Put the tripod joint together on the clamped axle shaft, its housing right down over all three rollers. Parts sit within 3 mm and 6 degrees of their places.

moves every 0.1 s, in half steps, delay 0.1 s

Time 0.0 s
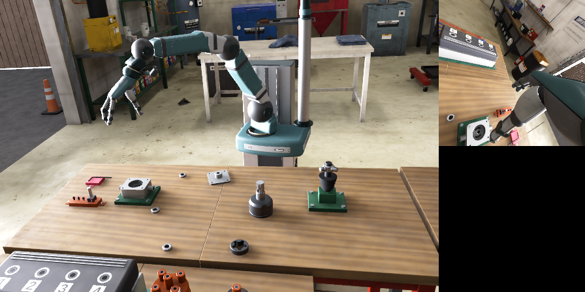C526 R407614555500600500418500443096t515488623i521606624m504606625e500576624

hold
R500496500
R500484500e500484500
R500468500e500466500
R500454500e500456500
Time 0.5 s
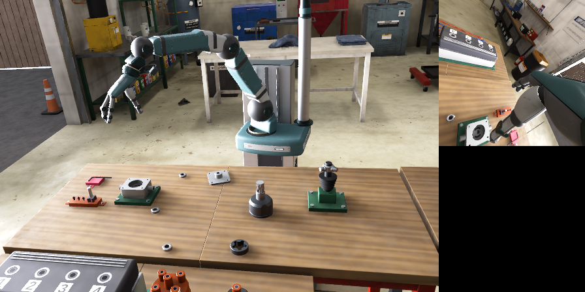C526 R407612554500600500418500443096t515488623i521606624m504606625e500575624

R500446500e498458500
R500448500e498458500
R500458500e500458500
R500460500e500458500
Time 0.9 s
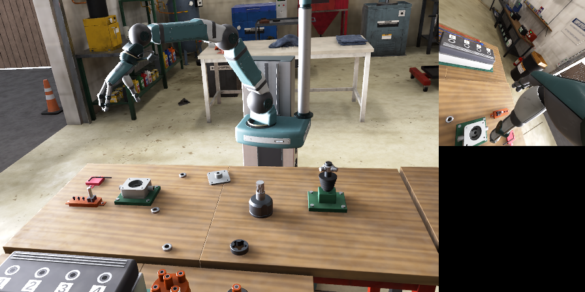C526 R407601555500600500418500443096t515488623i521606624m504606625e500566624

R500460500e500458500
R500458500e500458500
R500458500e500458500
R500464500e502458500
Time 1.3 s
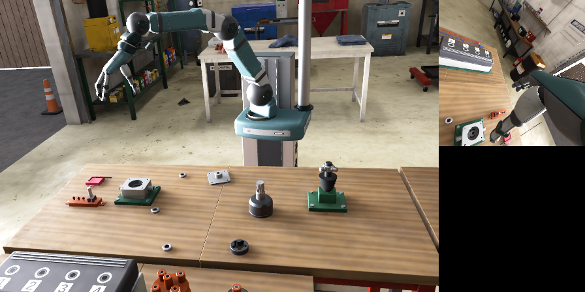C526 R407592555500600500418500443096t515488623i521606624m504606625e500557624

R500478500e502462502
hold
hold
hold
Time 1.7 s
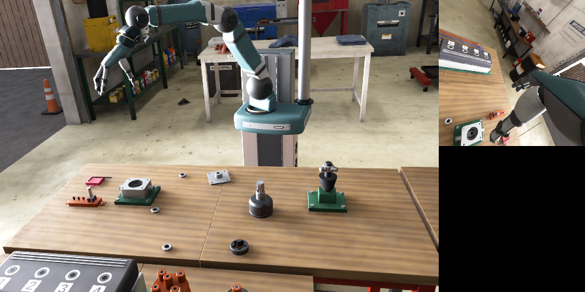C526 R407588555500600500418500443096t515488623i521606624m504606625e500549624

hold
hold
hold
Ri501500500
Rm501500500
Ri502500500m502500500
Rm502500500
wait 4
R509522484500496500500t500509501i501488501m500491500
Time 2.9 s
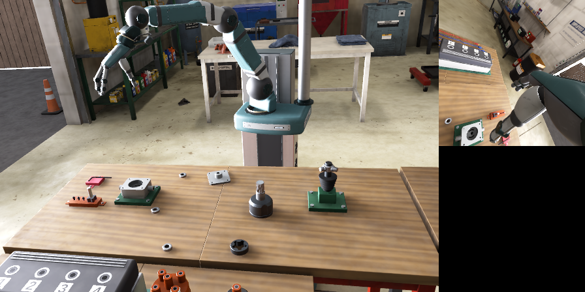C526 R407588555500600500418500443096t515488623i523606624m506606625e500550624

R517548467500494500500t500511501i501485501m500488500
R526572451500490500500t500513501i500487500m500488500
R530584441500488500500t500512500i500489500m500488500
R532592435500488500500t500512500i500488500m500488500
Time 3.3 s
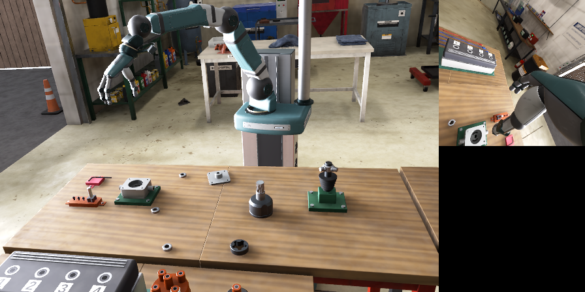C526 R410597548500600500421500439080t515499624i524591625m506595625e501550623

R534598431500488500500t500512500i500487500m500488500
R536600431500488500500t500512500i500495500m500488500
R536600431500488500500t500504500i500496500m500495500
R536598431498488500500t500503500i500498500m500495500
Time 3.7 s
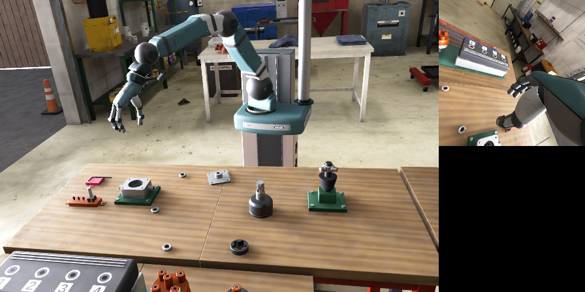C526 R417618534500600500427501432052t515513624i524578625m506581625e500553616

R536598431498488500500t500498500i500499500m500499500
R536598431500488500500t500506499i500497499m500496499
R536600431500488500500t500503500i500499500m500499500
R534598431498488502500t500508499i500496500m500496499
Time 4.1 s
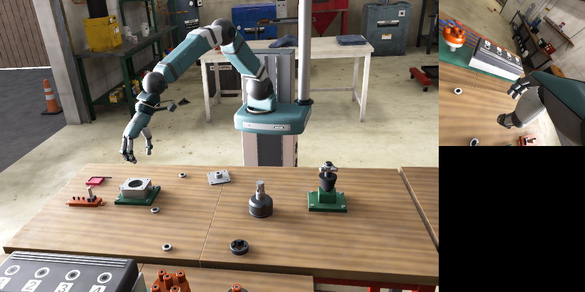C526 R424639520501600501433501425047t515515624i524577625m506577625e497560606

R536598431498488502500t500500501i500501500m501500500
R536598431500488500500t500499500i500501500m500501500
R534598431500490500500
R532592435498490500500
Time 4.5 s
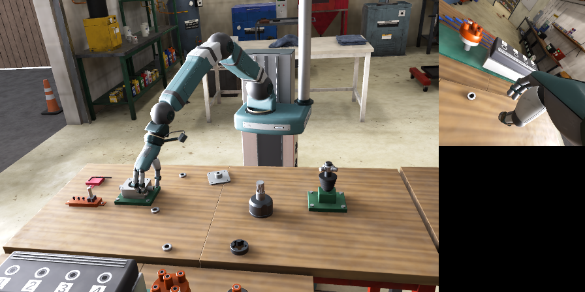C526 R432661505500600501440501420041t515519624i524575625m506575625e494571594

R532582443498492500500
R528570451498492500500
R521560459500494500500
R517546469500494500500
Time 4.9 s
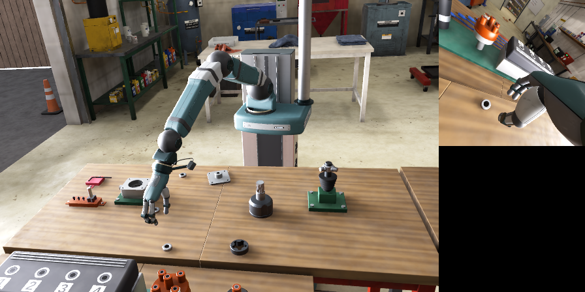C526 R438679493500600500446501416043t515518624i524576625m506576625e492584584

R513534476
R508518486
hold
hold
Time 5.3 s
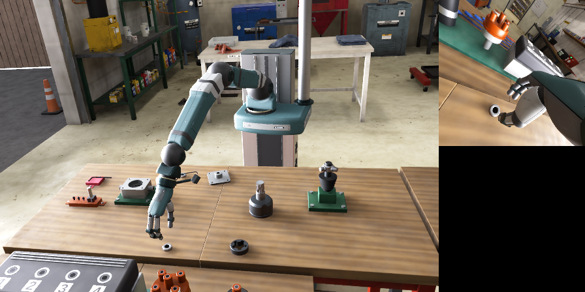C526 R441687487500600501448501414043t515518624i524576625m506576625e492592580

hold
R500524500
R500550500498500502500
R500560500
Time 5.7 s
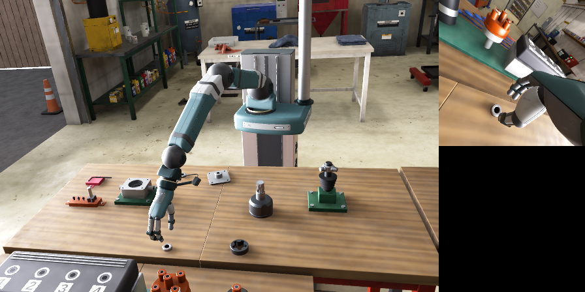C526 R441690487500600500448500415043t515518624i524576625m506576625e492593580

R500556500500500500500
R500542500
R500532502
R500518502
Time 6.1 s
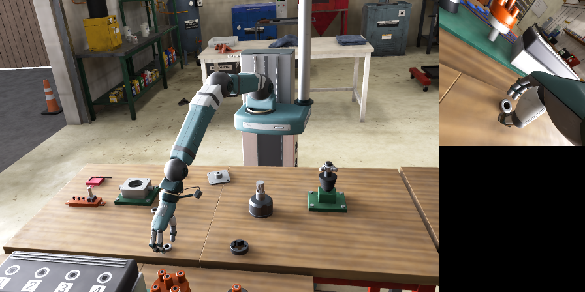C526 R441701487500600500448500414043t515518624i524576625m506576625e491600577

hold
Rt500505500i500495500m500496500
hold
Rm500496500
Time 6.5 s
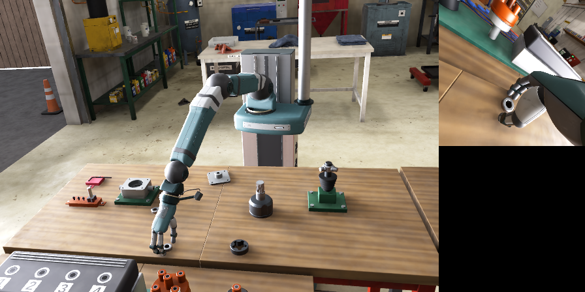C526 R441702487500600500448500414041t515518624i524574625m506575625e490601577

Rt500504500i500496500m500496500
Rt500504500i500496500m500496500
Rt500504500i500496500m500496500
Rt500505500i500496500m500496500
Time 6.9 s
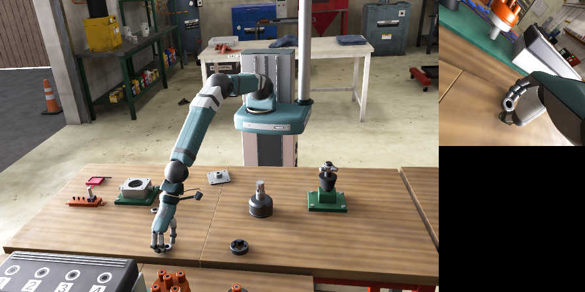C526 R441702487500600500448500414033t515521624i524569625m506570625e490601577

Rt500505500i500496500m500496500
Rt500505500i500496500m500496500
Rt500506500i500495500m500496500
Rt500502500i499500500m501500500
Rt500507498i499498499m500499499
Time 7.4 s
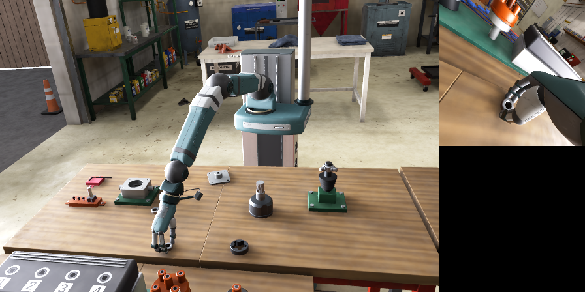C526 R441702487500600500448500414026t515524625i524564626m506565625e490601577

Rt501512497i499496498m500496498
Rt501515496i500494498m500494498
hold
Ri499494499m500494498
hold
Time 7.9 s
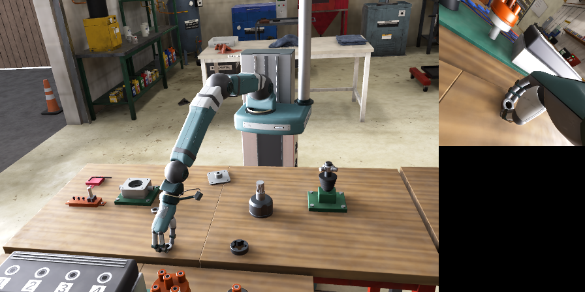C526 R441702487500600500448500414024t515526624i524564625m506565625e490601577

hold
R506472500
R518444503500496500500
R556436508500492502500
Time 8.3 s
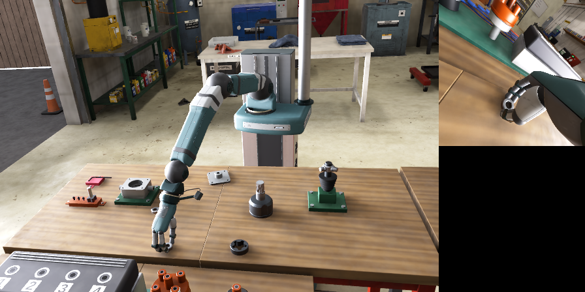C526 R441700487500600500448500414024t515526624i524564625m506565625e491599577

R596446515500488500500
R617452518500486500500
R621452518500484500500
R623454518502482500500
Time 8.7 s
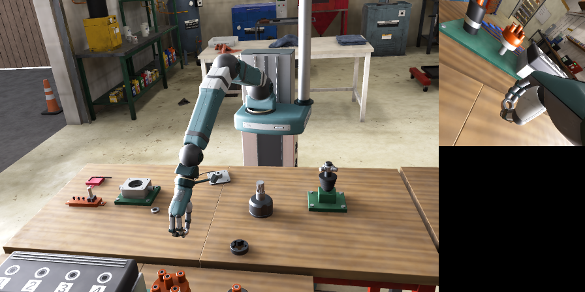C526 R458688490499600499455499410024t515526624i524564625m506565625e500583581

R626454516502482498500
R628454516502480498500
R627454518502480500500
R628454516500480500500
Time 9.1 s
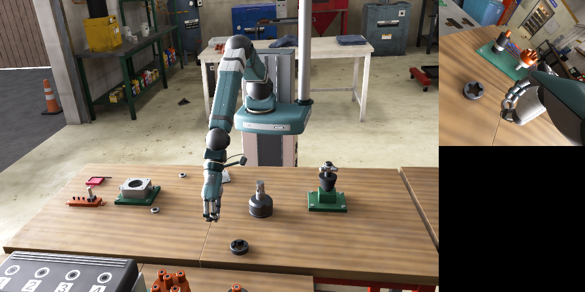C526 R484678494499600500468499405024t515526624i524564625m506565625e512569586

R628454516500478498500
R628454516502478498500
R630454516502478498500
R630454516500476498500
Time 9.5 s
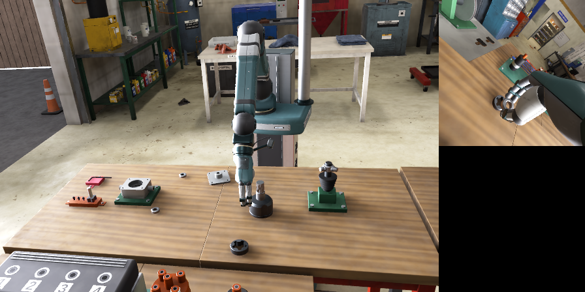C526 R510668498499600499483499401024t515526624i524564625m506565625e523559594

R629454518500476500500
R629454518502476500500
R629454518502476498500
R622456516500478498500
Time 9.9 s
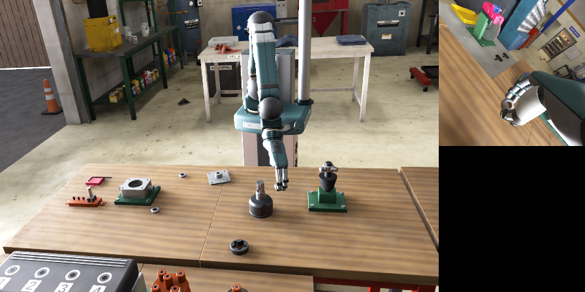C526 R537659501499600500501500400024t515526624i524564625m506565625e533553601

R614458516500478500500
R600464513500480500500
R586470511500484498500
R566478508500490498500
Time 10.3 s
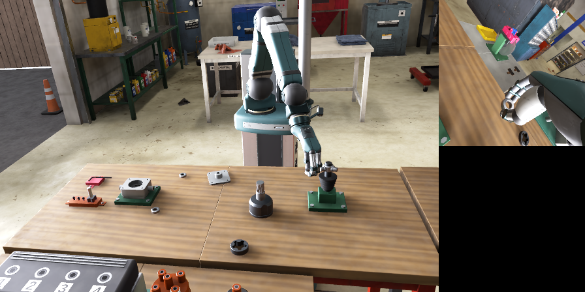C526 R560650504499600500517500401024t515526624i524564625m506565625e539551606

R548484508500492498500
R528492505
R512496502500498500500
hold
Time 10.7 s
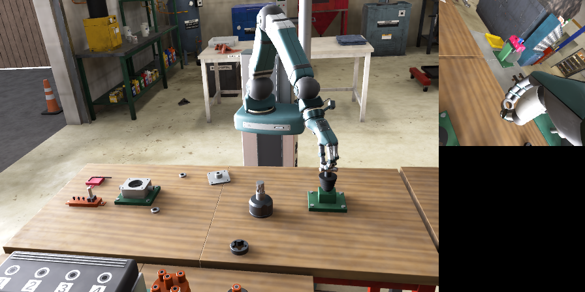C526 R570646506500600500523500403024t515526624i524564625m506565625e542550608

hold
B499500500
B491500500
B476500500
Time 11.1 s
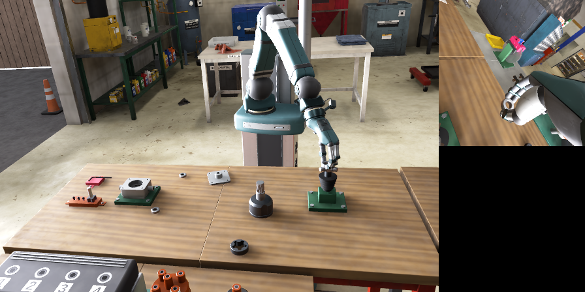C526 R571646506500600500524500403024t515526624i524564625m506565625e542550608

B461500500
B451500499
B449500499
B453500499
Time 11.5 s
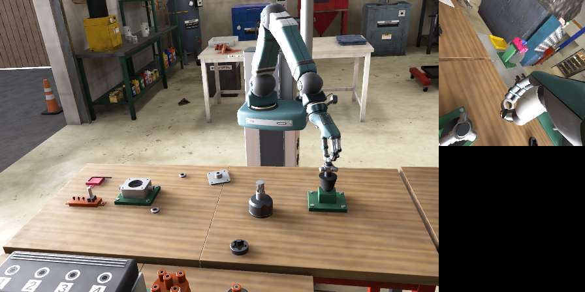C526 R576646520500600500523500403024t515526624i524564625m506565625e547550622

B464500500
B480500500
hold
Rt502512498
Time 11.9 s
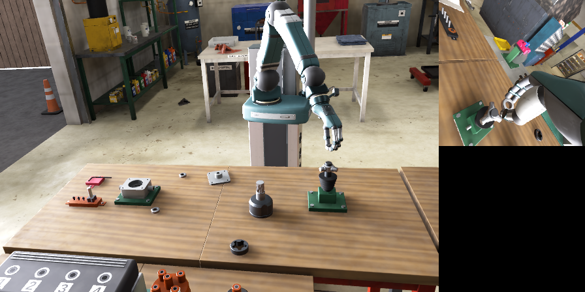C526 R581646535500600499523499403024t515526624i524564625m506565625e553550637

hold
hold
R500498502
hold
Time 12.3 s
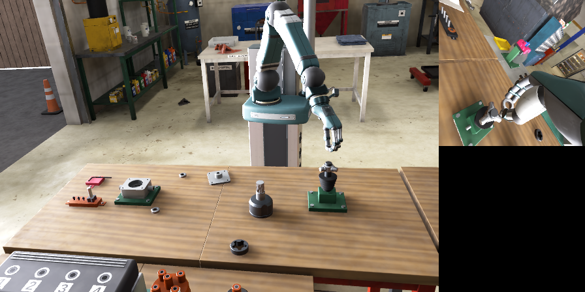C526 R581646534500600500523500403024t516526625i524564625m506565625e553550636

hold
hold
R498520502t500510497
R498544504t500508498i500495498m499495498
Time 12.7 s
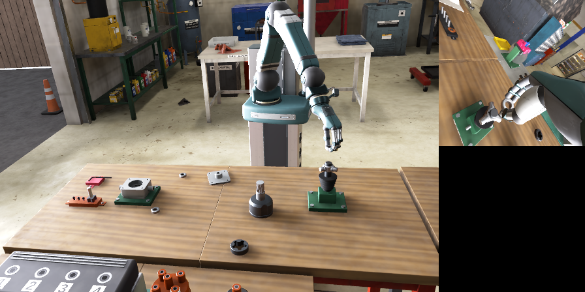C526 R581646534500600500523500403024t516526625i524564625m506565625e553550636

R498552506
R498548504
R498538504i499496499m500496499
R500528502t500507498i499498499m500497499
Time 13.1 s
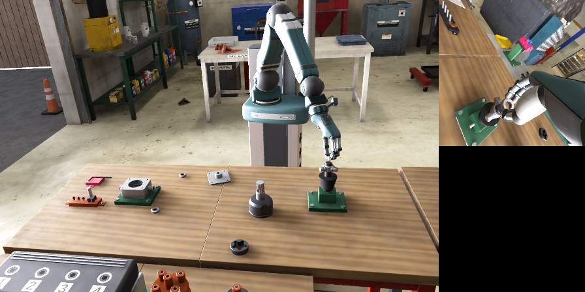C526 R580656535500600500523500403024t516525624i525564625m506565625e554552632

R500512500t500502500i500499500m500499500
Rt500499500i500501500m500501500
Rt500497500i500503500m500503500
Rt500495500i500505500m500505500
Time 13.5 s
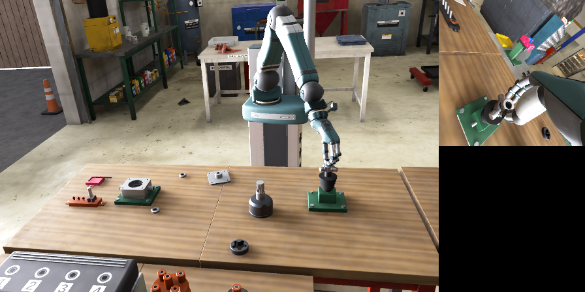C526 R580660535500600500523500403026t516524625i525564625m506566625e554553631

Rt500492500i500510500m500509500
Rt500496500
R500500500m501505500
Ri499502500
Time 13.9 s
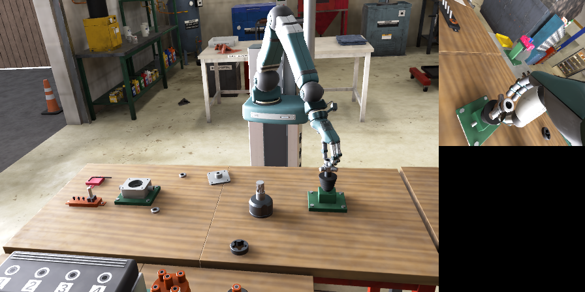C526 R580660535500600500523500403041t515518625i525573625m506574625e554553631

hold
hold
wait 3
R500496500
R500494500
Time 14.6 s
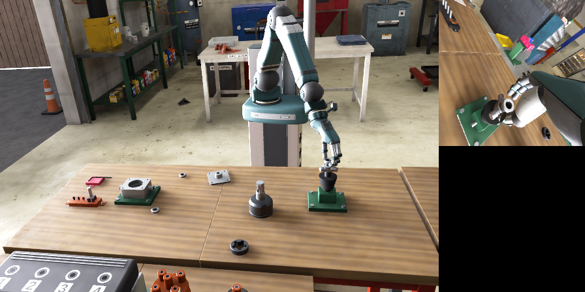C526 R580660535500600500523500403042t515518624i524575625m507575625e554553631

R498492502500498502500
R500492502496484512500
R504494502491466522500
R506498504485454530500
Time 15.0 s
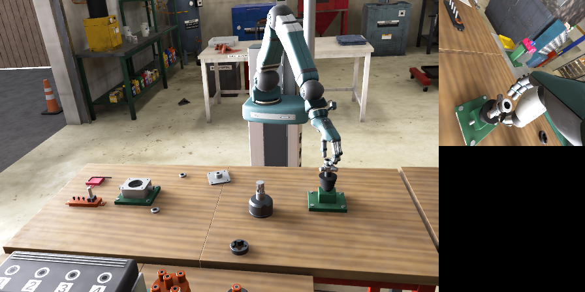C526 R580658535494600497531499405042t515518624i524575625m507575625e554553631

R506502506481448535500
R504504508475446537500
R504504508469446537500
R504506510461450537500
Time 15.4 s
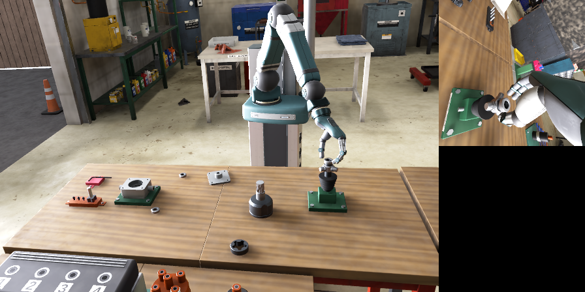C526 R580658536473593475565498424042t515518624i524575625m507575625e555552633

R504508510455454535500
R502510510453460533500
R500510510449468530500
R500512508447474526500
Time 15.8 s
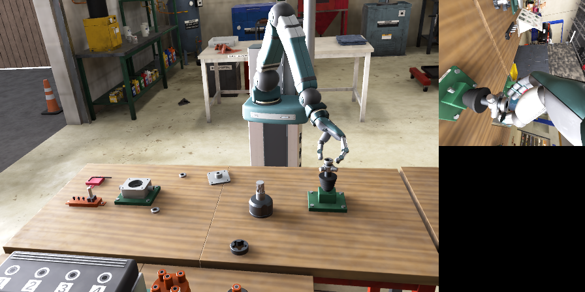C526 R581659536466574442585497447042t515518624i524575625m507575625e556551634

R500512506447480524500
R500512504449484520500
R498512504449490518500
R498512502453492517500
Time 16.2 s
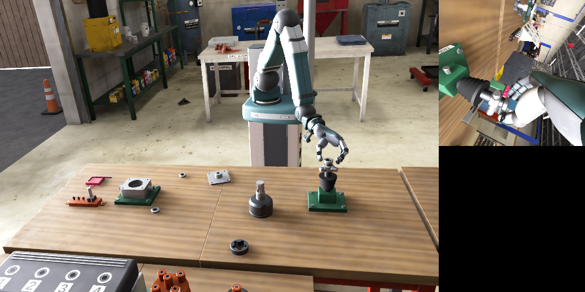C526 R581660537467535412593496464042t515518624i524575625m507575625e559557627

R500510500460496513500
R500510500464498511500
R500510500470498509500
R500508500482500505500
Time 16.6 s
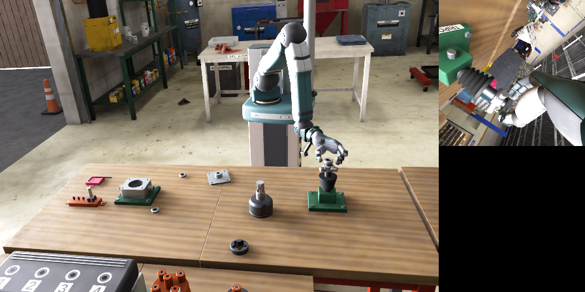C526 R581661537468505405595496468042t515518624i524575625m507575625e563568615

hold
hold
hold
R498498500t500504500i500496500m500496500
R496498500t500505499i500499500m500498500
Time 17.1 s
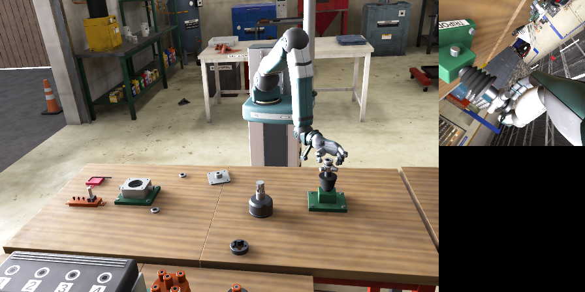C526 R581662537468499405595496468042t515518624i524575625m507575625e564572612

Rt500505500i500497500m500496500
Rt500504500i500491500m500495500
hold
Rt499503500i500496500m500495500
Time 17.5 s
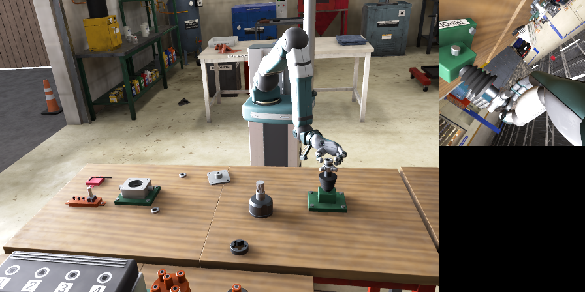C526 R580662537468499405595496468033t516523624i524571625m507571625e564572612

Rt499499500m500495500
Rt500502500i500499500m500499500
Rt501504499i500497499
Ri500498500
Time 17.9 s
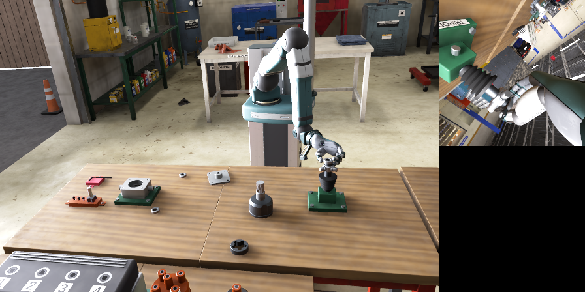C526 R580662537468500405595496468027t515524624i524567625m506566625e564572612

Rt500504499i500497499m500499499
R500498500502500498500
R500486498506500496500m500499500
R500474498514500494500t500504500i499496500
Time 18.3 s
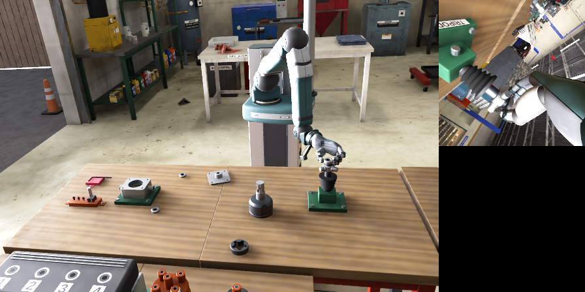C526 R580662537468500405595495468025t515526624i524566625m506566624e564572612

R496478498532502487500t500505499m500499500
R492484496547506481500t500506499m500498499
R490488494553510478500t500507499i499495499
R492488492557514476500m500497499
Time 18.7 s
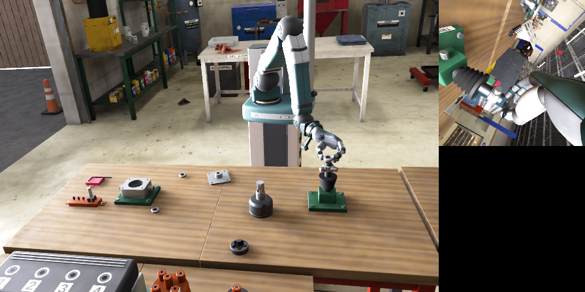C526 R580658536467523408593494465025t515526624i524566626m506566625e560561622

R492488490557516478500t501508498i499494498
R492490492555520480500t501509498i499493498m500496499
R492492492555524480500
R492492490555526480500
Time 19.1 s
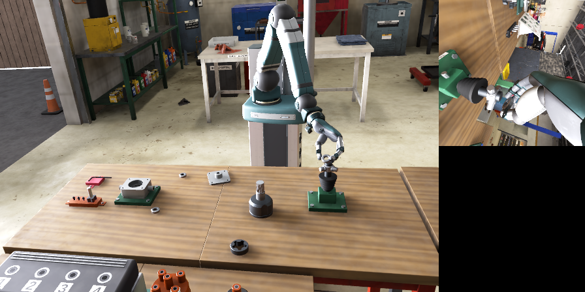C526 R578658535465562430587496452024t515526624i524565625m506565624e555552633

R492492488553528482500
R492494490552530486500
R490496490552534488500
R488498488550536488500t501507499i499495499m500498500
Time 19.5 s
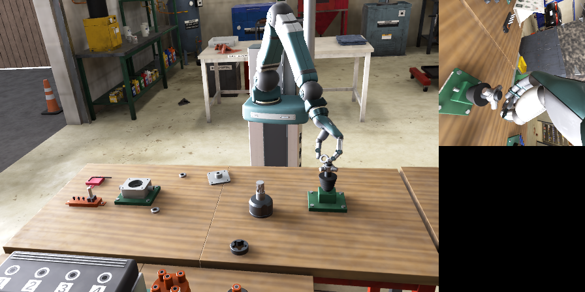C526 R576657534464588468575507435023t515526624i524565625m507565625e554552633

R490498486548538492500t501506499
R490498488548538494500
R488500488546540495500
R488502488546540499500
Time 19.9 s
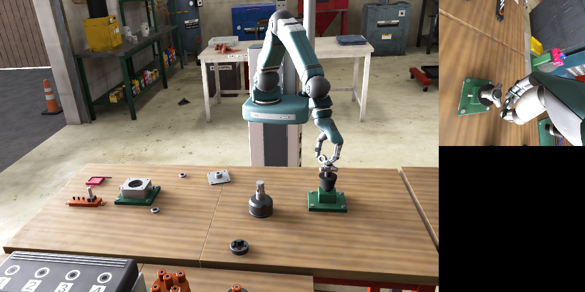C526 R574656533468594512556529422024t515526624i524565626m507565625e555558624

R486504488546540501500
R484510489542538503500
R480530489528528503500
R478546491514514502500
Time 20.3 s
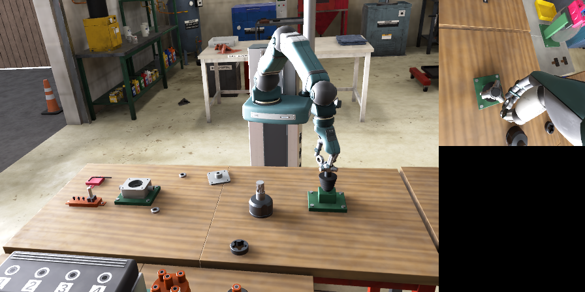C526 R572657531477584550532555423024t515526624i524565626m507565625e555572610

R486544496
R498534500
R502518502500500500500
R500506500
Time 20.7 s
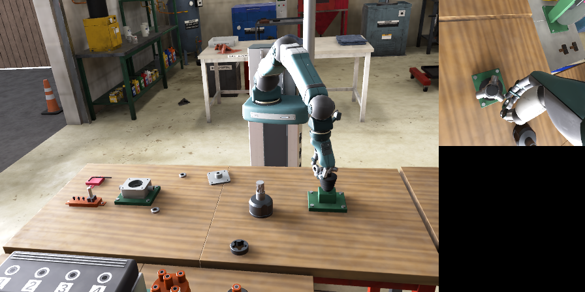C526 R569666530480580557527560425024t515526624i524565626m507565625e555579605

hold
hold
R504498500500504500500
R506498500500506500500
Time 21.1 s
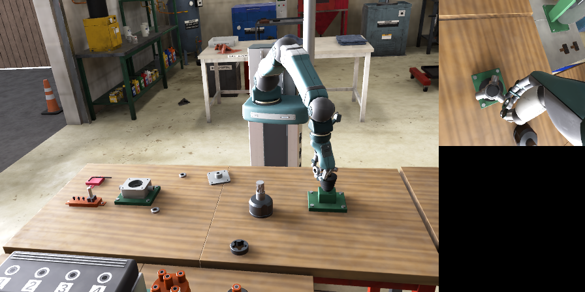C526 R569667530480580557527560425024t515526624i524565626m507565625e555579604

R508500502500506500500
R508500502500502500500
R508500502
R506500502
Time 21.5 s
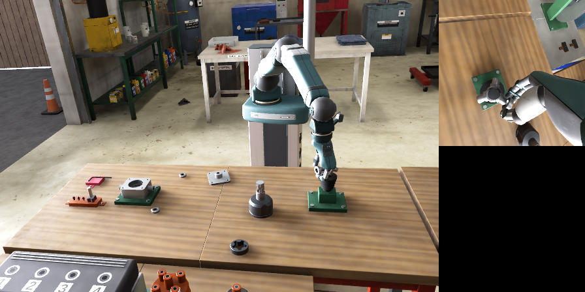C526 R571667531482580557524560424024t515526624i524565626m507565625e555579605

R506500504
R504498504
R504498502
R506500502
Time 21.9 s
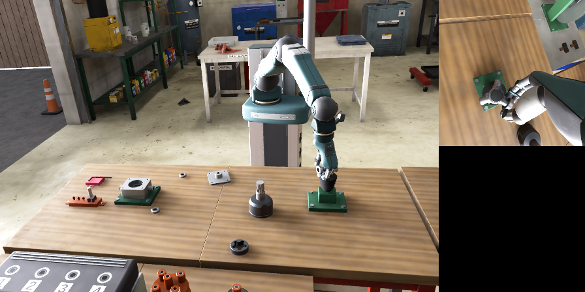C526 R572667531482580557524560424024t515526624i524565626m507565625e556579605

R506500502
R506500502
R506500502500498500500
R506500502
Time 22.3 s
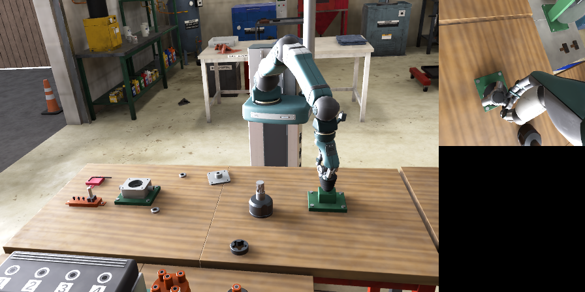C526 R573667532482580557524560424024t515526624i524565626m507565625e557579605

R506500502
Rt501505499i500496499
Rt500502500i500499500m500499500
Rt500499500i500501500m500501500
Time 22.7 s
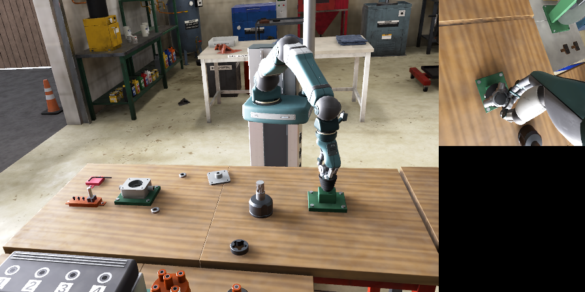C526 R574667532481580557525560424024t515526625i524565626m507565625e557579605

Rt500497500i500504500m500504500
Rt500495500i500505500m500506500
Rt500491500i500510500m500510500
Rt500495500i500507500m500507500
hold
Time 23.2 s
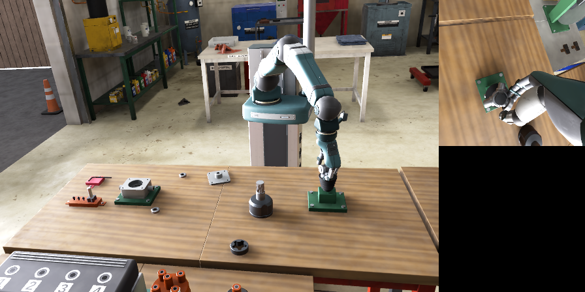C526 R574667532481580557525560424035t515520625i524571626m507571625e557579605

hold
R502478486i500501500m500501500
R505454472
R497430470498502500500
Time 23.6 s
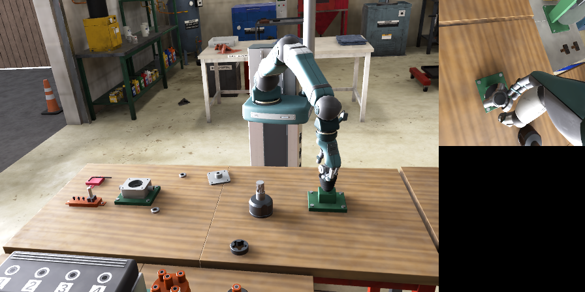C526 R575665531481580557525560424042t515518625i524575626m507575625e557579605

R477422479496506500500
R430450494490514498500
R386494506486522498500
R365514514486528498500
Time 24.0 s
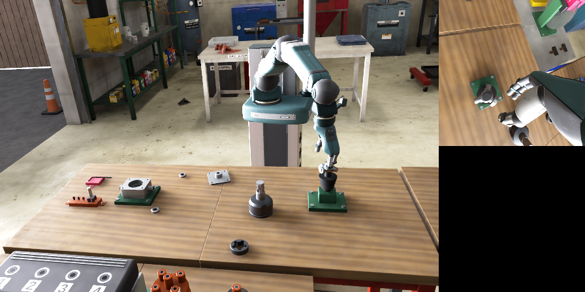C526 R569652526485582555521557421043t515518625i524576626m507576625e554576606

R365518514484530499500
R365520514484528499500
R365520514484528499500
R363520514484528501500
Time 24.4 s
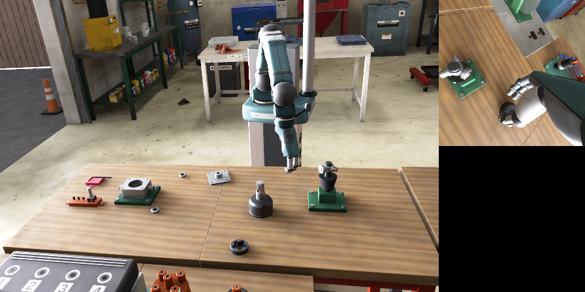C526 R541656529496588547504547412043t515518625i524576626m507576625e541567613

R363518516484528501500
R363522516484528503500
R365526514484528503500
R365530514484528503500
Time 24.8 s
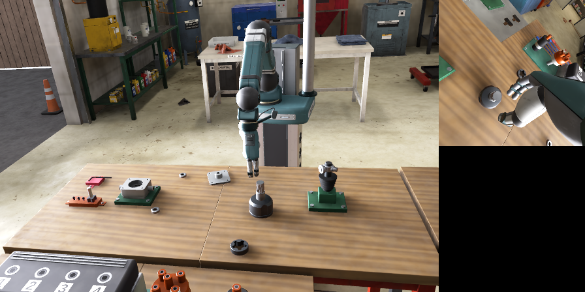C526 R512660532504593536484537408043t515518625i524576626m507576625e530564618

R365534516486528504500
R367536516486526506500
R369540514484524505500
R369542514484524507500
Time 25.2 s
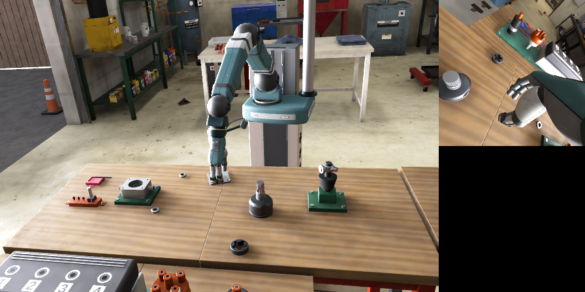C526 R484668535508597525464526411043t515518625i524576626m507576625e518566619

R371544516486524508500
R371544516486522508500
R371544514486520508500
R377542514488520508500
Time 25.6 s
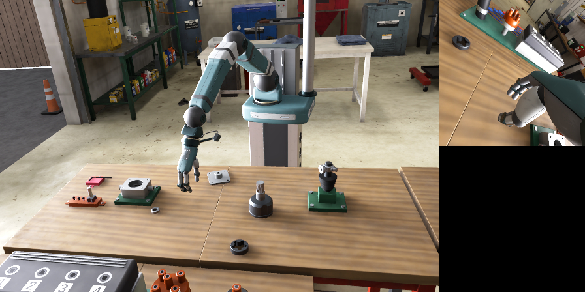C526 R457677537507599513447515416043t515518625i524576626m507576625e506573619

R386540512488518508500
R402536511490516508500
R420530509490512508500
R438522508492508506500
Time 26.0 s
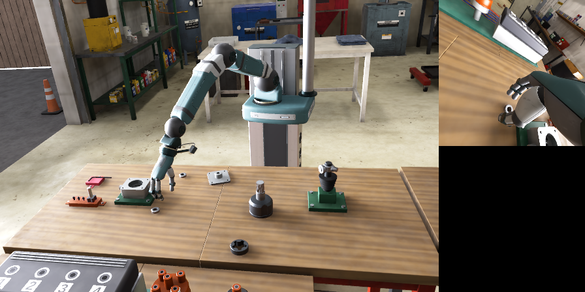C526 R433685539503600504436505424043t515518625i524576626m507576625e495584619

R454516507496506504500
R474510503
hold
R500500500498500502500
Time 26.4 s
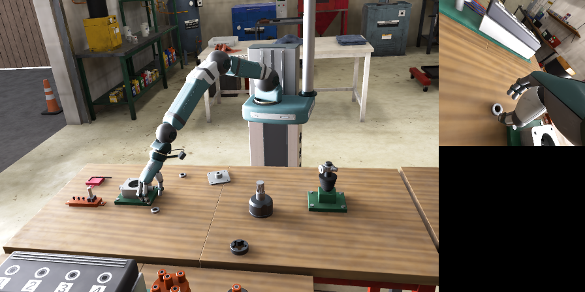C526 R423689541501600500432501427043t515518625i524576626m507576625e491589619

R500498500
R500498500500500500500
R500500500
hold
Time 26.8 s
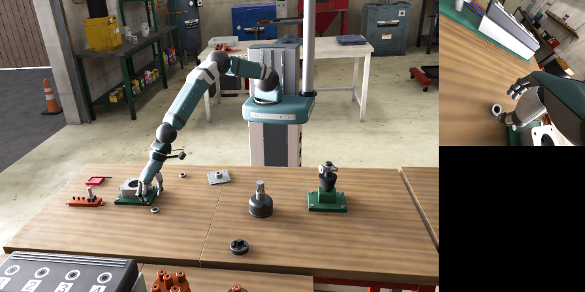C526 R423689540500600500432500427043t515518625i524576626m507576625e491589619

R500504500
R500522500
R500544498
R500550498
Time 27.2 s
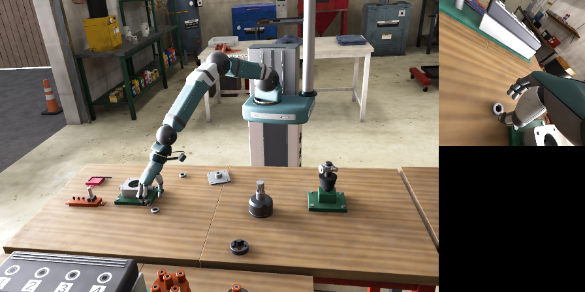C526 R423692541500600500432500427043t515518625i524576626m507576625e490590618

R500548498
R500536500
R500526500
R500514500
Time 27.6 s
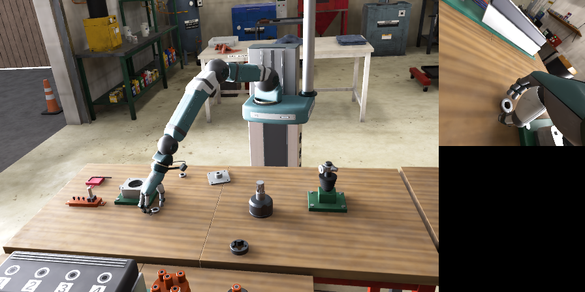C526 R423701540500600500432500427043t515518625i524576626m507576625e489597616

hold
hold
Rt500506500i500494500m500495500
hold
Ri500494500m500495500
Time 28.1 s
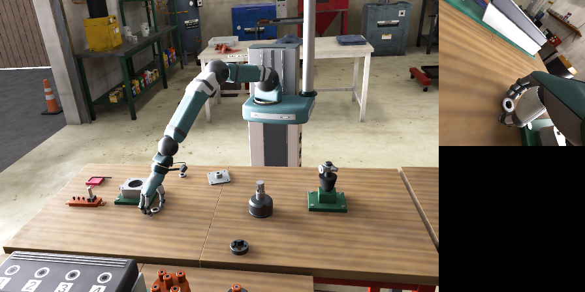C526 R423702540500600500432500427040t515519625i524574626m507574625e488598616

Rt500506500i500493500m500495500
Ri500494500m500495500
Rt500506500i500493500m500495500
Rt500507500i500493500m500495500
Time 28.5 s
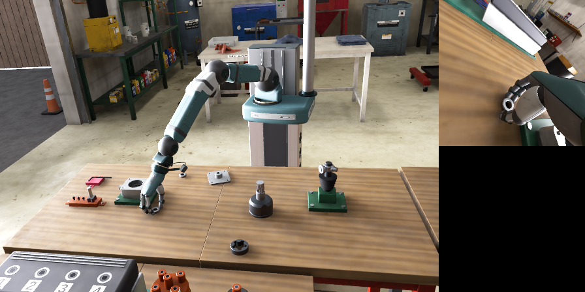C526 R423702540500600500432500427029t515522625i524566626m507568625e488598616

Rt501507499i500493499m500495500
Rt501504499i499497499m500499500
Rt501509498i499496499m500498499
Rt501514497i498494498m500496498
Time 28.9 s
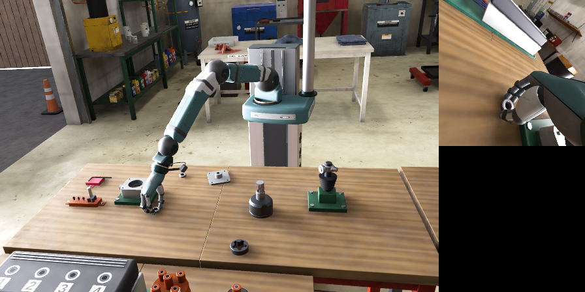C526 R423702540500600500432500427025t515523625i524562626m507565626e488598616

Rt502518496i499492498m499494498
hold
hold
R506476500i498492497m500494497
R520448501500498500500
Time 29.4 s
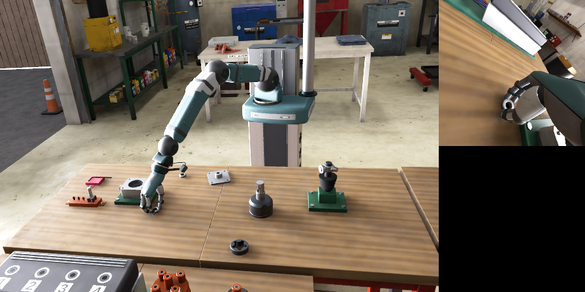C526 R423702540500600500432500427023t515525625i525562626m506565625e488598616

R556436500500492500500
R592444499500488500500t501511497i499494498m500495498
R612450496500486500500t501512497i499493498
R620452496500484500500t501513497
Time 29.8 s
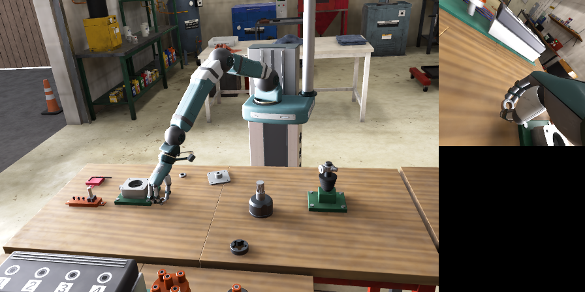C526 R434691540500600500435499424023t515525625i524562626m506565625e495585618

R624452496502482498500t501515496i498492498m500494498
R624454494502482498500t501516496
R624454494502482498500
R626452496500480500500
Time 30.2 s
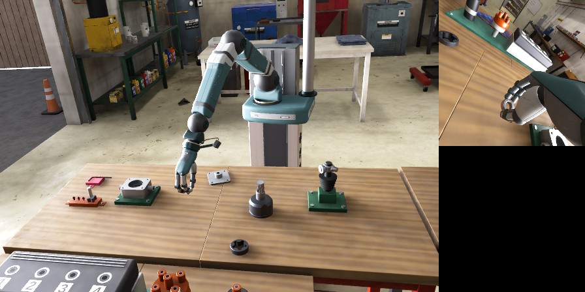C526 R459680539500600500446499416023t514526625i524562626m506565625e508570621

R626452494500480500500
R626454494502478498500
R626458494502478498500
R628460494500478498500
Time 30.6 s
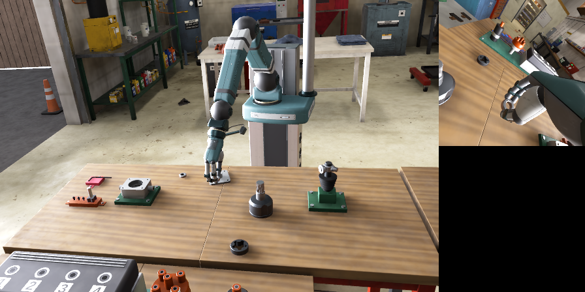C526 R485670538499600500459499409023t514526624i524562626m506565625e521559626

R630462494500476498500
R632466494500474500500
R634470494500474500500
R634472494502474498500
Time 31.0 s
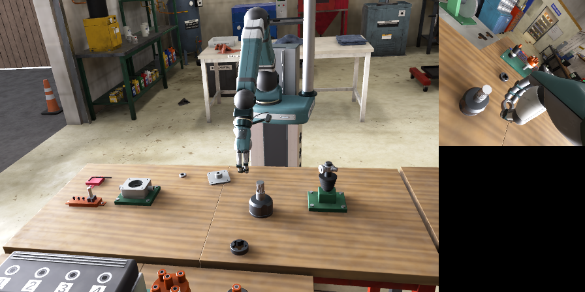C526 R512662538499600499476499403023t514526624i524562626m506565625e532553632

R634474494502474498500
R634474494500474498500
R634474494500474498500
R634474494500474498500
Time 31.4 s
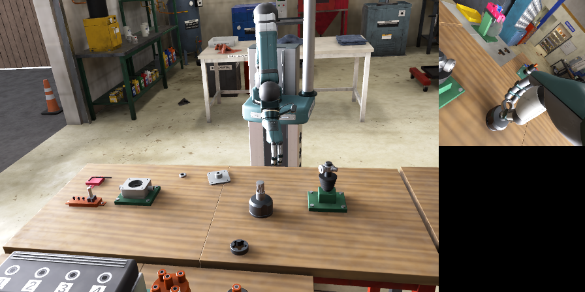C526 R539657537499600500495500400023t514526624i524562626m506565625e541550635

R628476496500476498500
R618478498500478498500
R602480497500480500500
R586484497500484500500
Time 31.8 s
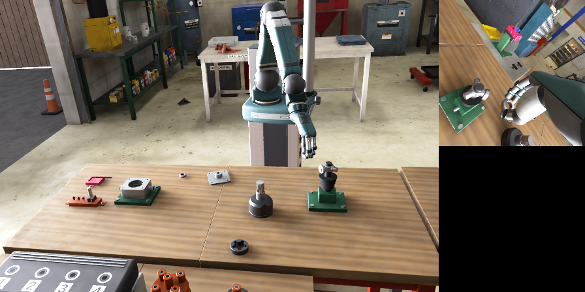C526 R564652536500600500512500401023t514526624i524562626m506565625e548550636

R568486498500488498500
R550490500500492498500
R528494501
R510498500500498500500
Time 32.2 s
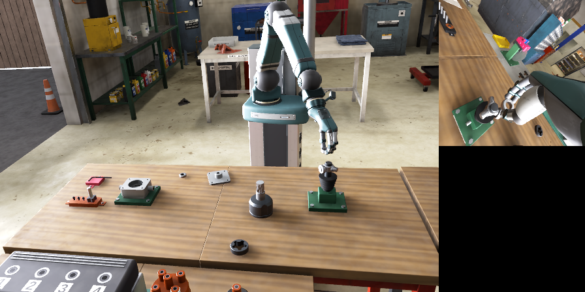C526 R579649535500600500522500402023t514526624i524562626m506565625e552550636

hold
R502500500
hold
hold
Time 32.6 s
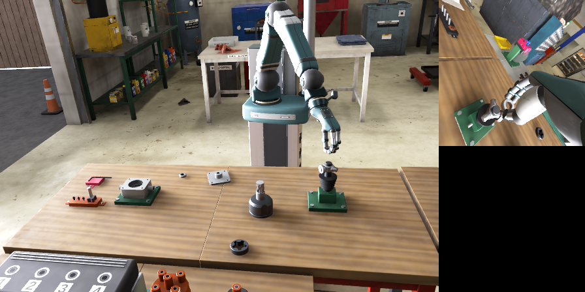C526 R580649535500600500523500403023t514526624i524562626m506565625e553550636

R502518500
R504538498
R504544498
R502538500
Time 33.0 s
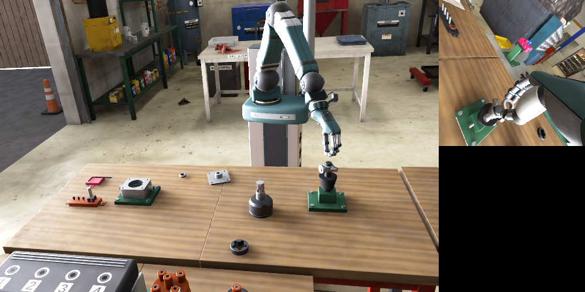C526 R581653535500600500523500403023t514526624i524562626m506565625e553552634

R500530502
R500520500t501511498i499493498m500495498
R500512500t500504499i500498499m500498499
Rt500499500i500501500m500501500
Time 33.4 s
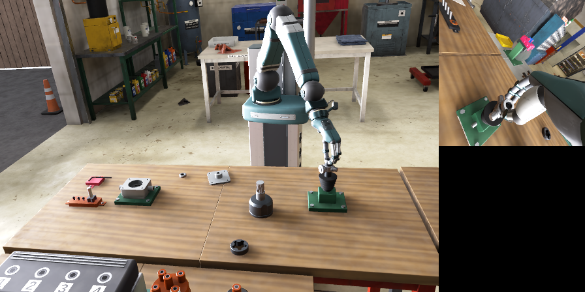C526 R581659535500600500523500403023t514525625i524562626m506565625e554554630

Rt500497500i500504500m500504500
Rt500495500i499505500m500505500
Rt501491499i500514499m500511500
Rt501495500i500511500m500507501
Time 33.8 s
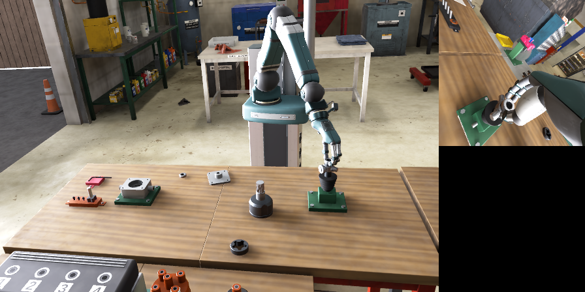C526 R581660535500600500523500403030t514522625i524566626m506568625e554554630

Rt501498500i500507500m500504500
Ri500501500
Rt500501500
Ri500499500
R500498500t500501500
R498496500
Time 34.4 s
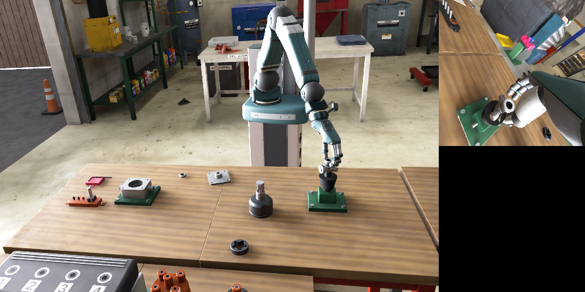C526 R581660535500600500523500403042t515518624i524576625m506575625e554554630

R496494500
R496492502498498502500
R500492502496482512500
R504494502491466524500
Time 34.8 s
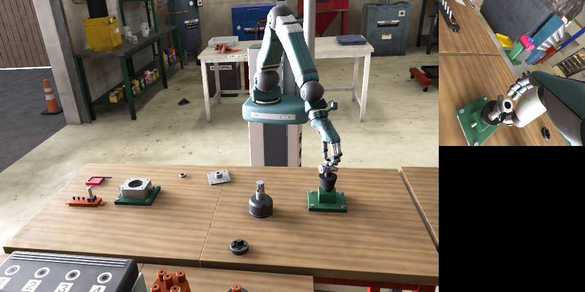C526 R580659535500600500524500403041t515519624i524575626m506575625e554553631

R506498504485454530500
R506502506481450533500
R504504508475446537500
R504504508469446539500
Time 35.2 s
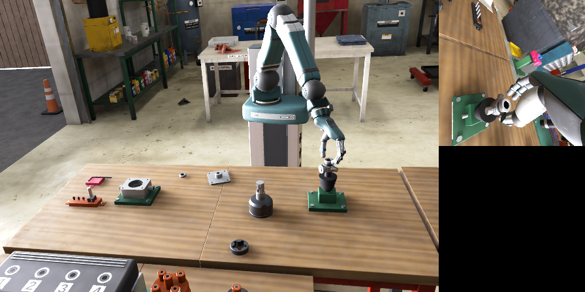C526 R581658535481597486552498415041t515519624i524575626m506575625e555552632

R504506510461450537500
R504508510457454535500
R502510510453460533500
R500510510449468530500
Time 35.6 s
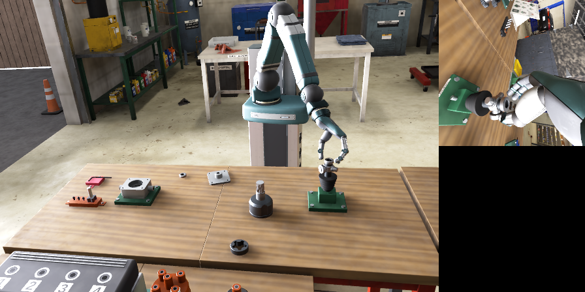C526 R581659536467581451581497441041t515519624i524575626m506575625e555551635

R500512508447474526500
R500512506447480524500
R498512504447484520500
R498512504449490518500
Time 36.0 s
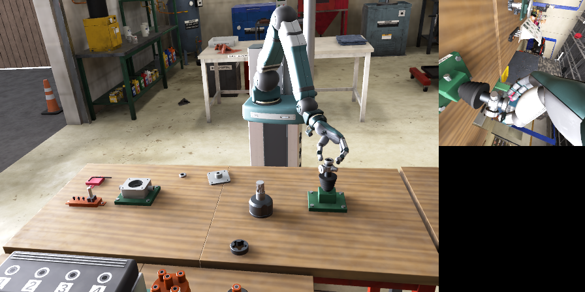C526 R581660536466548419592497460041t515519624i524575626m506575625e558555630

R498512502456492515500
R500510500460496513500
R500510500464498511500
R500510500470498509500
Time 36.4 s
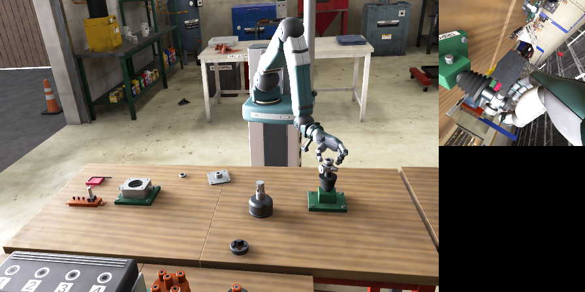C526 R581661536468515406594496467041t515519624i524575626m506575625e562565618

R500508500482500505500
hold
hold
hold
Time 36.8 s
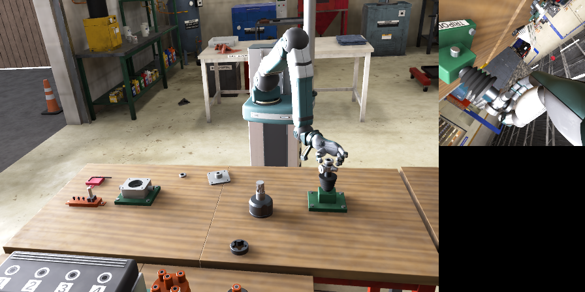C526 R581662536468500405595496468041t515519624i524575626m506575625e564572612

R500498500t500504500i500496500m500497500
R500496500i500497500m500499500
Rt500504500i500495500m500496500
Rt500505500i500494500m500496500
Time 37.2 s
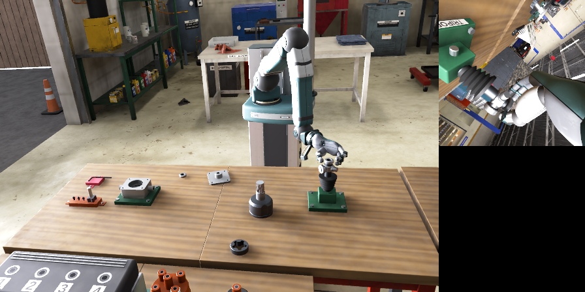C526 R581661536468500405595496468036t515522624i524572626m506573625e564572612

Ri500494500m500496500
Rt500504500i500494500m500496500
Rt500501500i500499500m500496500
Rt500499500m500496501
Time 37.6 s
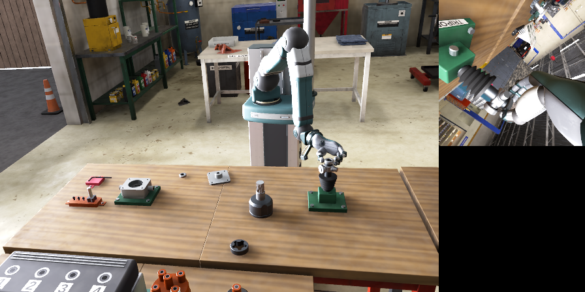C526 R581662536468500405595496468028t515525625i524567626m506568625e564572612

Rt500503499i499497499m501500500
Rt501508498i499494498m500499499
Rt501511497i499493498m500499498
Rt501510498m500498499
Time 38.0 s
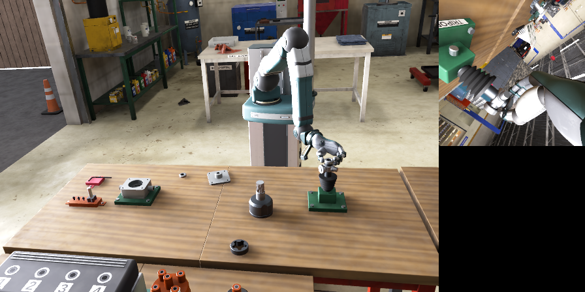C526 R581662536468500405595496468026t515525624i524566626m506566625e564572612

hold
R500498500t500507499
R500486500506500504500
R502476500514500510500
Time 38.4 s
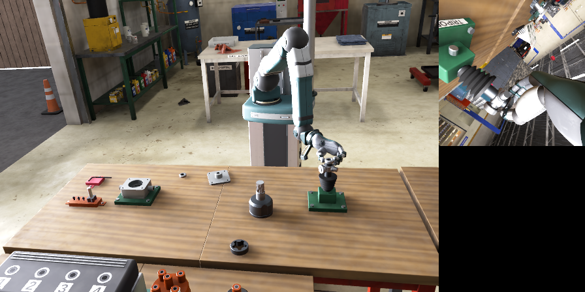C526 R581661536468500405595496468024t515527624i524566625m506566625e564572612

R504480496525498521500
R506488492539496529500
R508492492547494534500
R508492494549492536500
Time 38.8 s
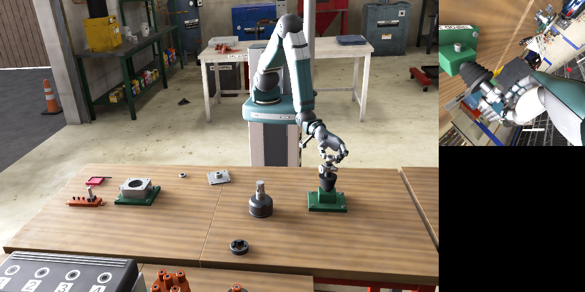C526 R582658535468515406594519471024t515527624i524566625m506566625e561561622

R508492492551490536500
R508492490551490536500
R508492490551488534500
R510494490553486534500
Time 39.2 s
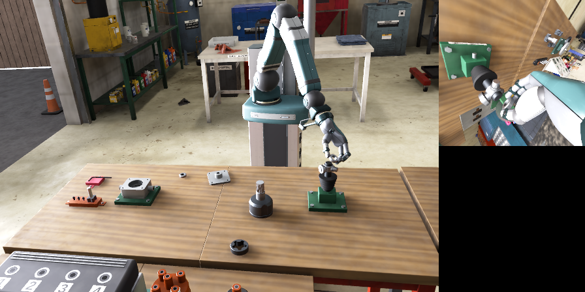C526 R584657533468540414586551491024t515527624i524566625m506566625e558553633

R510494490553484532500
R508494490553484530500
R508496490553482530500
R508496490553480528500t502508498i499494499
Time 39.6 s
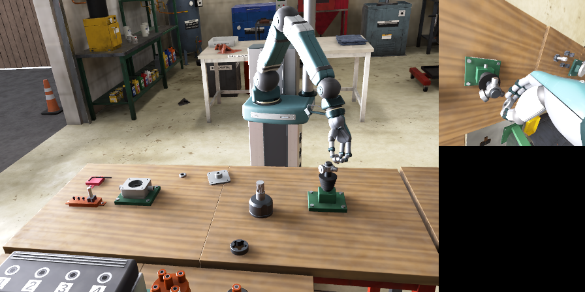C526 R586656532465562430571566524024t514527624i524566625m506566625e560555630

R510500488551480526500
R512506486549482522500
R515526484536488515500
R515544484518494507500
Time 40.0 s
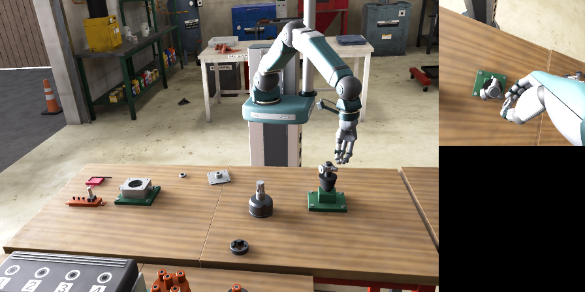C526 R588658530462578451554562557024t515527624i524566626m506566625e565567617

R508546490506498502500
R502534498
R498518502t501506499
R498506502t501504499i499495498m500499499
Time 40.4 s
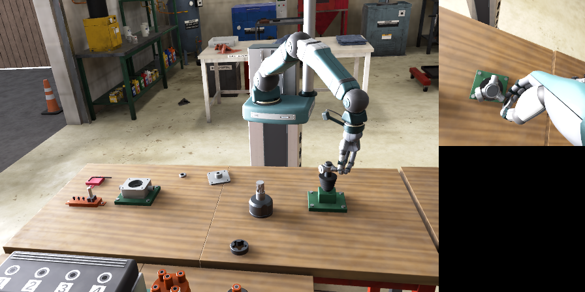C526 R590666528461580454552560561024t515527624i524566626m506566625e568576610

hold
Ri499495499
Rm500499500
R498498500504504502500
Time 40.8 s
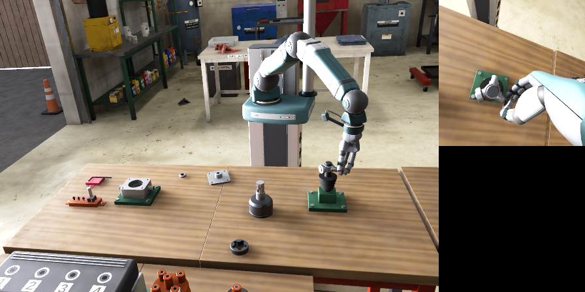C526 R590667528461580454552560561024t515526624i524566625m506566624e568576610

R496498502508508504500
R494500502506506502500
R494502504
R494500506
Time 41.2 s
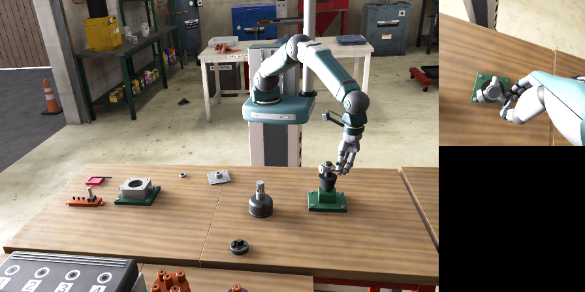C526 R589667529458581459553559561024t515527624i524566626m506566624e568578609

R494498506
R496500504502500500500
R496500504
R496500504
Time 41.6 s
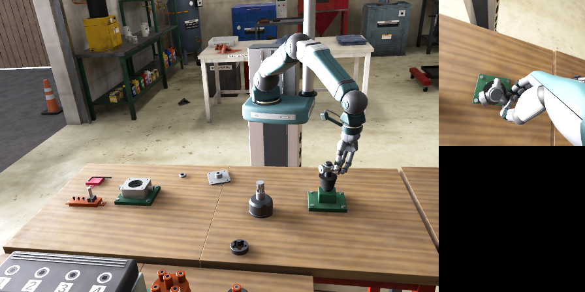C526 R587667530458581459553559561024t515527624i524566626m506566624e568577609

R494498506
R494498506
R494500504
R494500504500502500500
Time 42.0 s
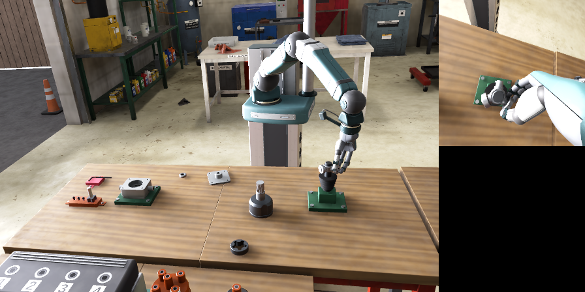C526 R586667531458581459553558561024t515527624i524566626m506566624e567576610

R494500504
R496498504
Rt500504499i500497499
Rt500501500i500499500m500499500
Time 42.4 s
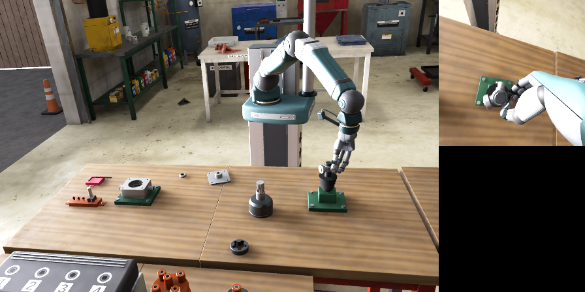C526 R585667531458581459553558561024t515527624i524566626m506566625e567575610

R500500500t500499500i500501500m500501500
Rt500497500i500503500m500503500
Rt500495500i500505500m500506500
Rt500492500i499510499m500508500
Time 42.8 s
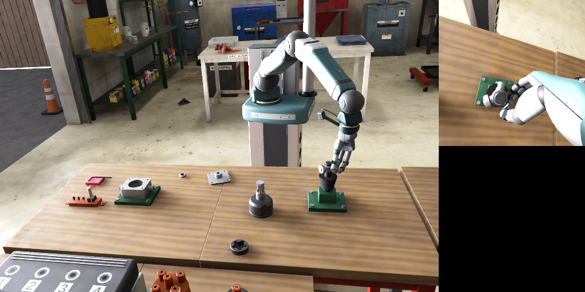C526 R585667531458581459554558561028t515525624i524568626m506568625e567575610

Rt500495500i499507499
hold
Ri500500501
R502498502t500498500i500500501
R510480510500498500500
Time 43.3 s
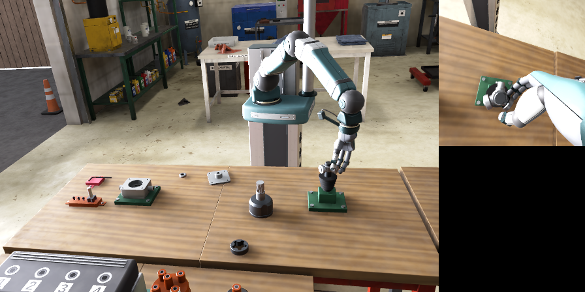C526 R585667531458581459553558561042t515519624i523576625m506575625e567575610

R515458519500496500500
R515430524
R501414528498504500500
R459432535492526498500
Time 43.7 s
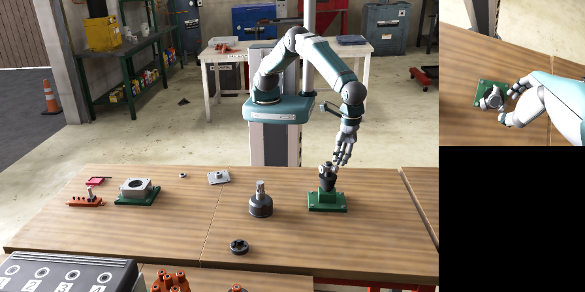C526 R588658535458581459552559562043t515517624i524576626m506575625e567570614

R417462541488548496500
R399480543488560496500
R399486543488562494500
R403494541488560494500
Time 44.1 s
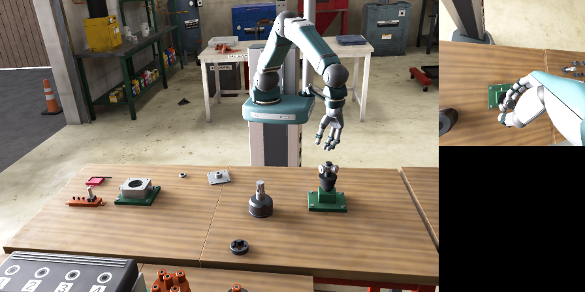C526 R574648543449579466569561539043t515517624i524576626m506575625e558557626

R405500539488558494500
R407508537490558494500
R407514535490560494500
R407522535488560494500
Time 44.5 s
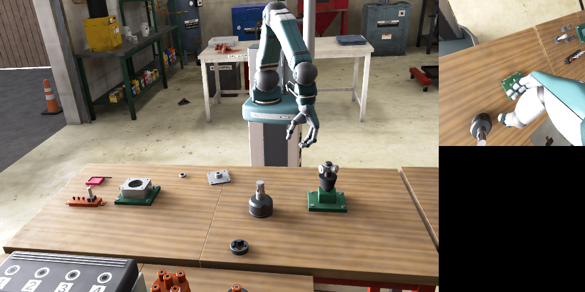C526 R553648553442580484581559499043t515517624i524576626m506575625e549550636

R407526537488558494500
R409530537488558492500
R409532535488560492500
R409532533488558492500
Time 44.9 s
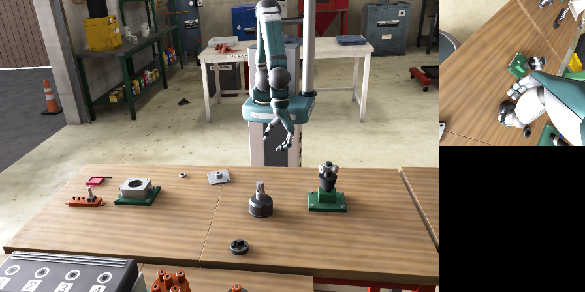C526 R533654561443582503574553459043t515517624i524576626m506575625e542547643

R407532533486558494500
R409534535486558494500
R411534535486558494500
R409532535486558494500
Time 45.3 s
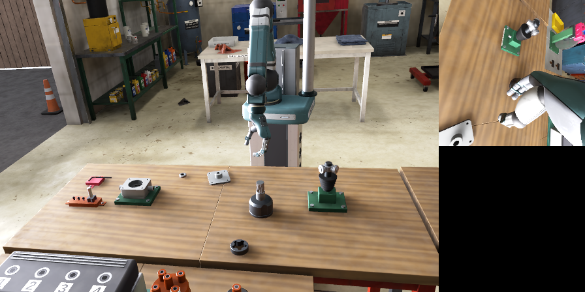C526 R515661569453586518551543425043t515517624i524576626m506575625e537546645

R407532537486558494500
R407532537484556493500
R409534537484556493500
R407534539484558493500
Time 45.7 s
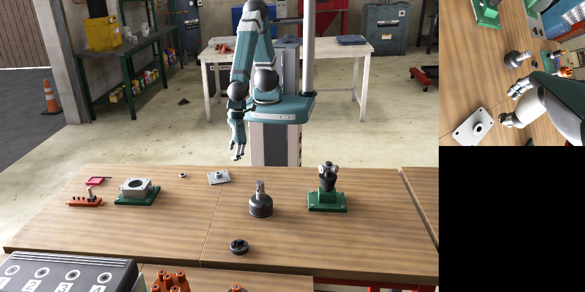C526 R497668577468591526516532407043t515517624i524576626m506575625e530546646

R405532541482558493500
R405532541482556495500
R407534541482556495500
R405536543480556495500
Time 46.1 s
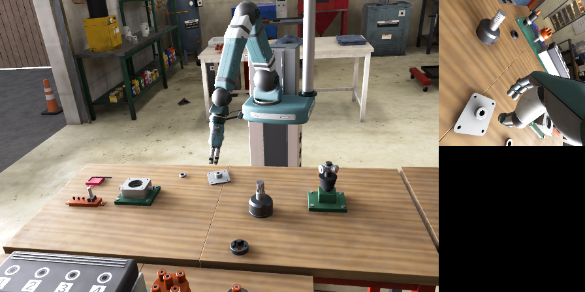C526 R478675585484596524475520405043t515517624i524576626m506575625e521549645

R405536543480556495500
R409534543480552497500
R417530541480546497500
R427528536482540499500
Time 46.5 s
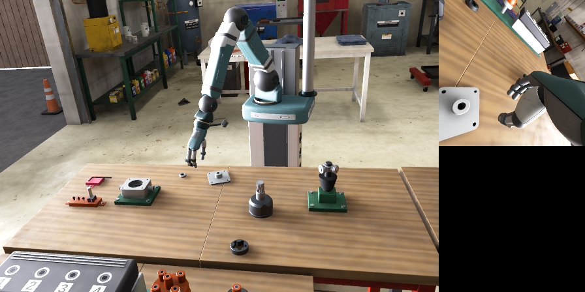C526 R460683593497599513439508421043t515517624i524576626m506575625e510553644

R437524530484534499500
R451518522488526500500
R465512519492518500500
R480506511
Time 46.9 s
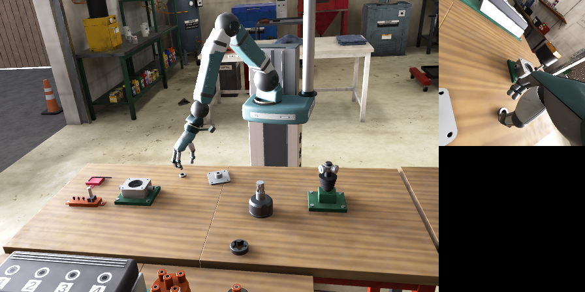C526 R447688599500600502421501439043t515517624i524576626m506575625e502558644

hold
R498500502500500500500
hold
R500504502
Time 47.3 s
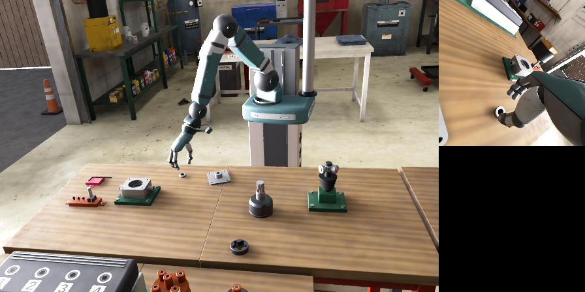C526 R445689600500600500418500442043t515517624i524576626m506575625e500559644

R496522506500502500500
R490540512500504500500
R490548510
R494548506500502500500
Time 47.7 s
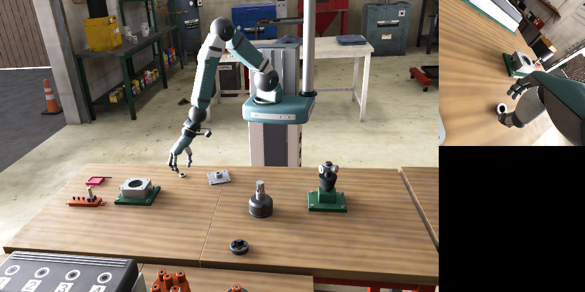C526 R443695602500600500417500444043t515517624i524576626m506575625e497562643

R498538504
R500526502
R500514502
hold
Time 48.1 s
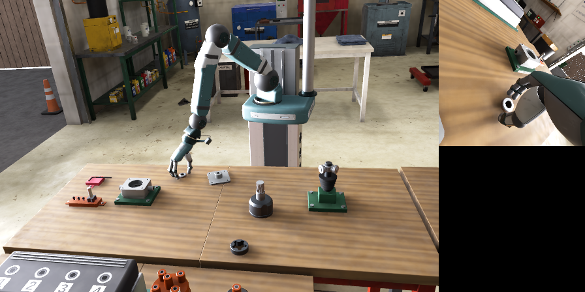C526 R443702603500600500417500444043t515517624i523575626m506575625e492567640

Rt500505501i500494500m500496501
hold
Rt500505500i500494499m500496500
Rt500506500i500493500m500494500
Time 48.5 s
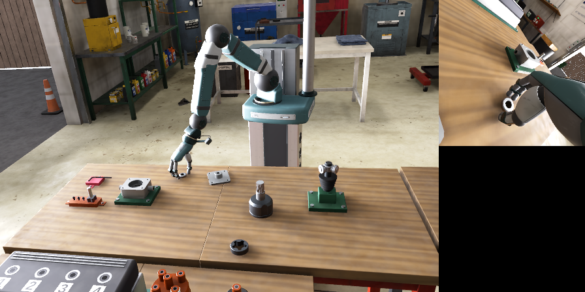C526 R443702603500600500417500444037t515520625i524571626m506572626e492567640

Rt500507500i500494500
Rt500506500m500495500
Rt500507500i500493500m500495500
Rt500508499i500494500m500495500
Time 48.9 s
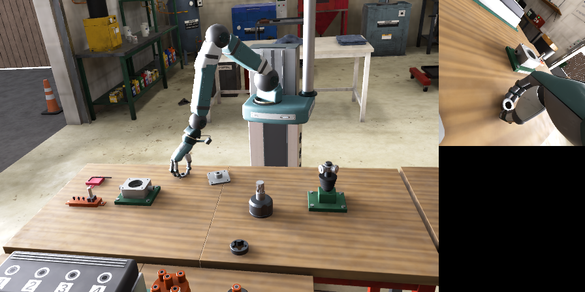C526 R443702603501600500417500444028t515523625i524565626m506566625e492567640

Rt500503499i500499499m500495500
R500506500t500507498i500497499m500498499
Rt501512497i499495498m500497498
Rt501517496i499492498m500495497
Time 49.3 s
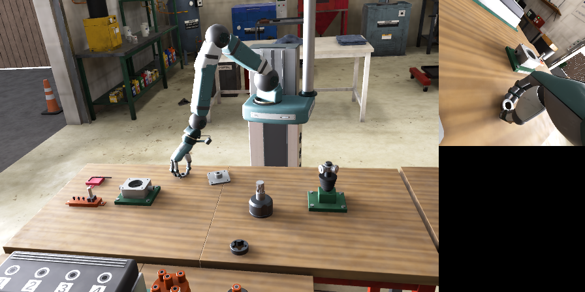C526 R443702603500600500417500444025t515523625i524563626m506564626e492567640

Rt501518496i499492498
Rm500494498
hold
hold
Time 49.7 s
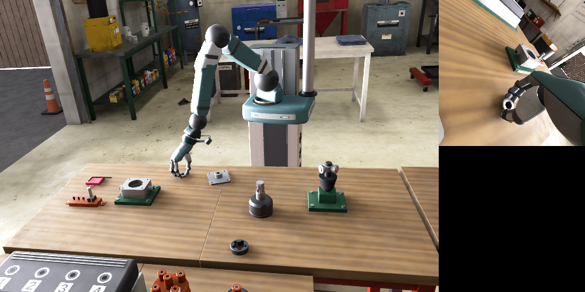C526 R443702603500600500417500444023t515525625i524563626m507564625e492567640

R506476498502496502500
R518450493502490504500
R549446482506474512500
R579458470509458518500t502515496i498491497m499493497
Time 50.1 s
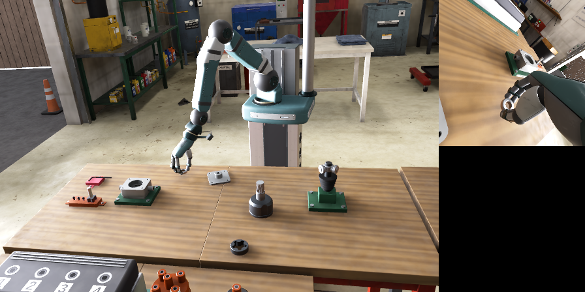C526 R445695602497600501420498440023t514526625i525563626m507565625e495563642

R591470465511448522500
R597474463513446524500
R599476463511446524500
R597476463509446526500
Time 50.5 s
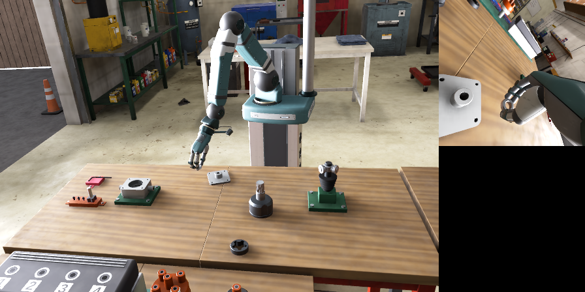C526 R464688595479598505449494414023t515525625i524563626m506564625e507556641

R597480463509446526500
R595482465507446526500
R593484463505446526500
R591484459505446528500
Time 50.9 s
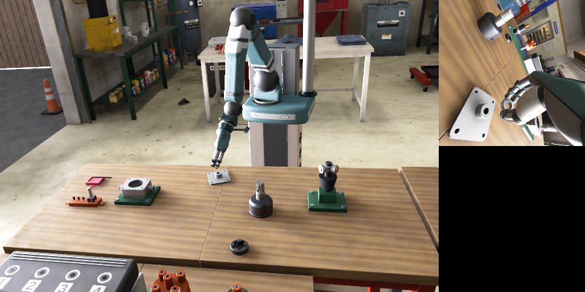C526 R483684588458591499488493401023t515525625i524563626m506564625e518552639

R590486451503448528500
R588488445503448528500
R590490445501448530500
R594490447499448530500
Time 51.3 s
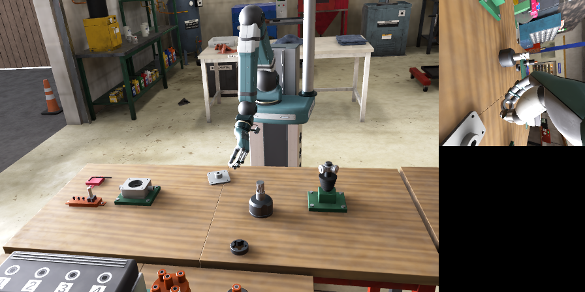C526 R500680577443580482528498404023t515525625i524563626m506564625e527551636

R598490453497448530500
R599490457497448532500
R601490463495448532500
R605490467493448532500t503516497
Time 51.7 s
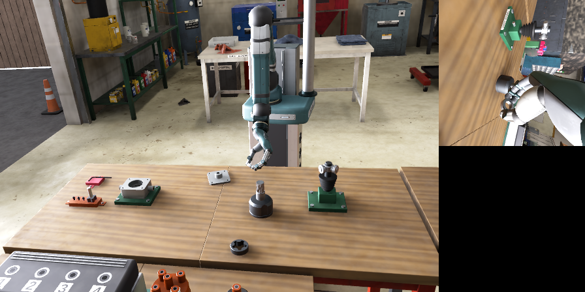C526 R519677566437565458561508421023t515525625i524563626m506564625e535552632

R607490473491450534500
R605490479489450534500
R605490485487452534500
R604490489485452536500
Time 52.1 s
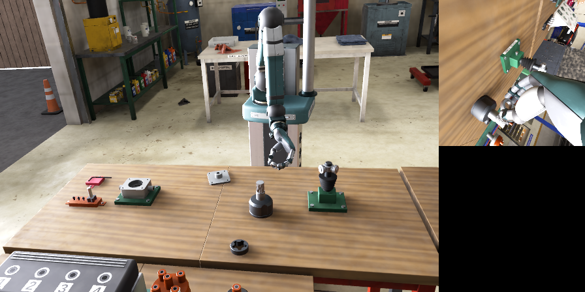C526 R541674560443546432582522447023t516525625i524563626m506564625e544554629

R602490493483454535500
R600490491481456535500
R597490483479460533500
R591490475479464531500
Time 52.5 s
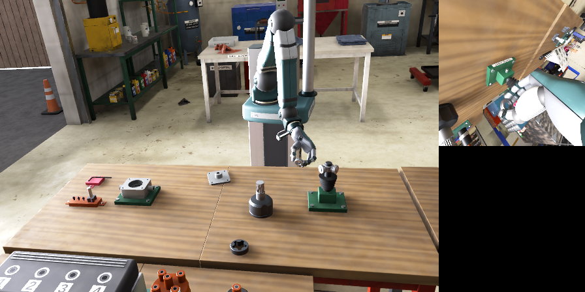C526 R562671557461522411587540471023t516525625i524563626m506564625e554557626

R579492474481470527500
R569492476483476521500
R555494482487482516500
R540496487492486512500t501516496m500494498
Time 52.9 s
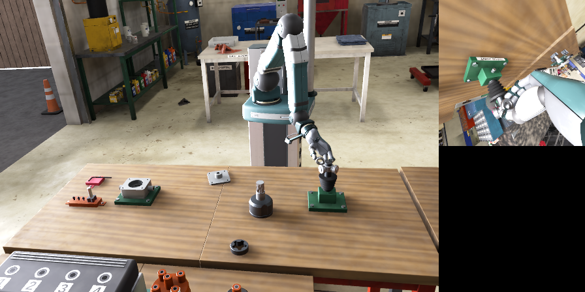C526 R579669551477504403583553483023t516525625i524563626m506564625e562561623

R522498495496492508500
hold
hold
hold
R500500496500502494500
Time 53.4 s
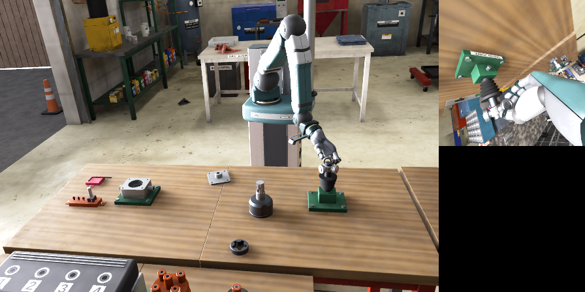C526 R583668550482500402581556485023t516525625i524563626m506564625e564562622

R498498490500504492500
R498498488
R498500490502500502500
R496500492502500504500
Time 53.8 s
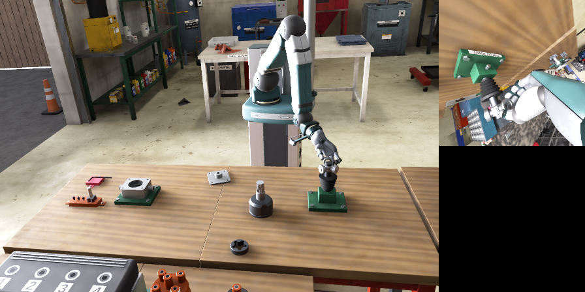C526 R583668548480501402583554484023t516525625i524563626m506564625e564562622

R496500492
R498500492500500502500
R500500494
R500500496500500502500t500516496
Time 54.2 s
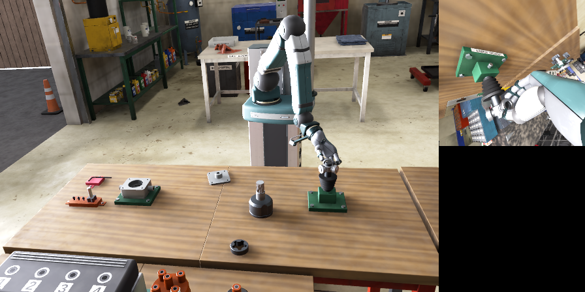C526 R582668546480501402582556484023t516525625i524563626m506564625e564562622

R498500496
R498500494
R498498492
R498498492
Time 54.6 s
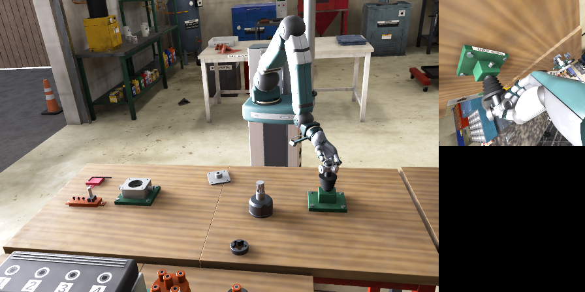C526 R582668545480501402581556484023t515525625i524563626m506564625e564563621

R498498494500500500500
R498500494
R500500496500500500500t501512497i499493498m500495498
Rt500504499i500498499m500498499
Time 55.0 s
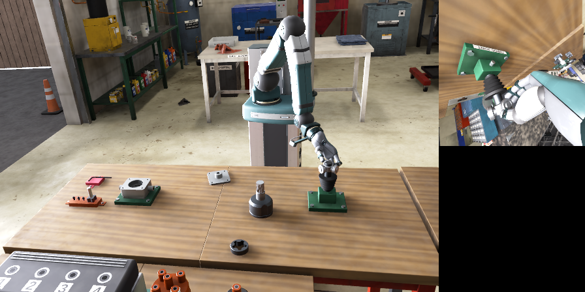C526 R582668544479501402581557484023t515525625i524563626m506564625e563563621

R500498500t500499500i500501500m500501500
Rt500497500i500503500m500503500
Rt500495500i500505500m500505500
Rt500491499i500513499m500511500
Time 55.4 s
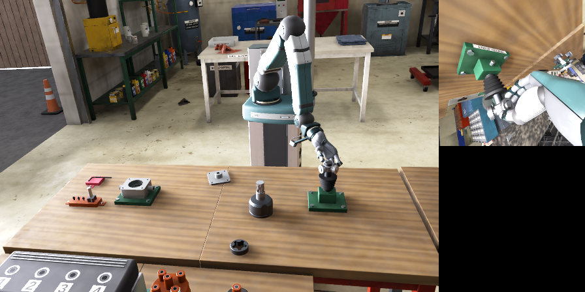C526 R582668544479501402581557484028t515523625i525565626m506566625e563563621

Rt500495499i499512499m500508500
Rt500498500i499507500
Rt500501500i499501500
R500500506t500498500i500501500m500503500
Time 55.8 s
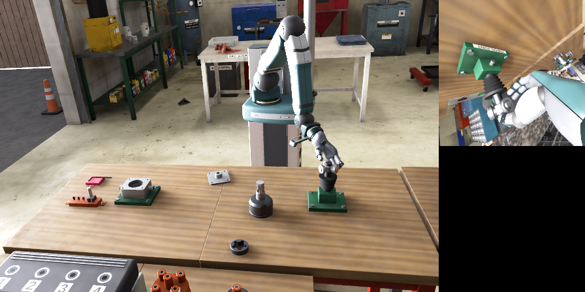C526 R582668543479501402581557484044t515517624i524577625m506575625e563563621

R503500526500498500500
R509490546500494500500i500502500
R510456550500494500500
R505424542502496498500
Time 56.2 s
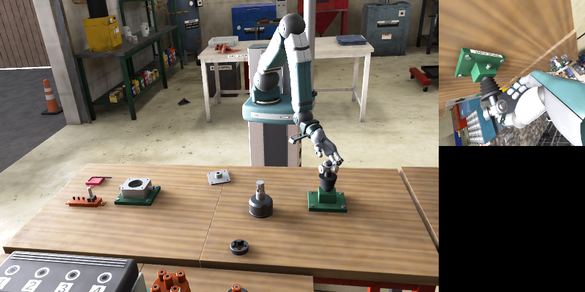C526 R583666550482501402581557486047t515515624i524578625m507578625e564561623

R485414520510508486500
R466426495521520473500
R453452478527530465500
R447476472529536461500
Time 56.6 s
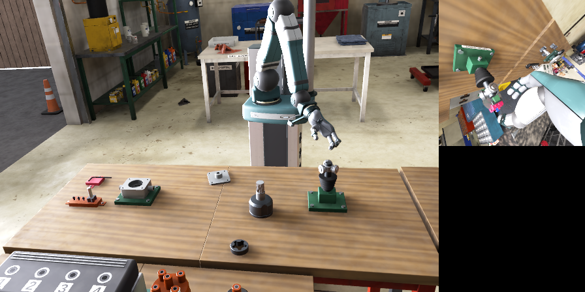C526 R579650553474514404587547484048t515515624i524578625m507578625e556548642

R445488472529538459500
R445492472527540457500
R443494472525542459500
R443494472523542459500
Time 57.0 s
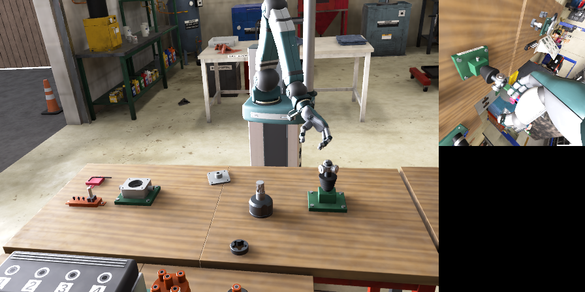C526 R567649548458543420591524465048t515515624i524578625m507578625e551545648

R443494472523544459500
R443496472521544461500
R441500472519546461500
R441504472519546461500
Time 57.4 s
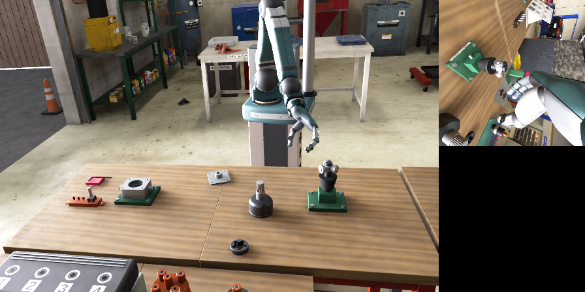C526 R555649543453569444580506440048t515515624i524578625m507578625e547545648

R441508472517546461500
R441512472515548462500
R439520472515548462500
R439526474513550462500
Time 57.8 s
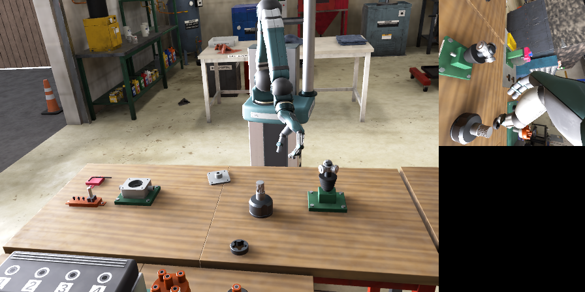C526 R543652538461587470553495416048t515515624i524578625m507578625e544547643

R439530474511550462500
R439532476511550464500
R441532478511548468500
R445532478509546470500
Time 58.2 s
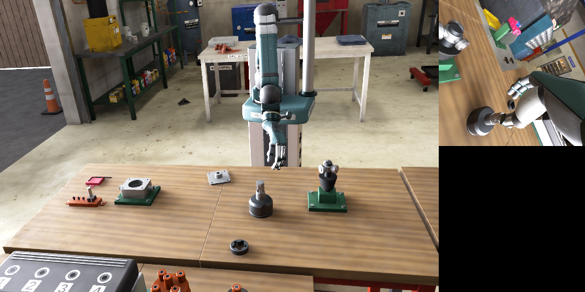C526 R531659533479597490517494402048t515515624i524578625m507578625e540551634

R453528482507540474500
R458522485505534478500
R468516489503526484500
R476514493502518490500
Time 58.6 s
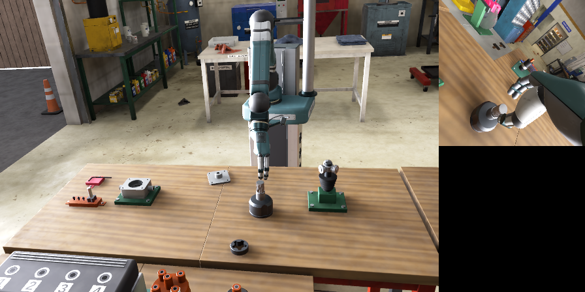C526 R522665530497600499488499401048t515515624i524578625m507578625e535556627

R486508498502510494500
hold
hold
hold
R502516498500484512500
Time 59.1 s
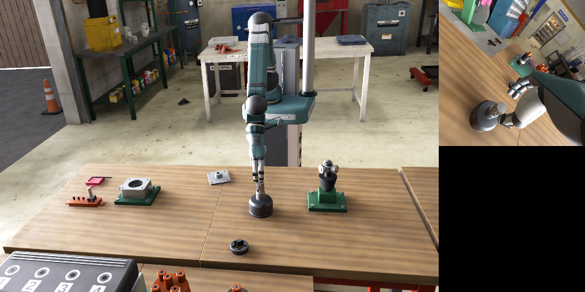C526 R520666529500600500481500402048t515515624i524578625m507578625e534557625

R506536498501468522500t500501500
R508554500499460528500t501507499i500497500m500497499
R506560502497458532500t500503500m500497500
R506558502497462530500t501509499i500496500m500496499
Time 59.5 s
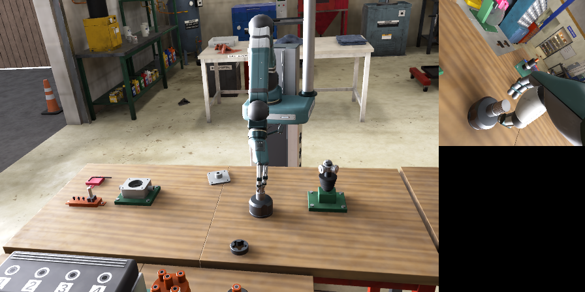C526 R520673529487599499500499400046t515517624i524578625m507577625e534560621

R506552502497468524500t500499500i500501500m500501500
R504540502497476520500t500507500i500497500m500497500
R502528502498484514500t499502501i500496500m500497501
R502514502498492508500
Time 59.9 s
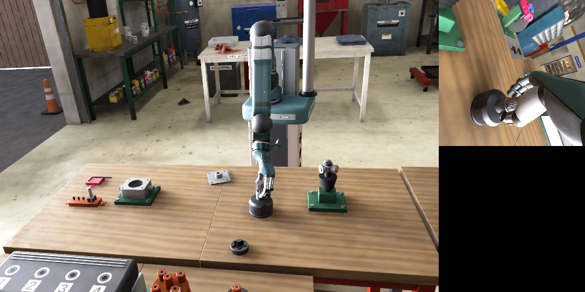C526 R521684529469595492525500403039t515521624i524575625m507575625e534565616

Rt500498500i500496500m500496500
R502500500500500500500i500496500m500495500
Ri500496500m500495500
Ri500496500m500495500
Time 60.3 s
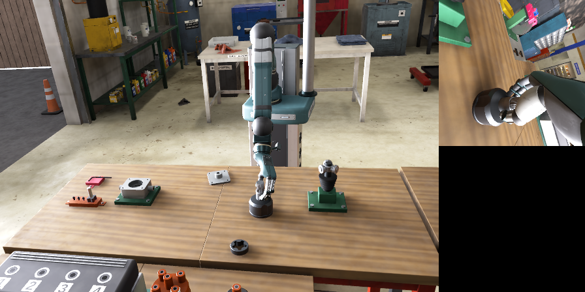C526 R521686529466594490529500404032t515523624i524570625m506570625e535566615

Ri500496500m500495500
Ri500496500m500500499
Ri500501500m500499499
Rt501510499i499497499m500495498
Rt502523494i499490497m499488496
Rt503534488i498483495m499483493
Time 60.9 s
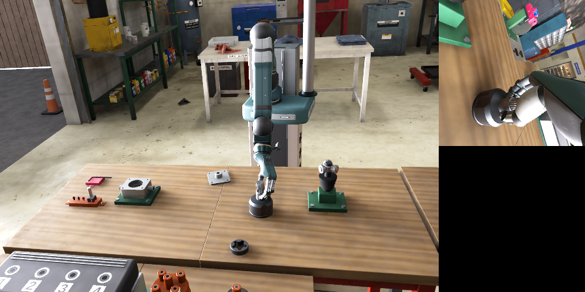C526 R521686529467594490528500404028t515523624i524566625m507567625e535566615

R498498500500502498500t503535486i498482494m499481492
R498492500502510492500t503535485i497481493m499480491
R496486498505520484500
R494486498505528478500
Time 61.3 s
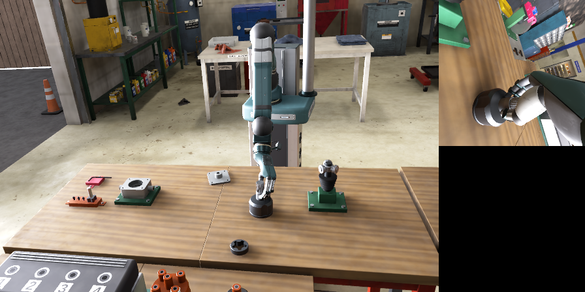C526 R521686529469595492525500403023t515526624i524564625m506565625e534566615

R494486498503534474500t504535485
R492486498501538472500
R492486500499542470500
R492488502497544468500
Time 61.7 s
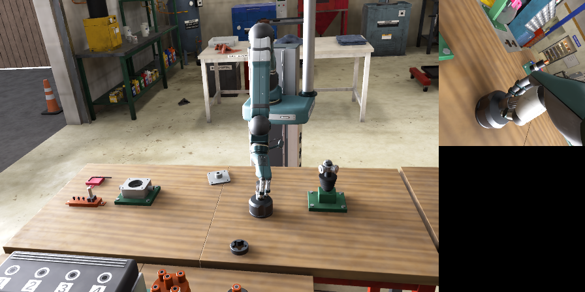C526 R521685529486599500502500400022t515527624i524563625m505565625e533566615

R494488504495546468500
R494490504493546468500
R494490506491544470500
R494492506489540472500
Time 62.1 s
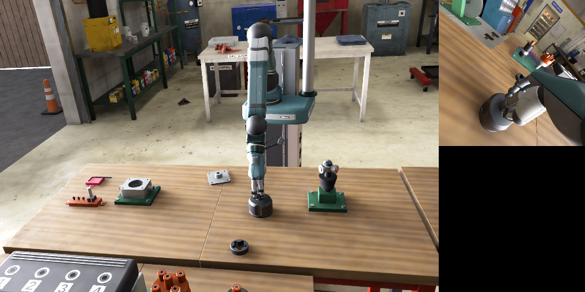C526 R520685529509600497469500405022t514527624i524562625m505565625e532566616

R496494506487536476500
R498494508487530478500
R500494508489526482500
R502498504492516488500
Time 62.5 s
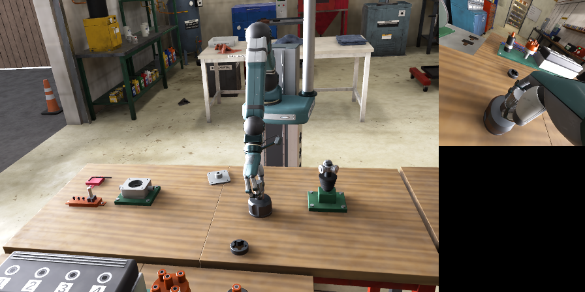C526 R519684529525595483445499417022t513527624i524562625m505565625e531565616

R502500502
R502504502
R502506504t505527491i498488496m501484494
Rt501510498i499496499m501495499
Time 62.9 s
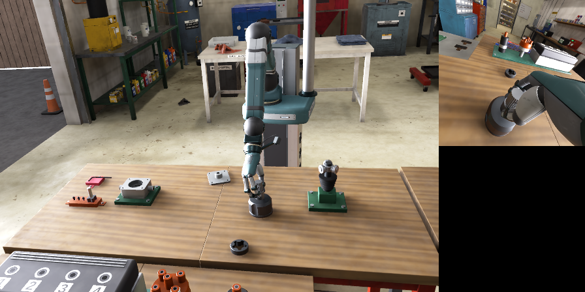C526 R519684529528593477439499421022t514526624i524562625m505565624e530565616

Rt499499500i500501500m500501501
Rt498497499i499503499m499503500
Rt498496500i500504500m499505500
Rt499492500i500510500m500510500
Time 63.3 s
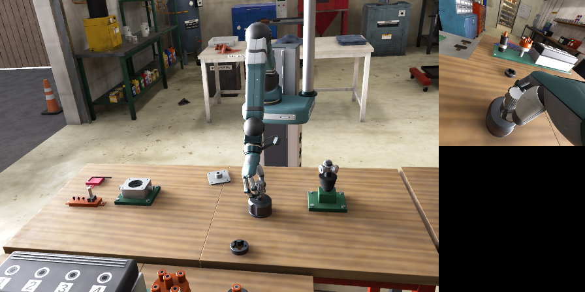C526 R519685529528593477439499421027t514524624i525565625m505567625e530565616

Rt501494500i499511500m501509500
Rt502497500i499508500m502504500
Rt502501500i499502500
hold
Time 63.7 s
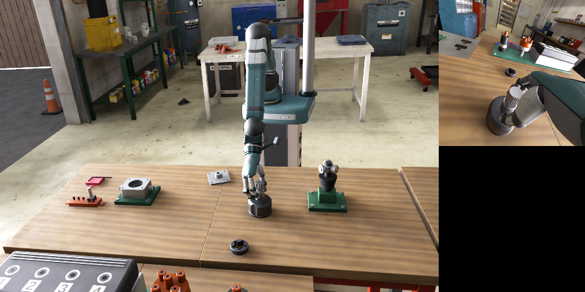C526 R520685529528593478439500421043t514517624i524576625m505576625e530565616

R500500500502498502500
R502502498508484512500
R504502494513470522500
R506502494517458531500
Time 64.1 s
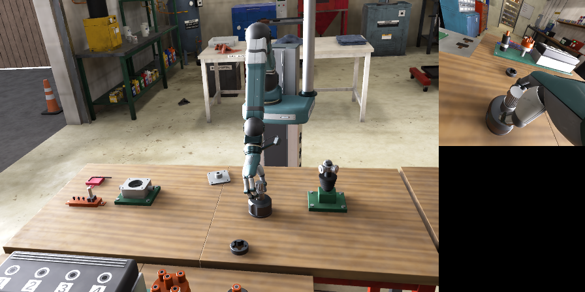C526 R520685529526595481443499418041t515519624i523575625m506575625e531566616

R506502496517452533500
R506502498513454530500
R504502498507462526500
R502500498504478514500
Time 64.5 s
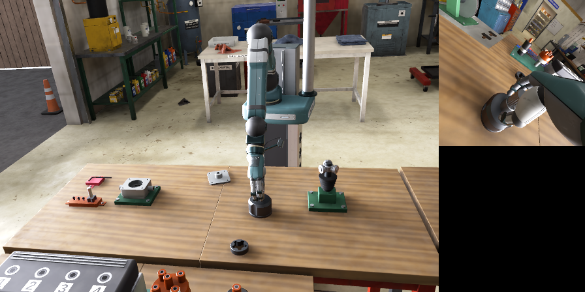C526 R520686529507600498472500404041t515519624i523575625m506575625e532566615

hold
hold
hold
R498506502
R496510502t500505500i500496500m500495500
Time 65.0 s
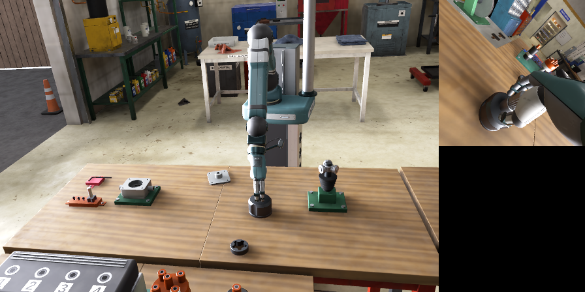C526 R520686529500600500482500402041t515519624i523575625m506575625e532567614

hold
R498502500498500500500i500496500
Rt500503500i500496500m500495500
R500500500500500500500t500503500i500496500
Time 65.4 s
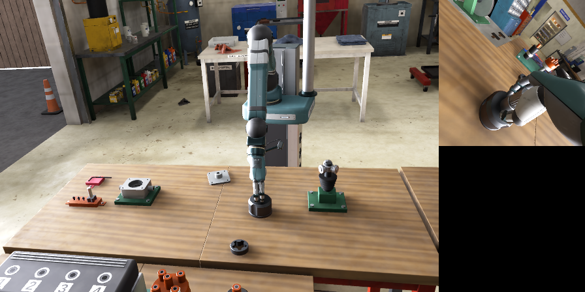C526 R520688529500600500481500402032t515523624i523571625m506570625e532567614

Rt500503500i500496500m500495500
R500500500t500498500i500496500m500495500
Ri500496500m501500500
Rt500501500i500501500m500499500
Rt501516497i499495499m500493498
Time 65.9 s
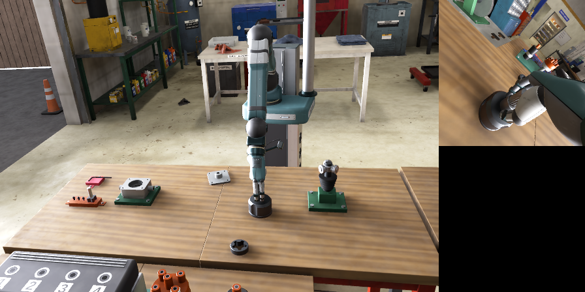C526 R520687529500600500482500402029t515522624i524566625m507567625e532567614

Rt502530491i499488496m499486495
Rt504538484i498482493m499481491
Rt504536485
R500498500t503530488i498485495m499484493
R500496500t502526491i498488496m499486494
R500494498
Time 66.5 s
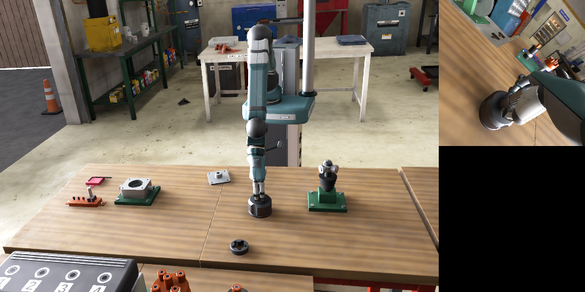C526 R520687529500600500482500402023t516527624i524565625m506565625e532567614

R500492500t502529489i497486496m500484494
R500490500t503533487i497484495m500483493
Rt503536484i497482493m499481491
R500488500m499480491
R500486500
R500484498i497482494
R500482500
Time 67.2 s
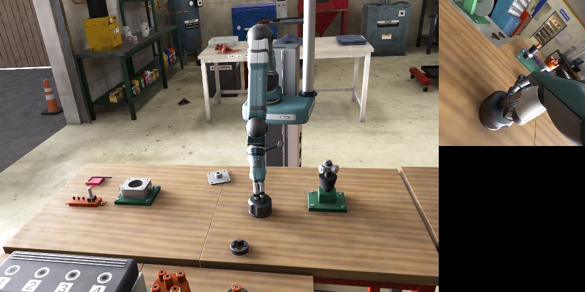C526 R520687529500600500482500402023t515527624i524565625m507566626e532567614

R500482500
hold
hold
hold
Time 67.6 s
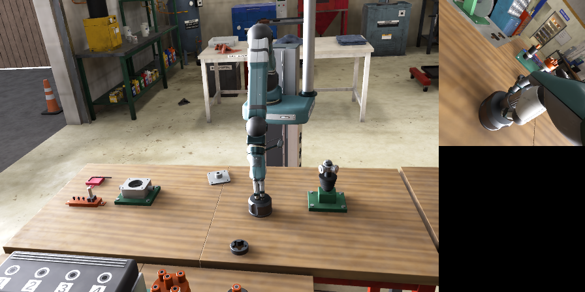C526 R520686529500600500482500402023t515527624i524565625m508566626e532566615

R500478502
R500466502
R504452502
R510434504500498500500
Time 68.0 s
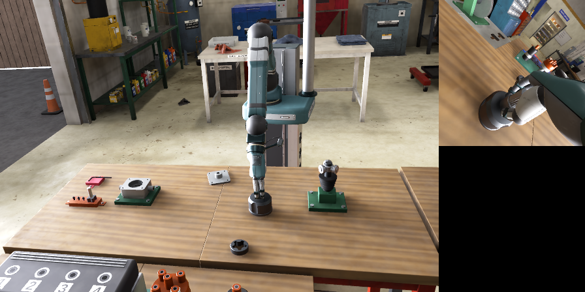C526 R520684529500600500481500402023t515527624i524565625m508566626e532565616

R524426505500496500500
R542426507500492500500t505536484m498480490
R558428510500490500500
R568422510500488500500
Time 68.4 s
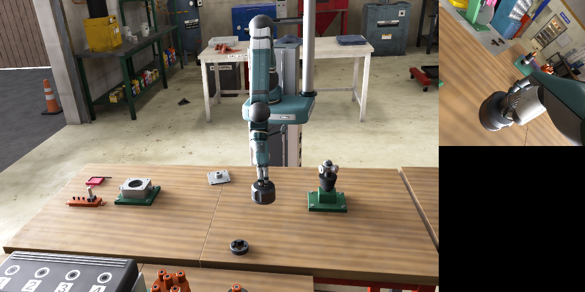C526 R525672530500600500485500401023t515527624i524565625m507566626e535559623

R576416512500486500500
R580414513500484500500
R580416511500484500500
R576420510500486500500
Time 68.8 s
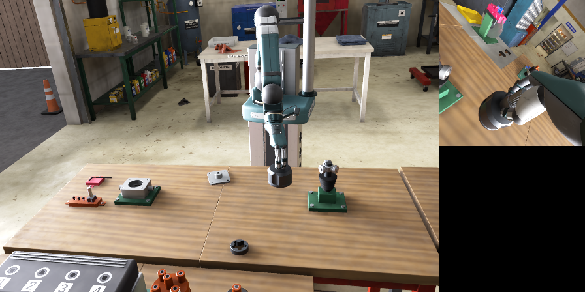C526 R540656532500600500495500400023t516527624i524565625m507566626e541552632

R568428510500488500500
R560436510500488500500
R550444508500490500500
R542452505500492500500
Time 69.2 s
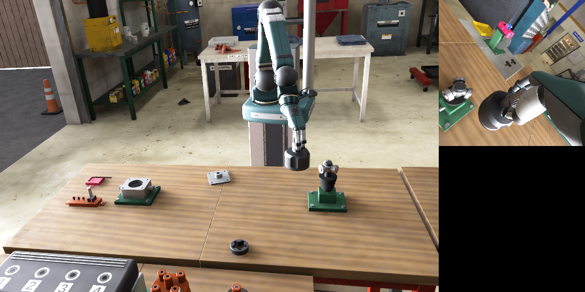C526 R554643533500600500505500400023t516527624i524565625m507566626e545548640

R530462505
R520472505500496500500
R510482502500498500500
R504486502
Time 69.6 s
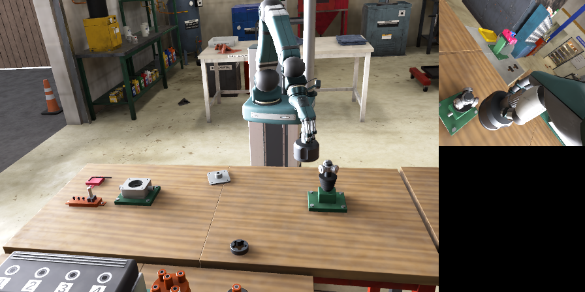C526 R561637534500600500510500400023t516527624i524565625m507566626e547547642

hold
hold
hold
hold
hold
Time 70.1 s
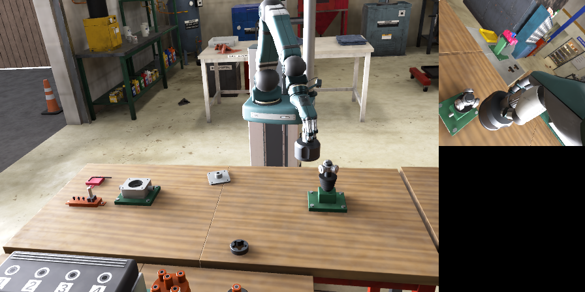C526 R561636534500600500510500401023t516527624i524565625m507566626e547547643

R498488504
hold
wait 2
R510490502498498500500
R522490505498494500500
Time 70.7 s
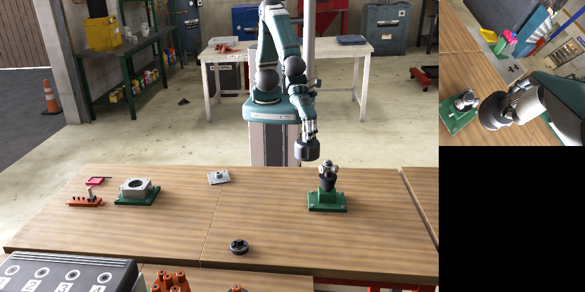C526 R561636534500600500510500400023t516527624i524565625m507566626e547547643

R534492505498492502500
R542494505498488502500
R550494506498486502500
R556494506498486502500
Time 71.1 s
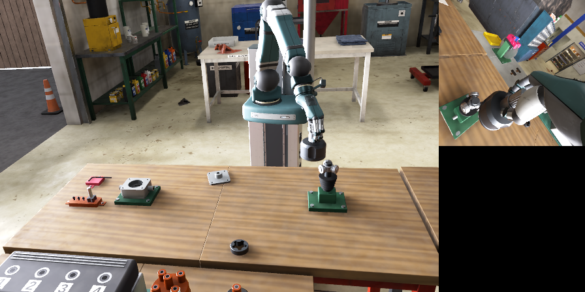C526 R568637534499600499516499401023t516527624i524565625m507566626e548547642

R552496508498486502500
R544500507498488502500
R530508505498492500500
R516514505
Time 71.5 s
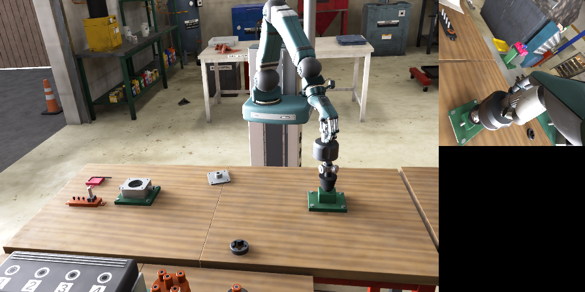C526 R578639535497600497526498403023t516527624i524565625m507566626e551548641

R506514504
R502510502
R500504502
R500502502
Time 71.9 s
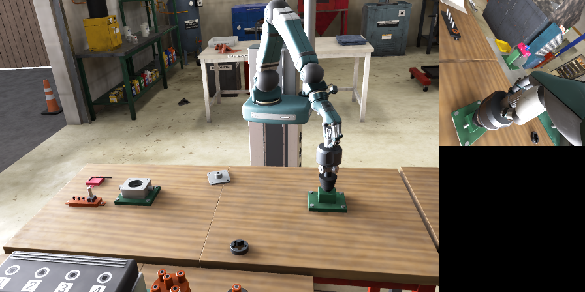C526 R580644535498600497527498404023t516527624i524565625m507566626e552549639

R500500502
R498500502
R498500504
R498500504
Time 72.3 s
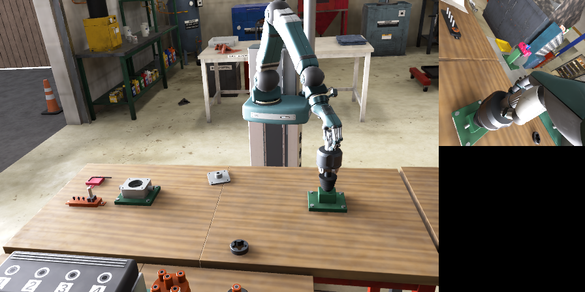C526 R581646535498600497527498404023t516527624i524565625m507566626e552549638

hold
hold
hold
hold
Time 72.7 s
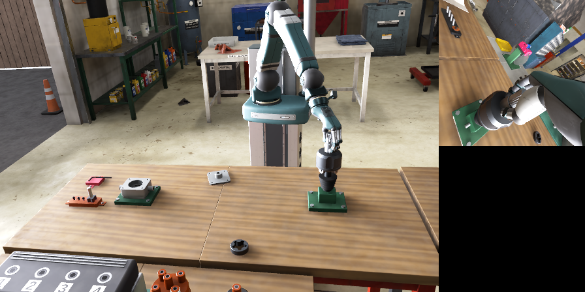C526 R580648535498600497527498404023t516527624i524565625m507566626e552550637

hold
hold
hold
Rt503536485m498479489
hold
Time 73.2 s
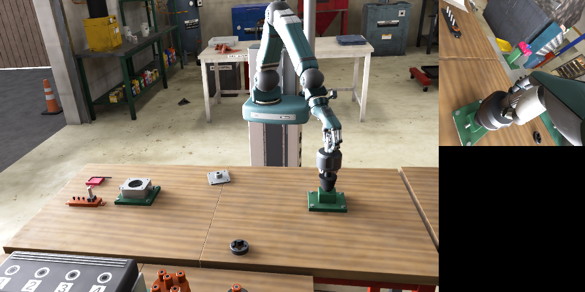C526 R580648535498600497527498404023t516527624i524565625m507566626e552550637

hold
R498494502
R498500502
R500506502
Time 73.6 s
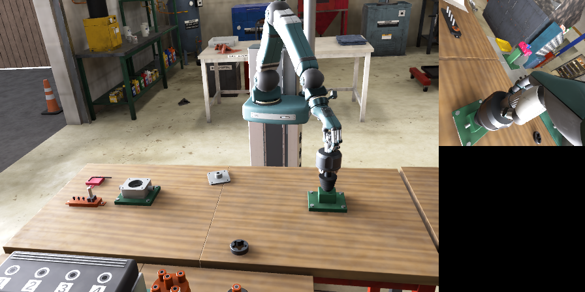C526 R580648535498600497527498404023t516527624i524565625m505565625e553550637

R500508502
R498508502
R498508502
R498508502498500500500
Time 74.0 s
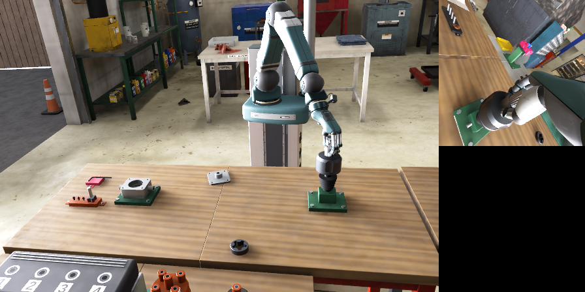C526 R581652535498600497527498404023t516527624i524565625m505565625e553551635

R498506502
R498504502
R498500502
R498500502
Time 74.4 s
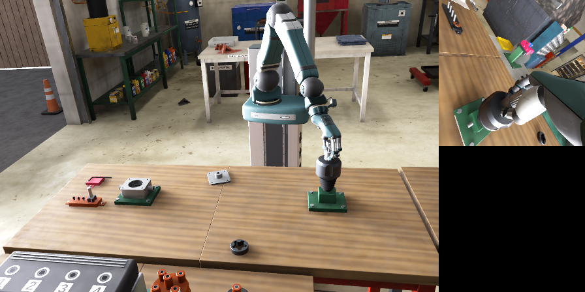C526 R581656535498600496527497404023t516527624i524565625m505565625e553552633

R498500502
hold
hold
R498508502t501527490i498486495m500485493
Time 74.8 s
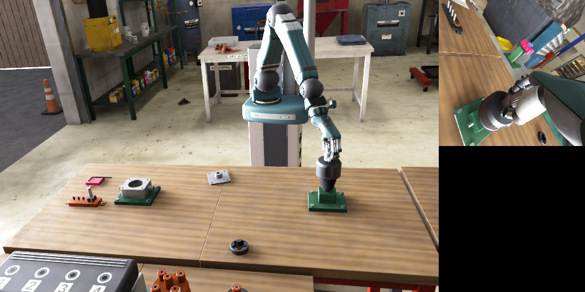C526 R580656535498600496527497404023t515527624i524565625m505565625e554552633

R498510502t500510498i499495499m500495498
R498508502t500499500i500501500m500501500
R498506502t500497500i500503500m500503500
Rt501495500i500505500m500505500
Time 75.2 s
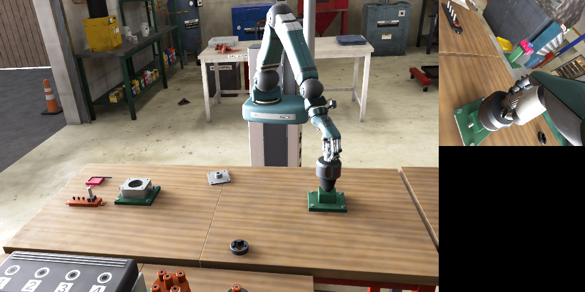C526 R581657535498600496527497404026t515525624i524566626m504566625e554552633

R498504502t500485500i500516500m501516500
R498500502t500484500
R498496502t500486500i500509500m502509500
R500482500t500497500
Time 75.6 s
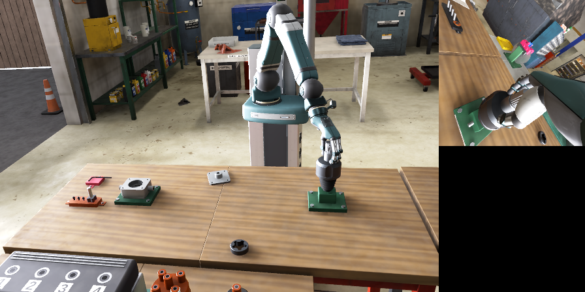C526 R580657535498600496527497404054t515512624i524581626m505581626e554552633

R500466500t500503500i500499500m501499500
R500444502
R500428502
R500416500
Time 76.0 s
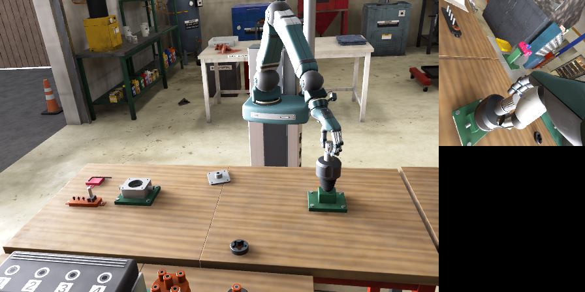C526 R580648536498600496527497404053t515512624i524580626m506581626e553550636

R500414500
R500422500
R500434500
R500446500
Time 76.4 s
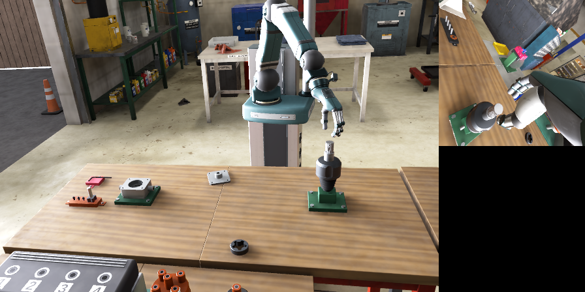C526 R580630536498600496527497404053t515513624i524580626m506581626e551547644

R498460500
R498480500
R500492500
hold
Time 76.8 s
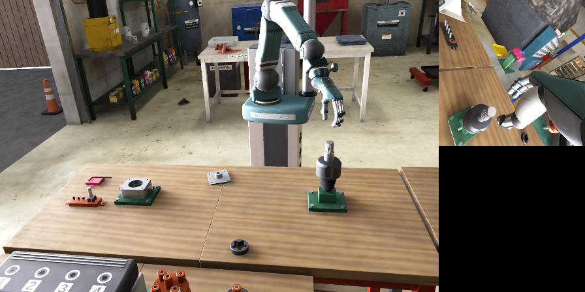C526 R580623536498600496527497404053t515513624i524580626m506581626e550545646

R500500500
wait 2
R500502498
R500504498
hold
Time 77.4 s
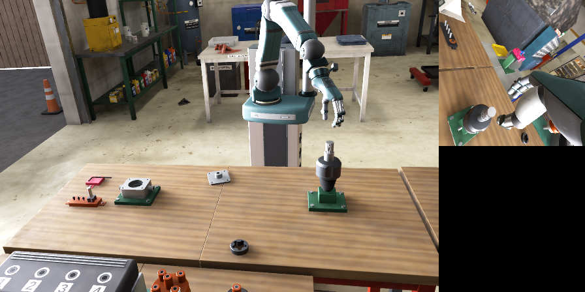C526 R580624535498600496527497404053t515513624i524580626m506581626e550545646

hold
hold
hold
hold
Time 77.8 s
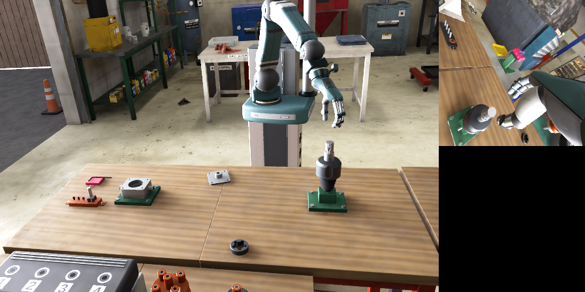C526 R580624535498600496527497404053t515513624i524580626m506581626e550546646

hold
hold
hold
hold
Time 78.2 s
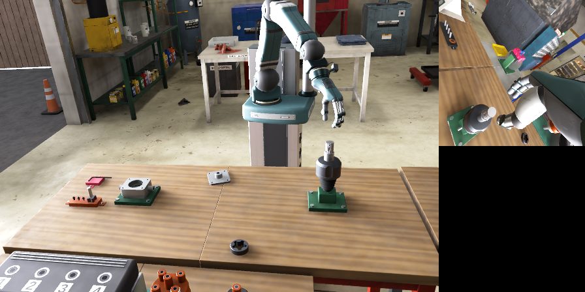C526 R580624535498600496527497404053t515513624i524580626m506581626e550546646

done
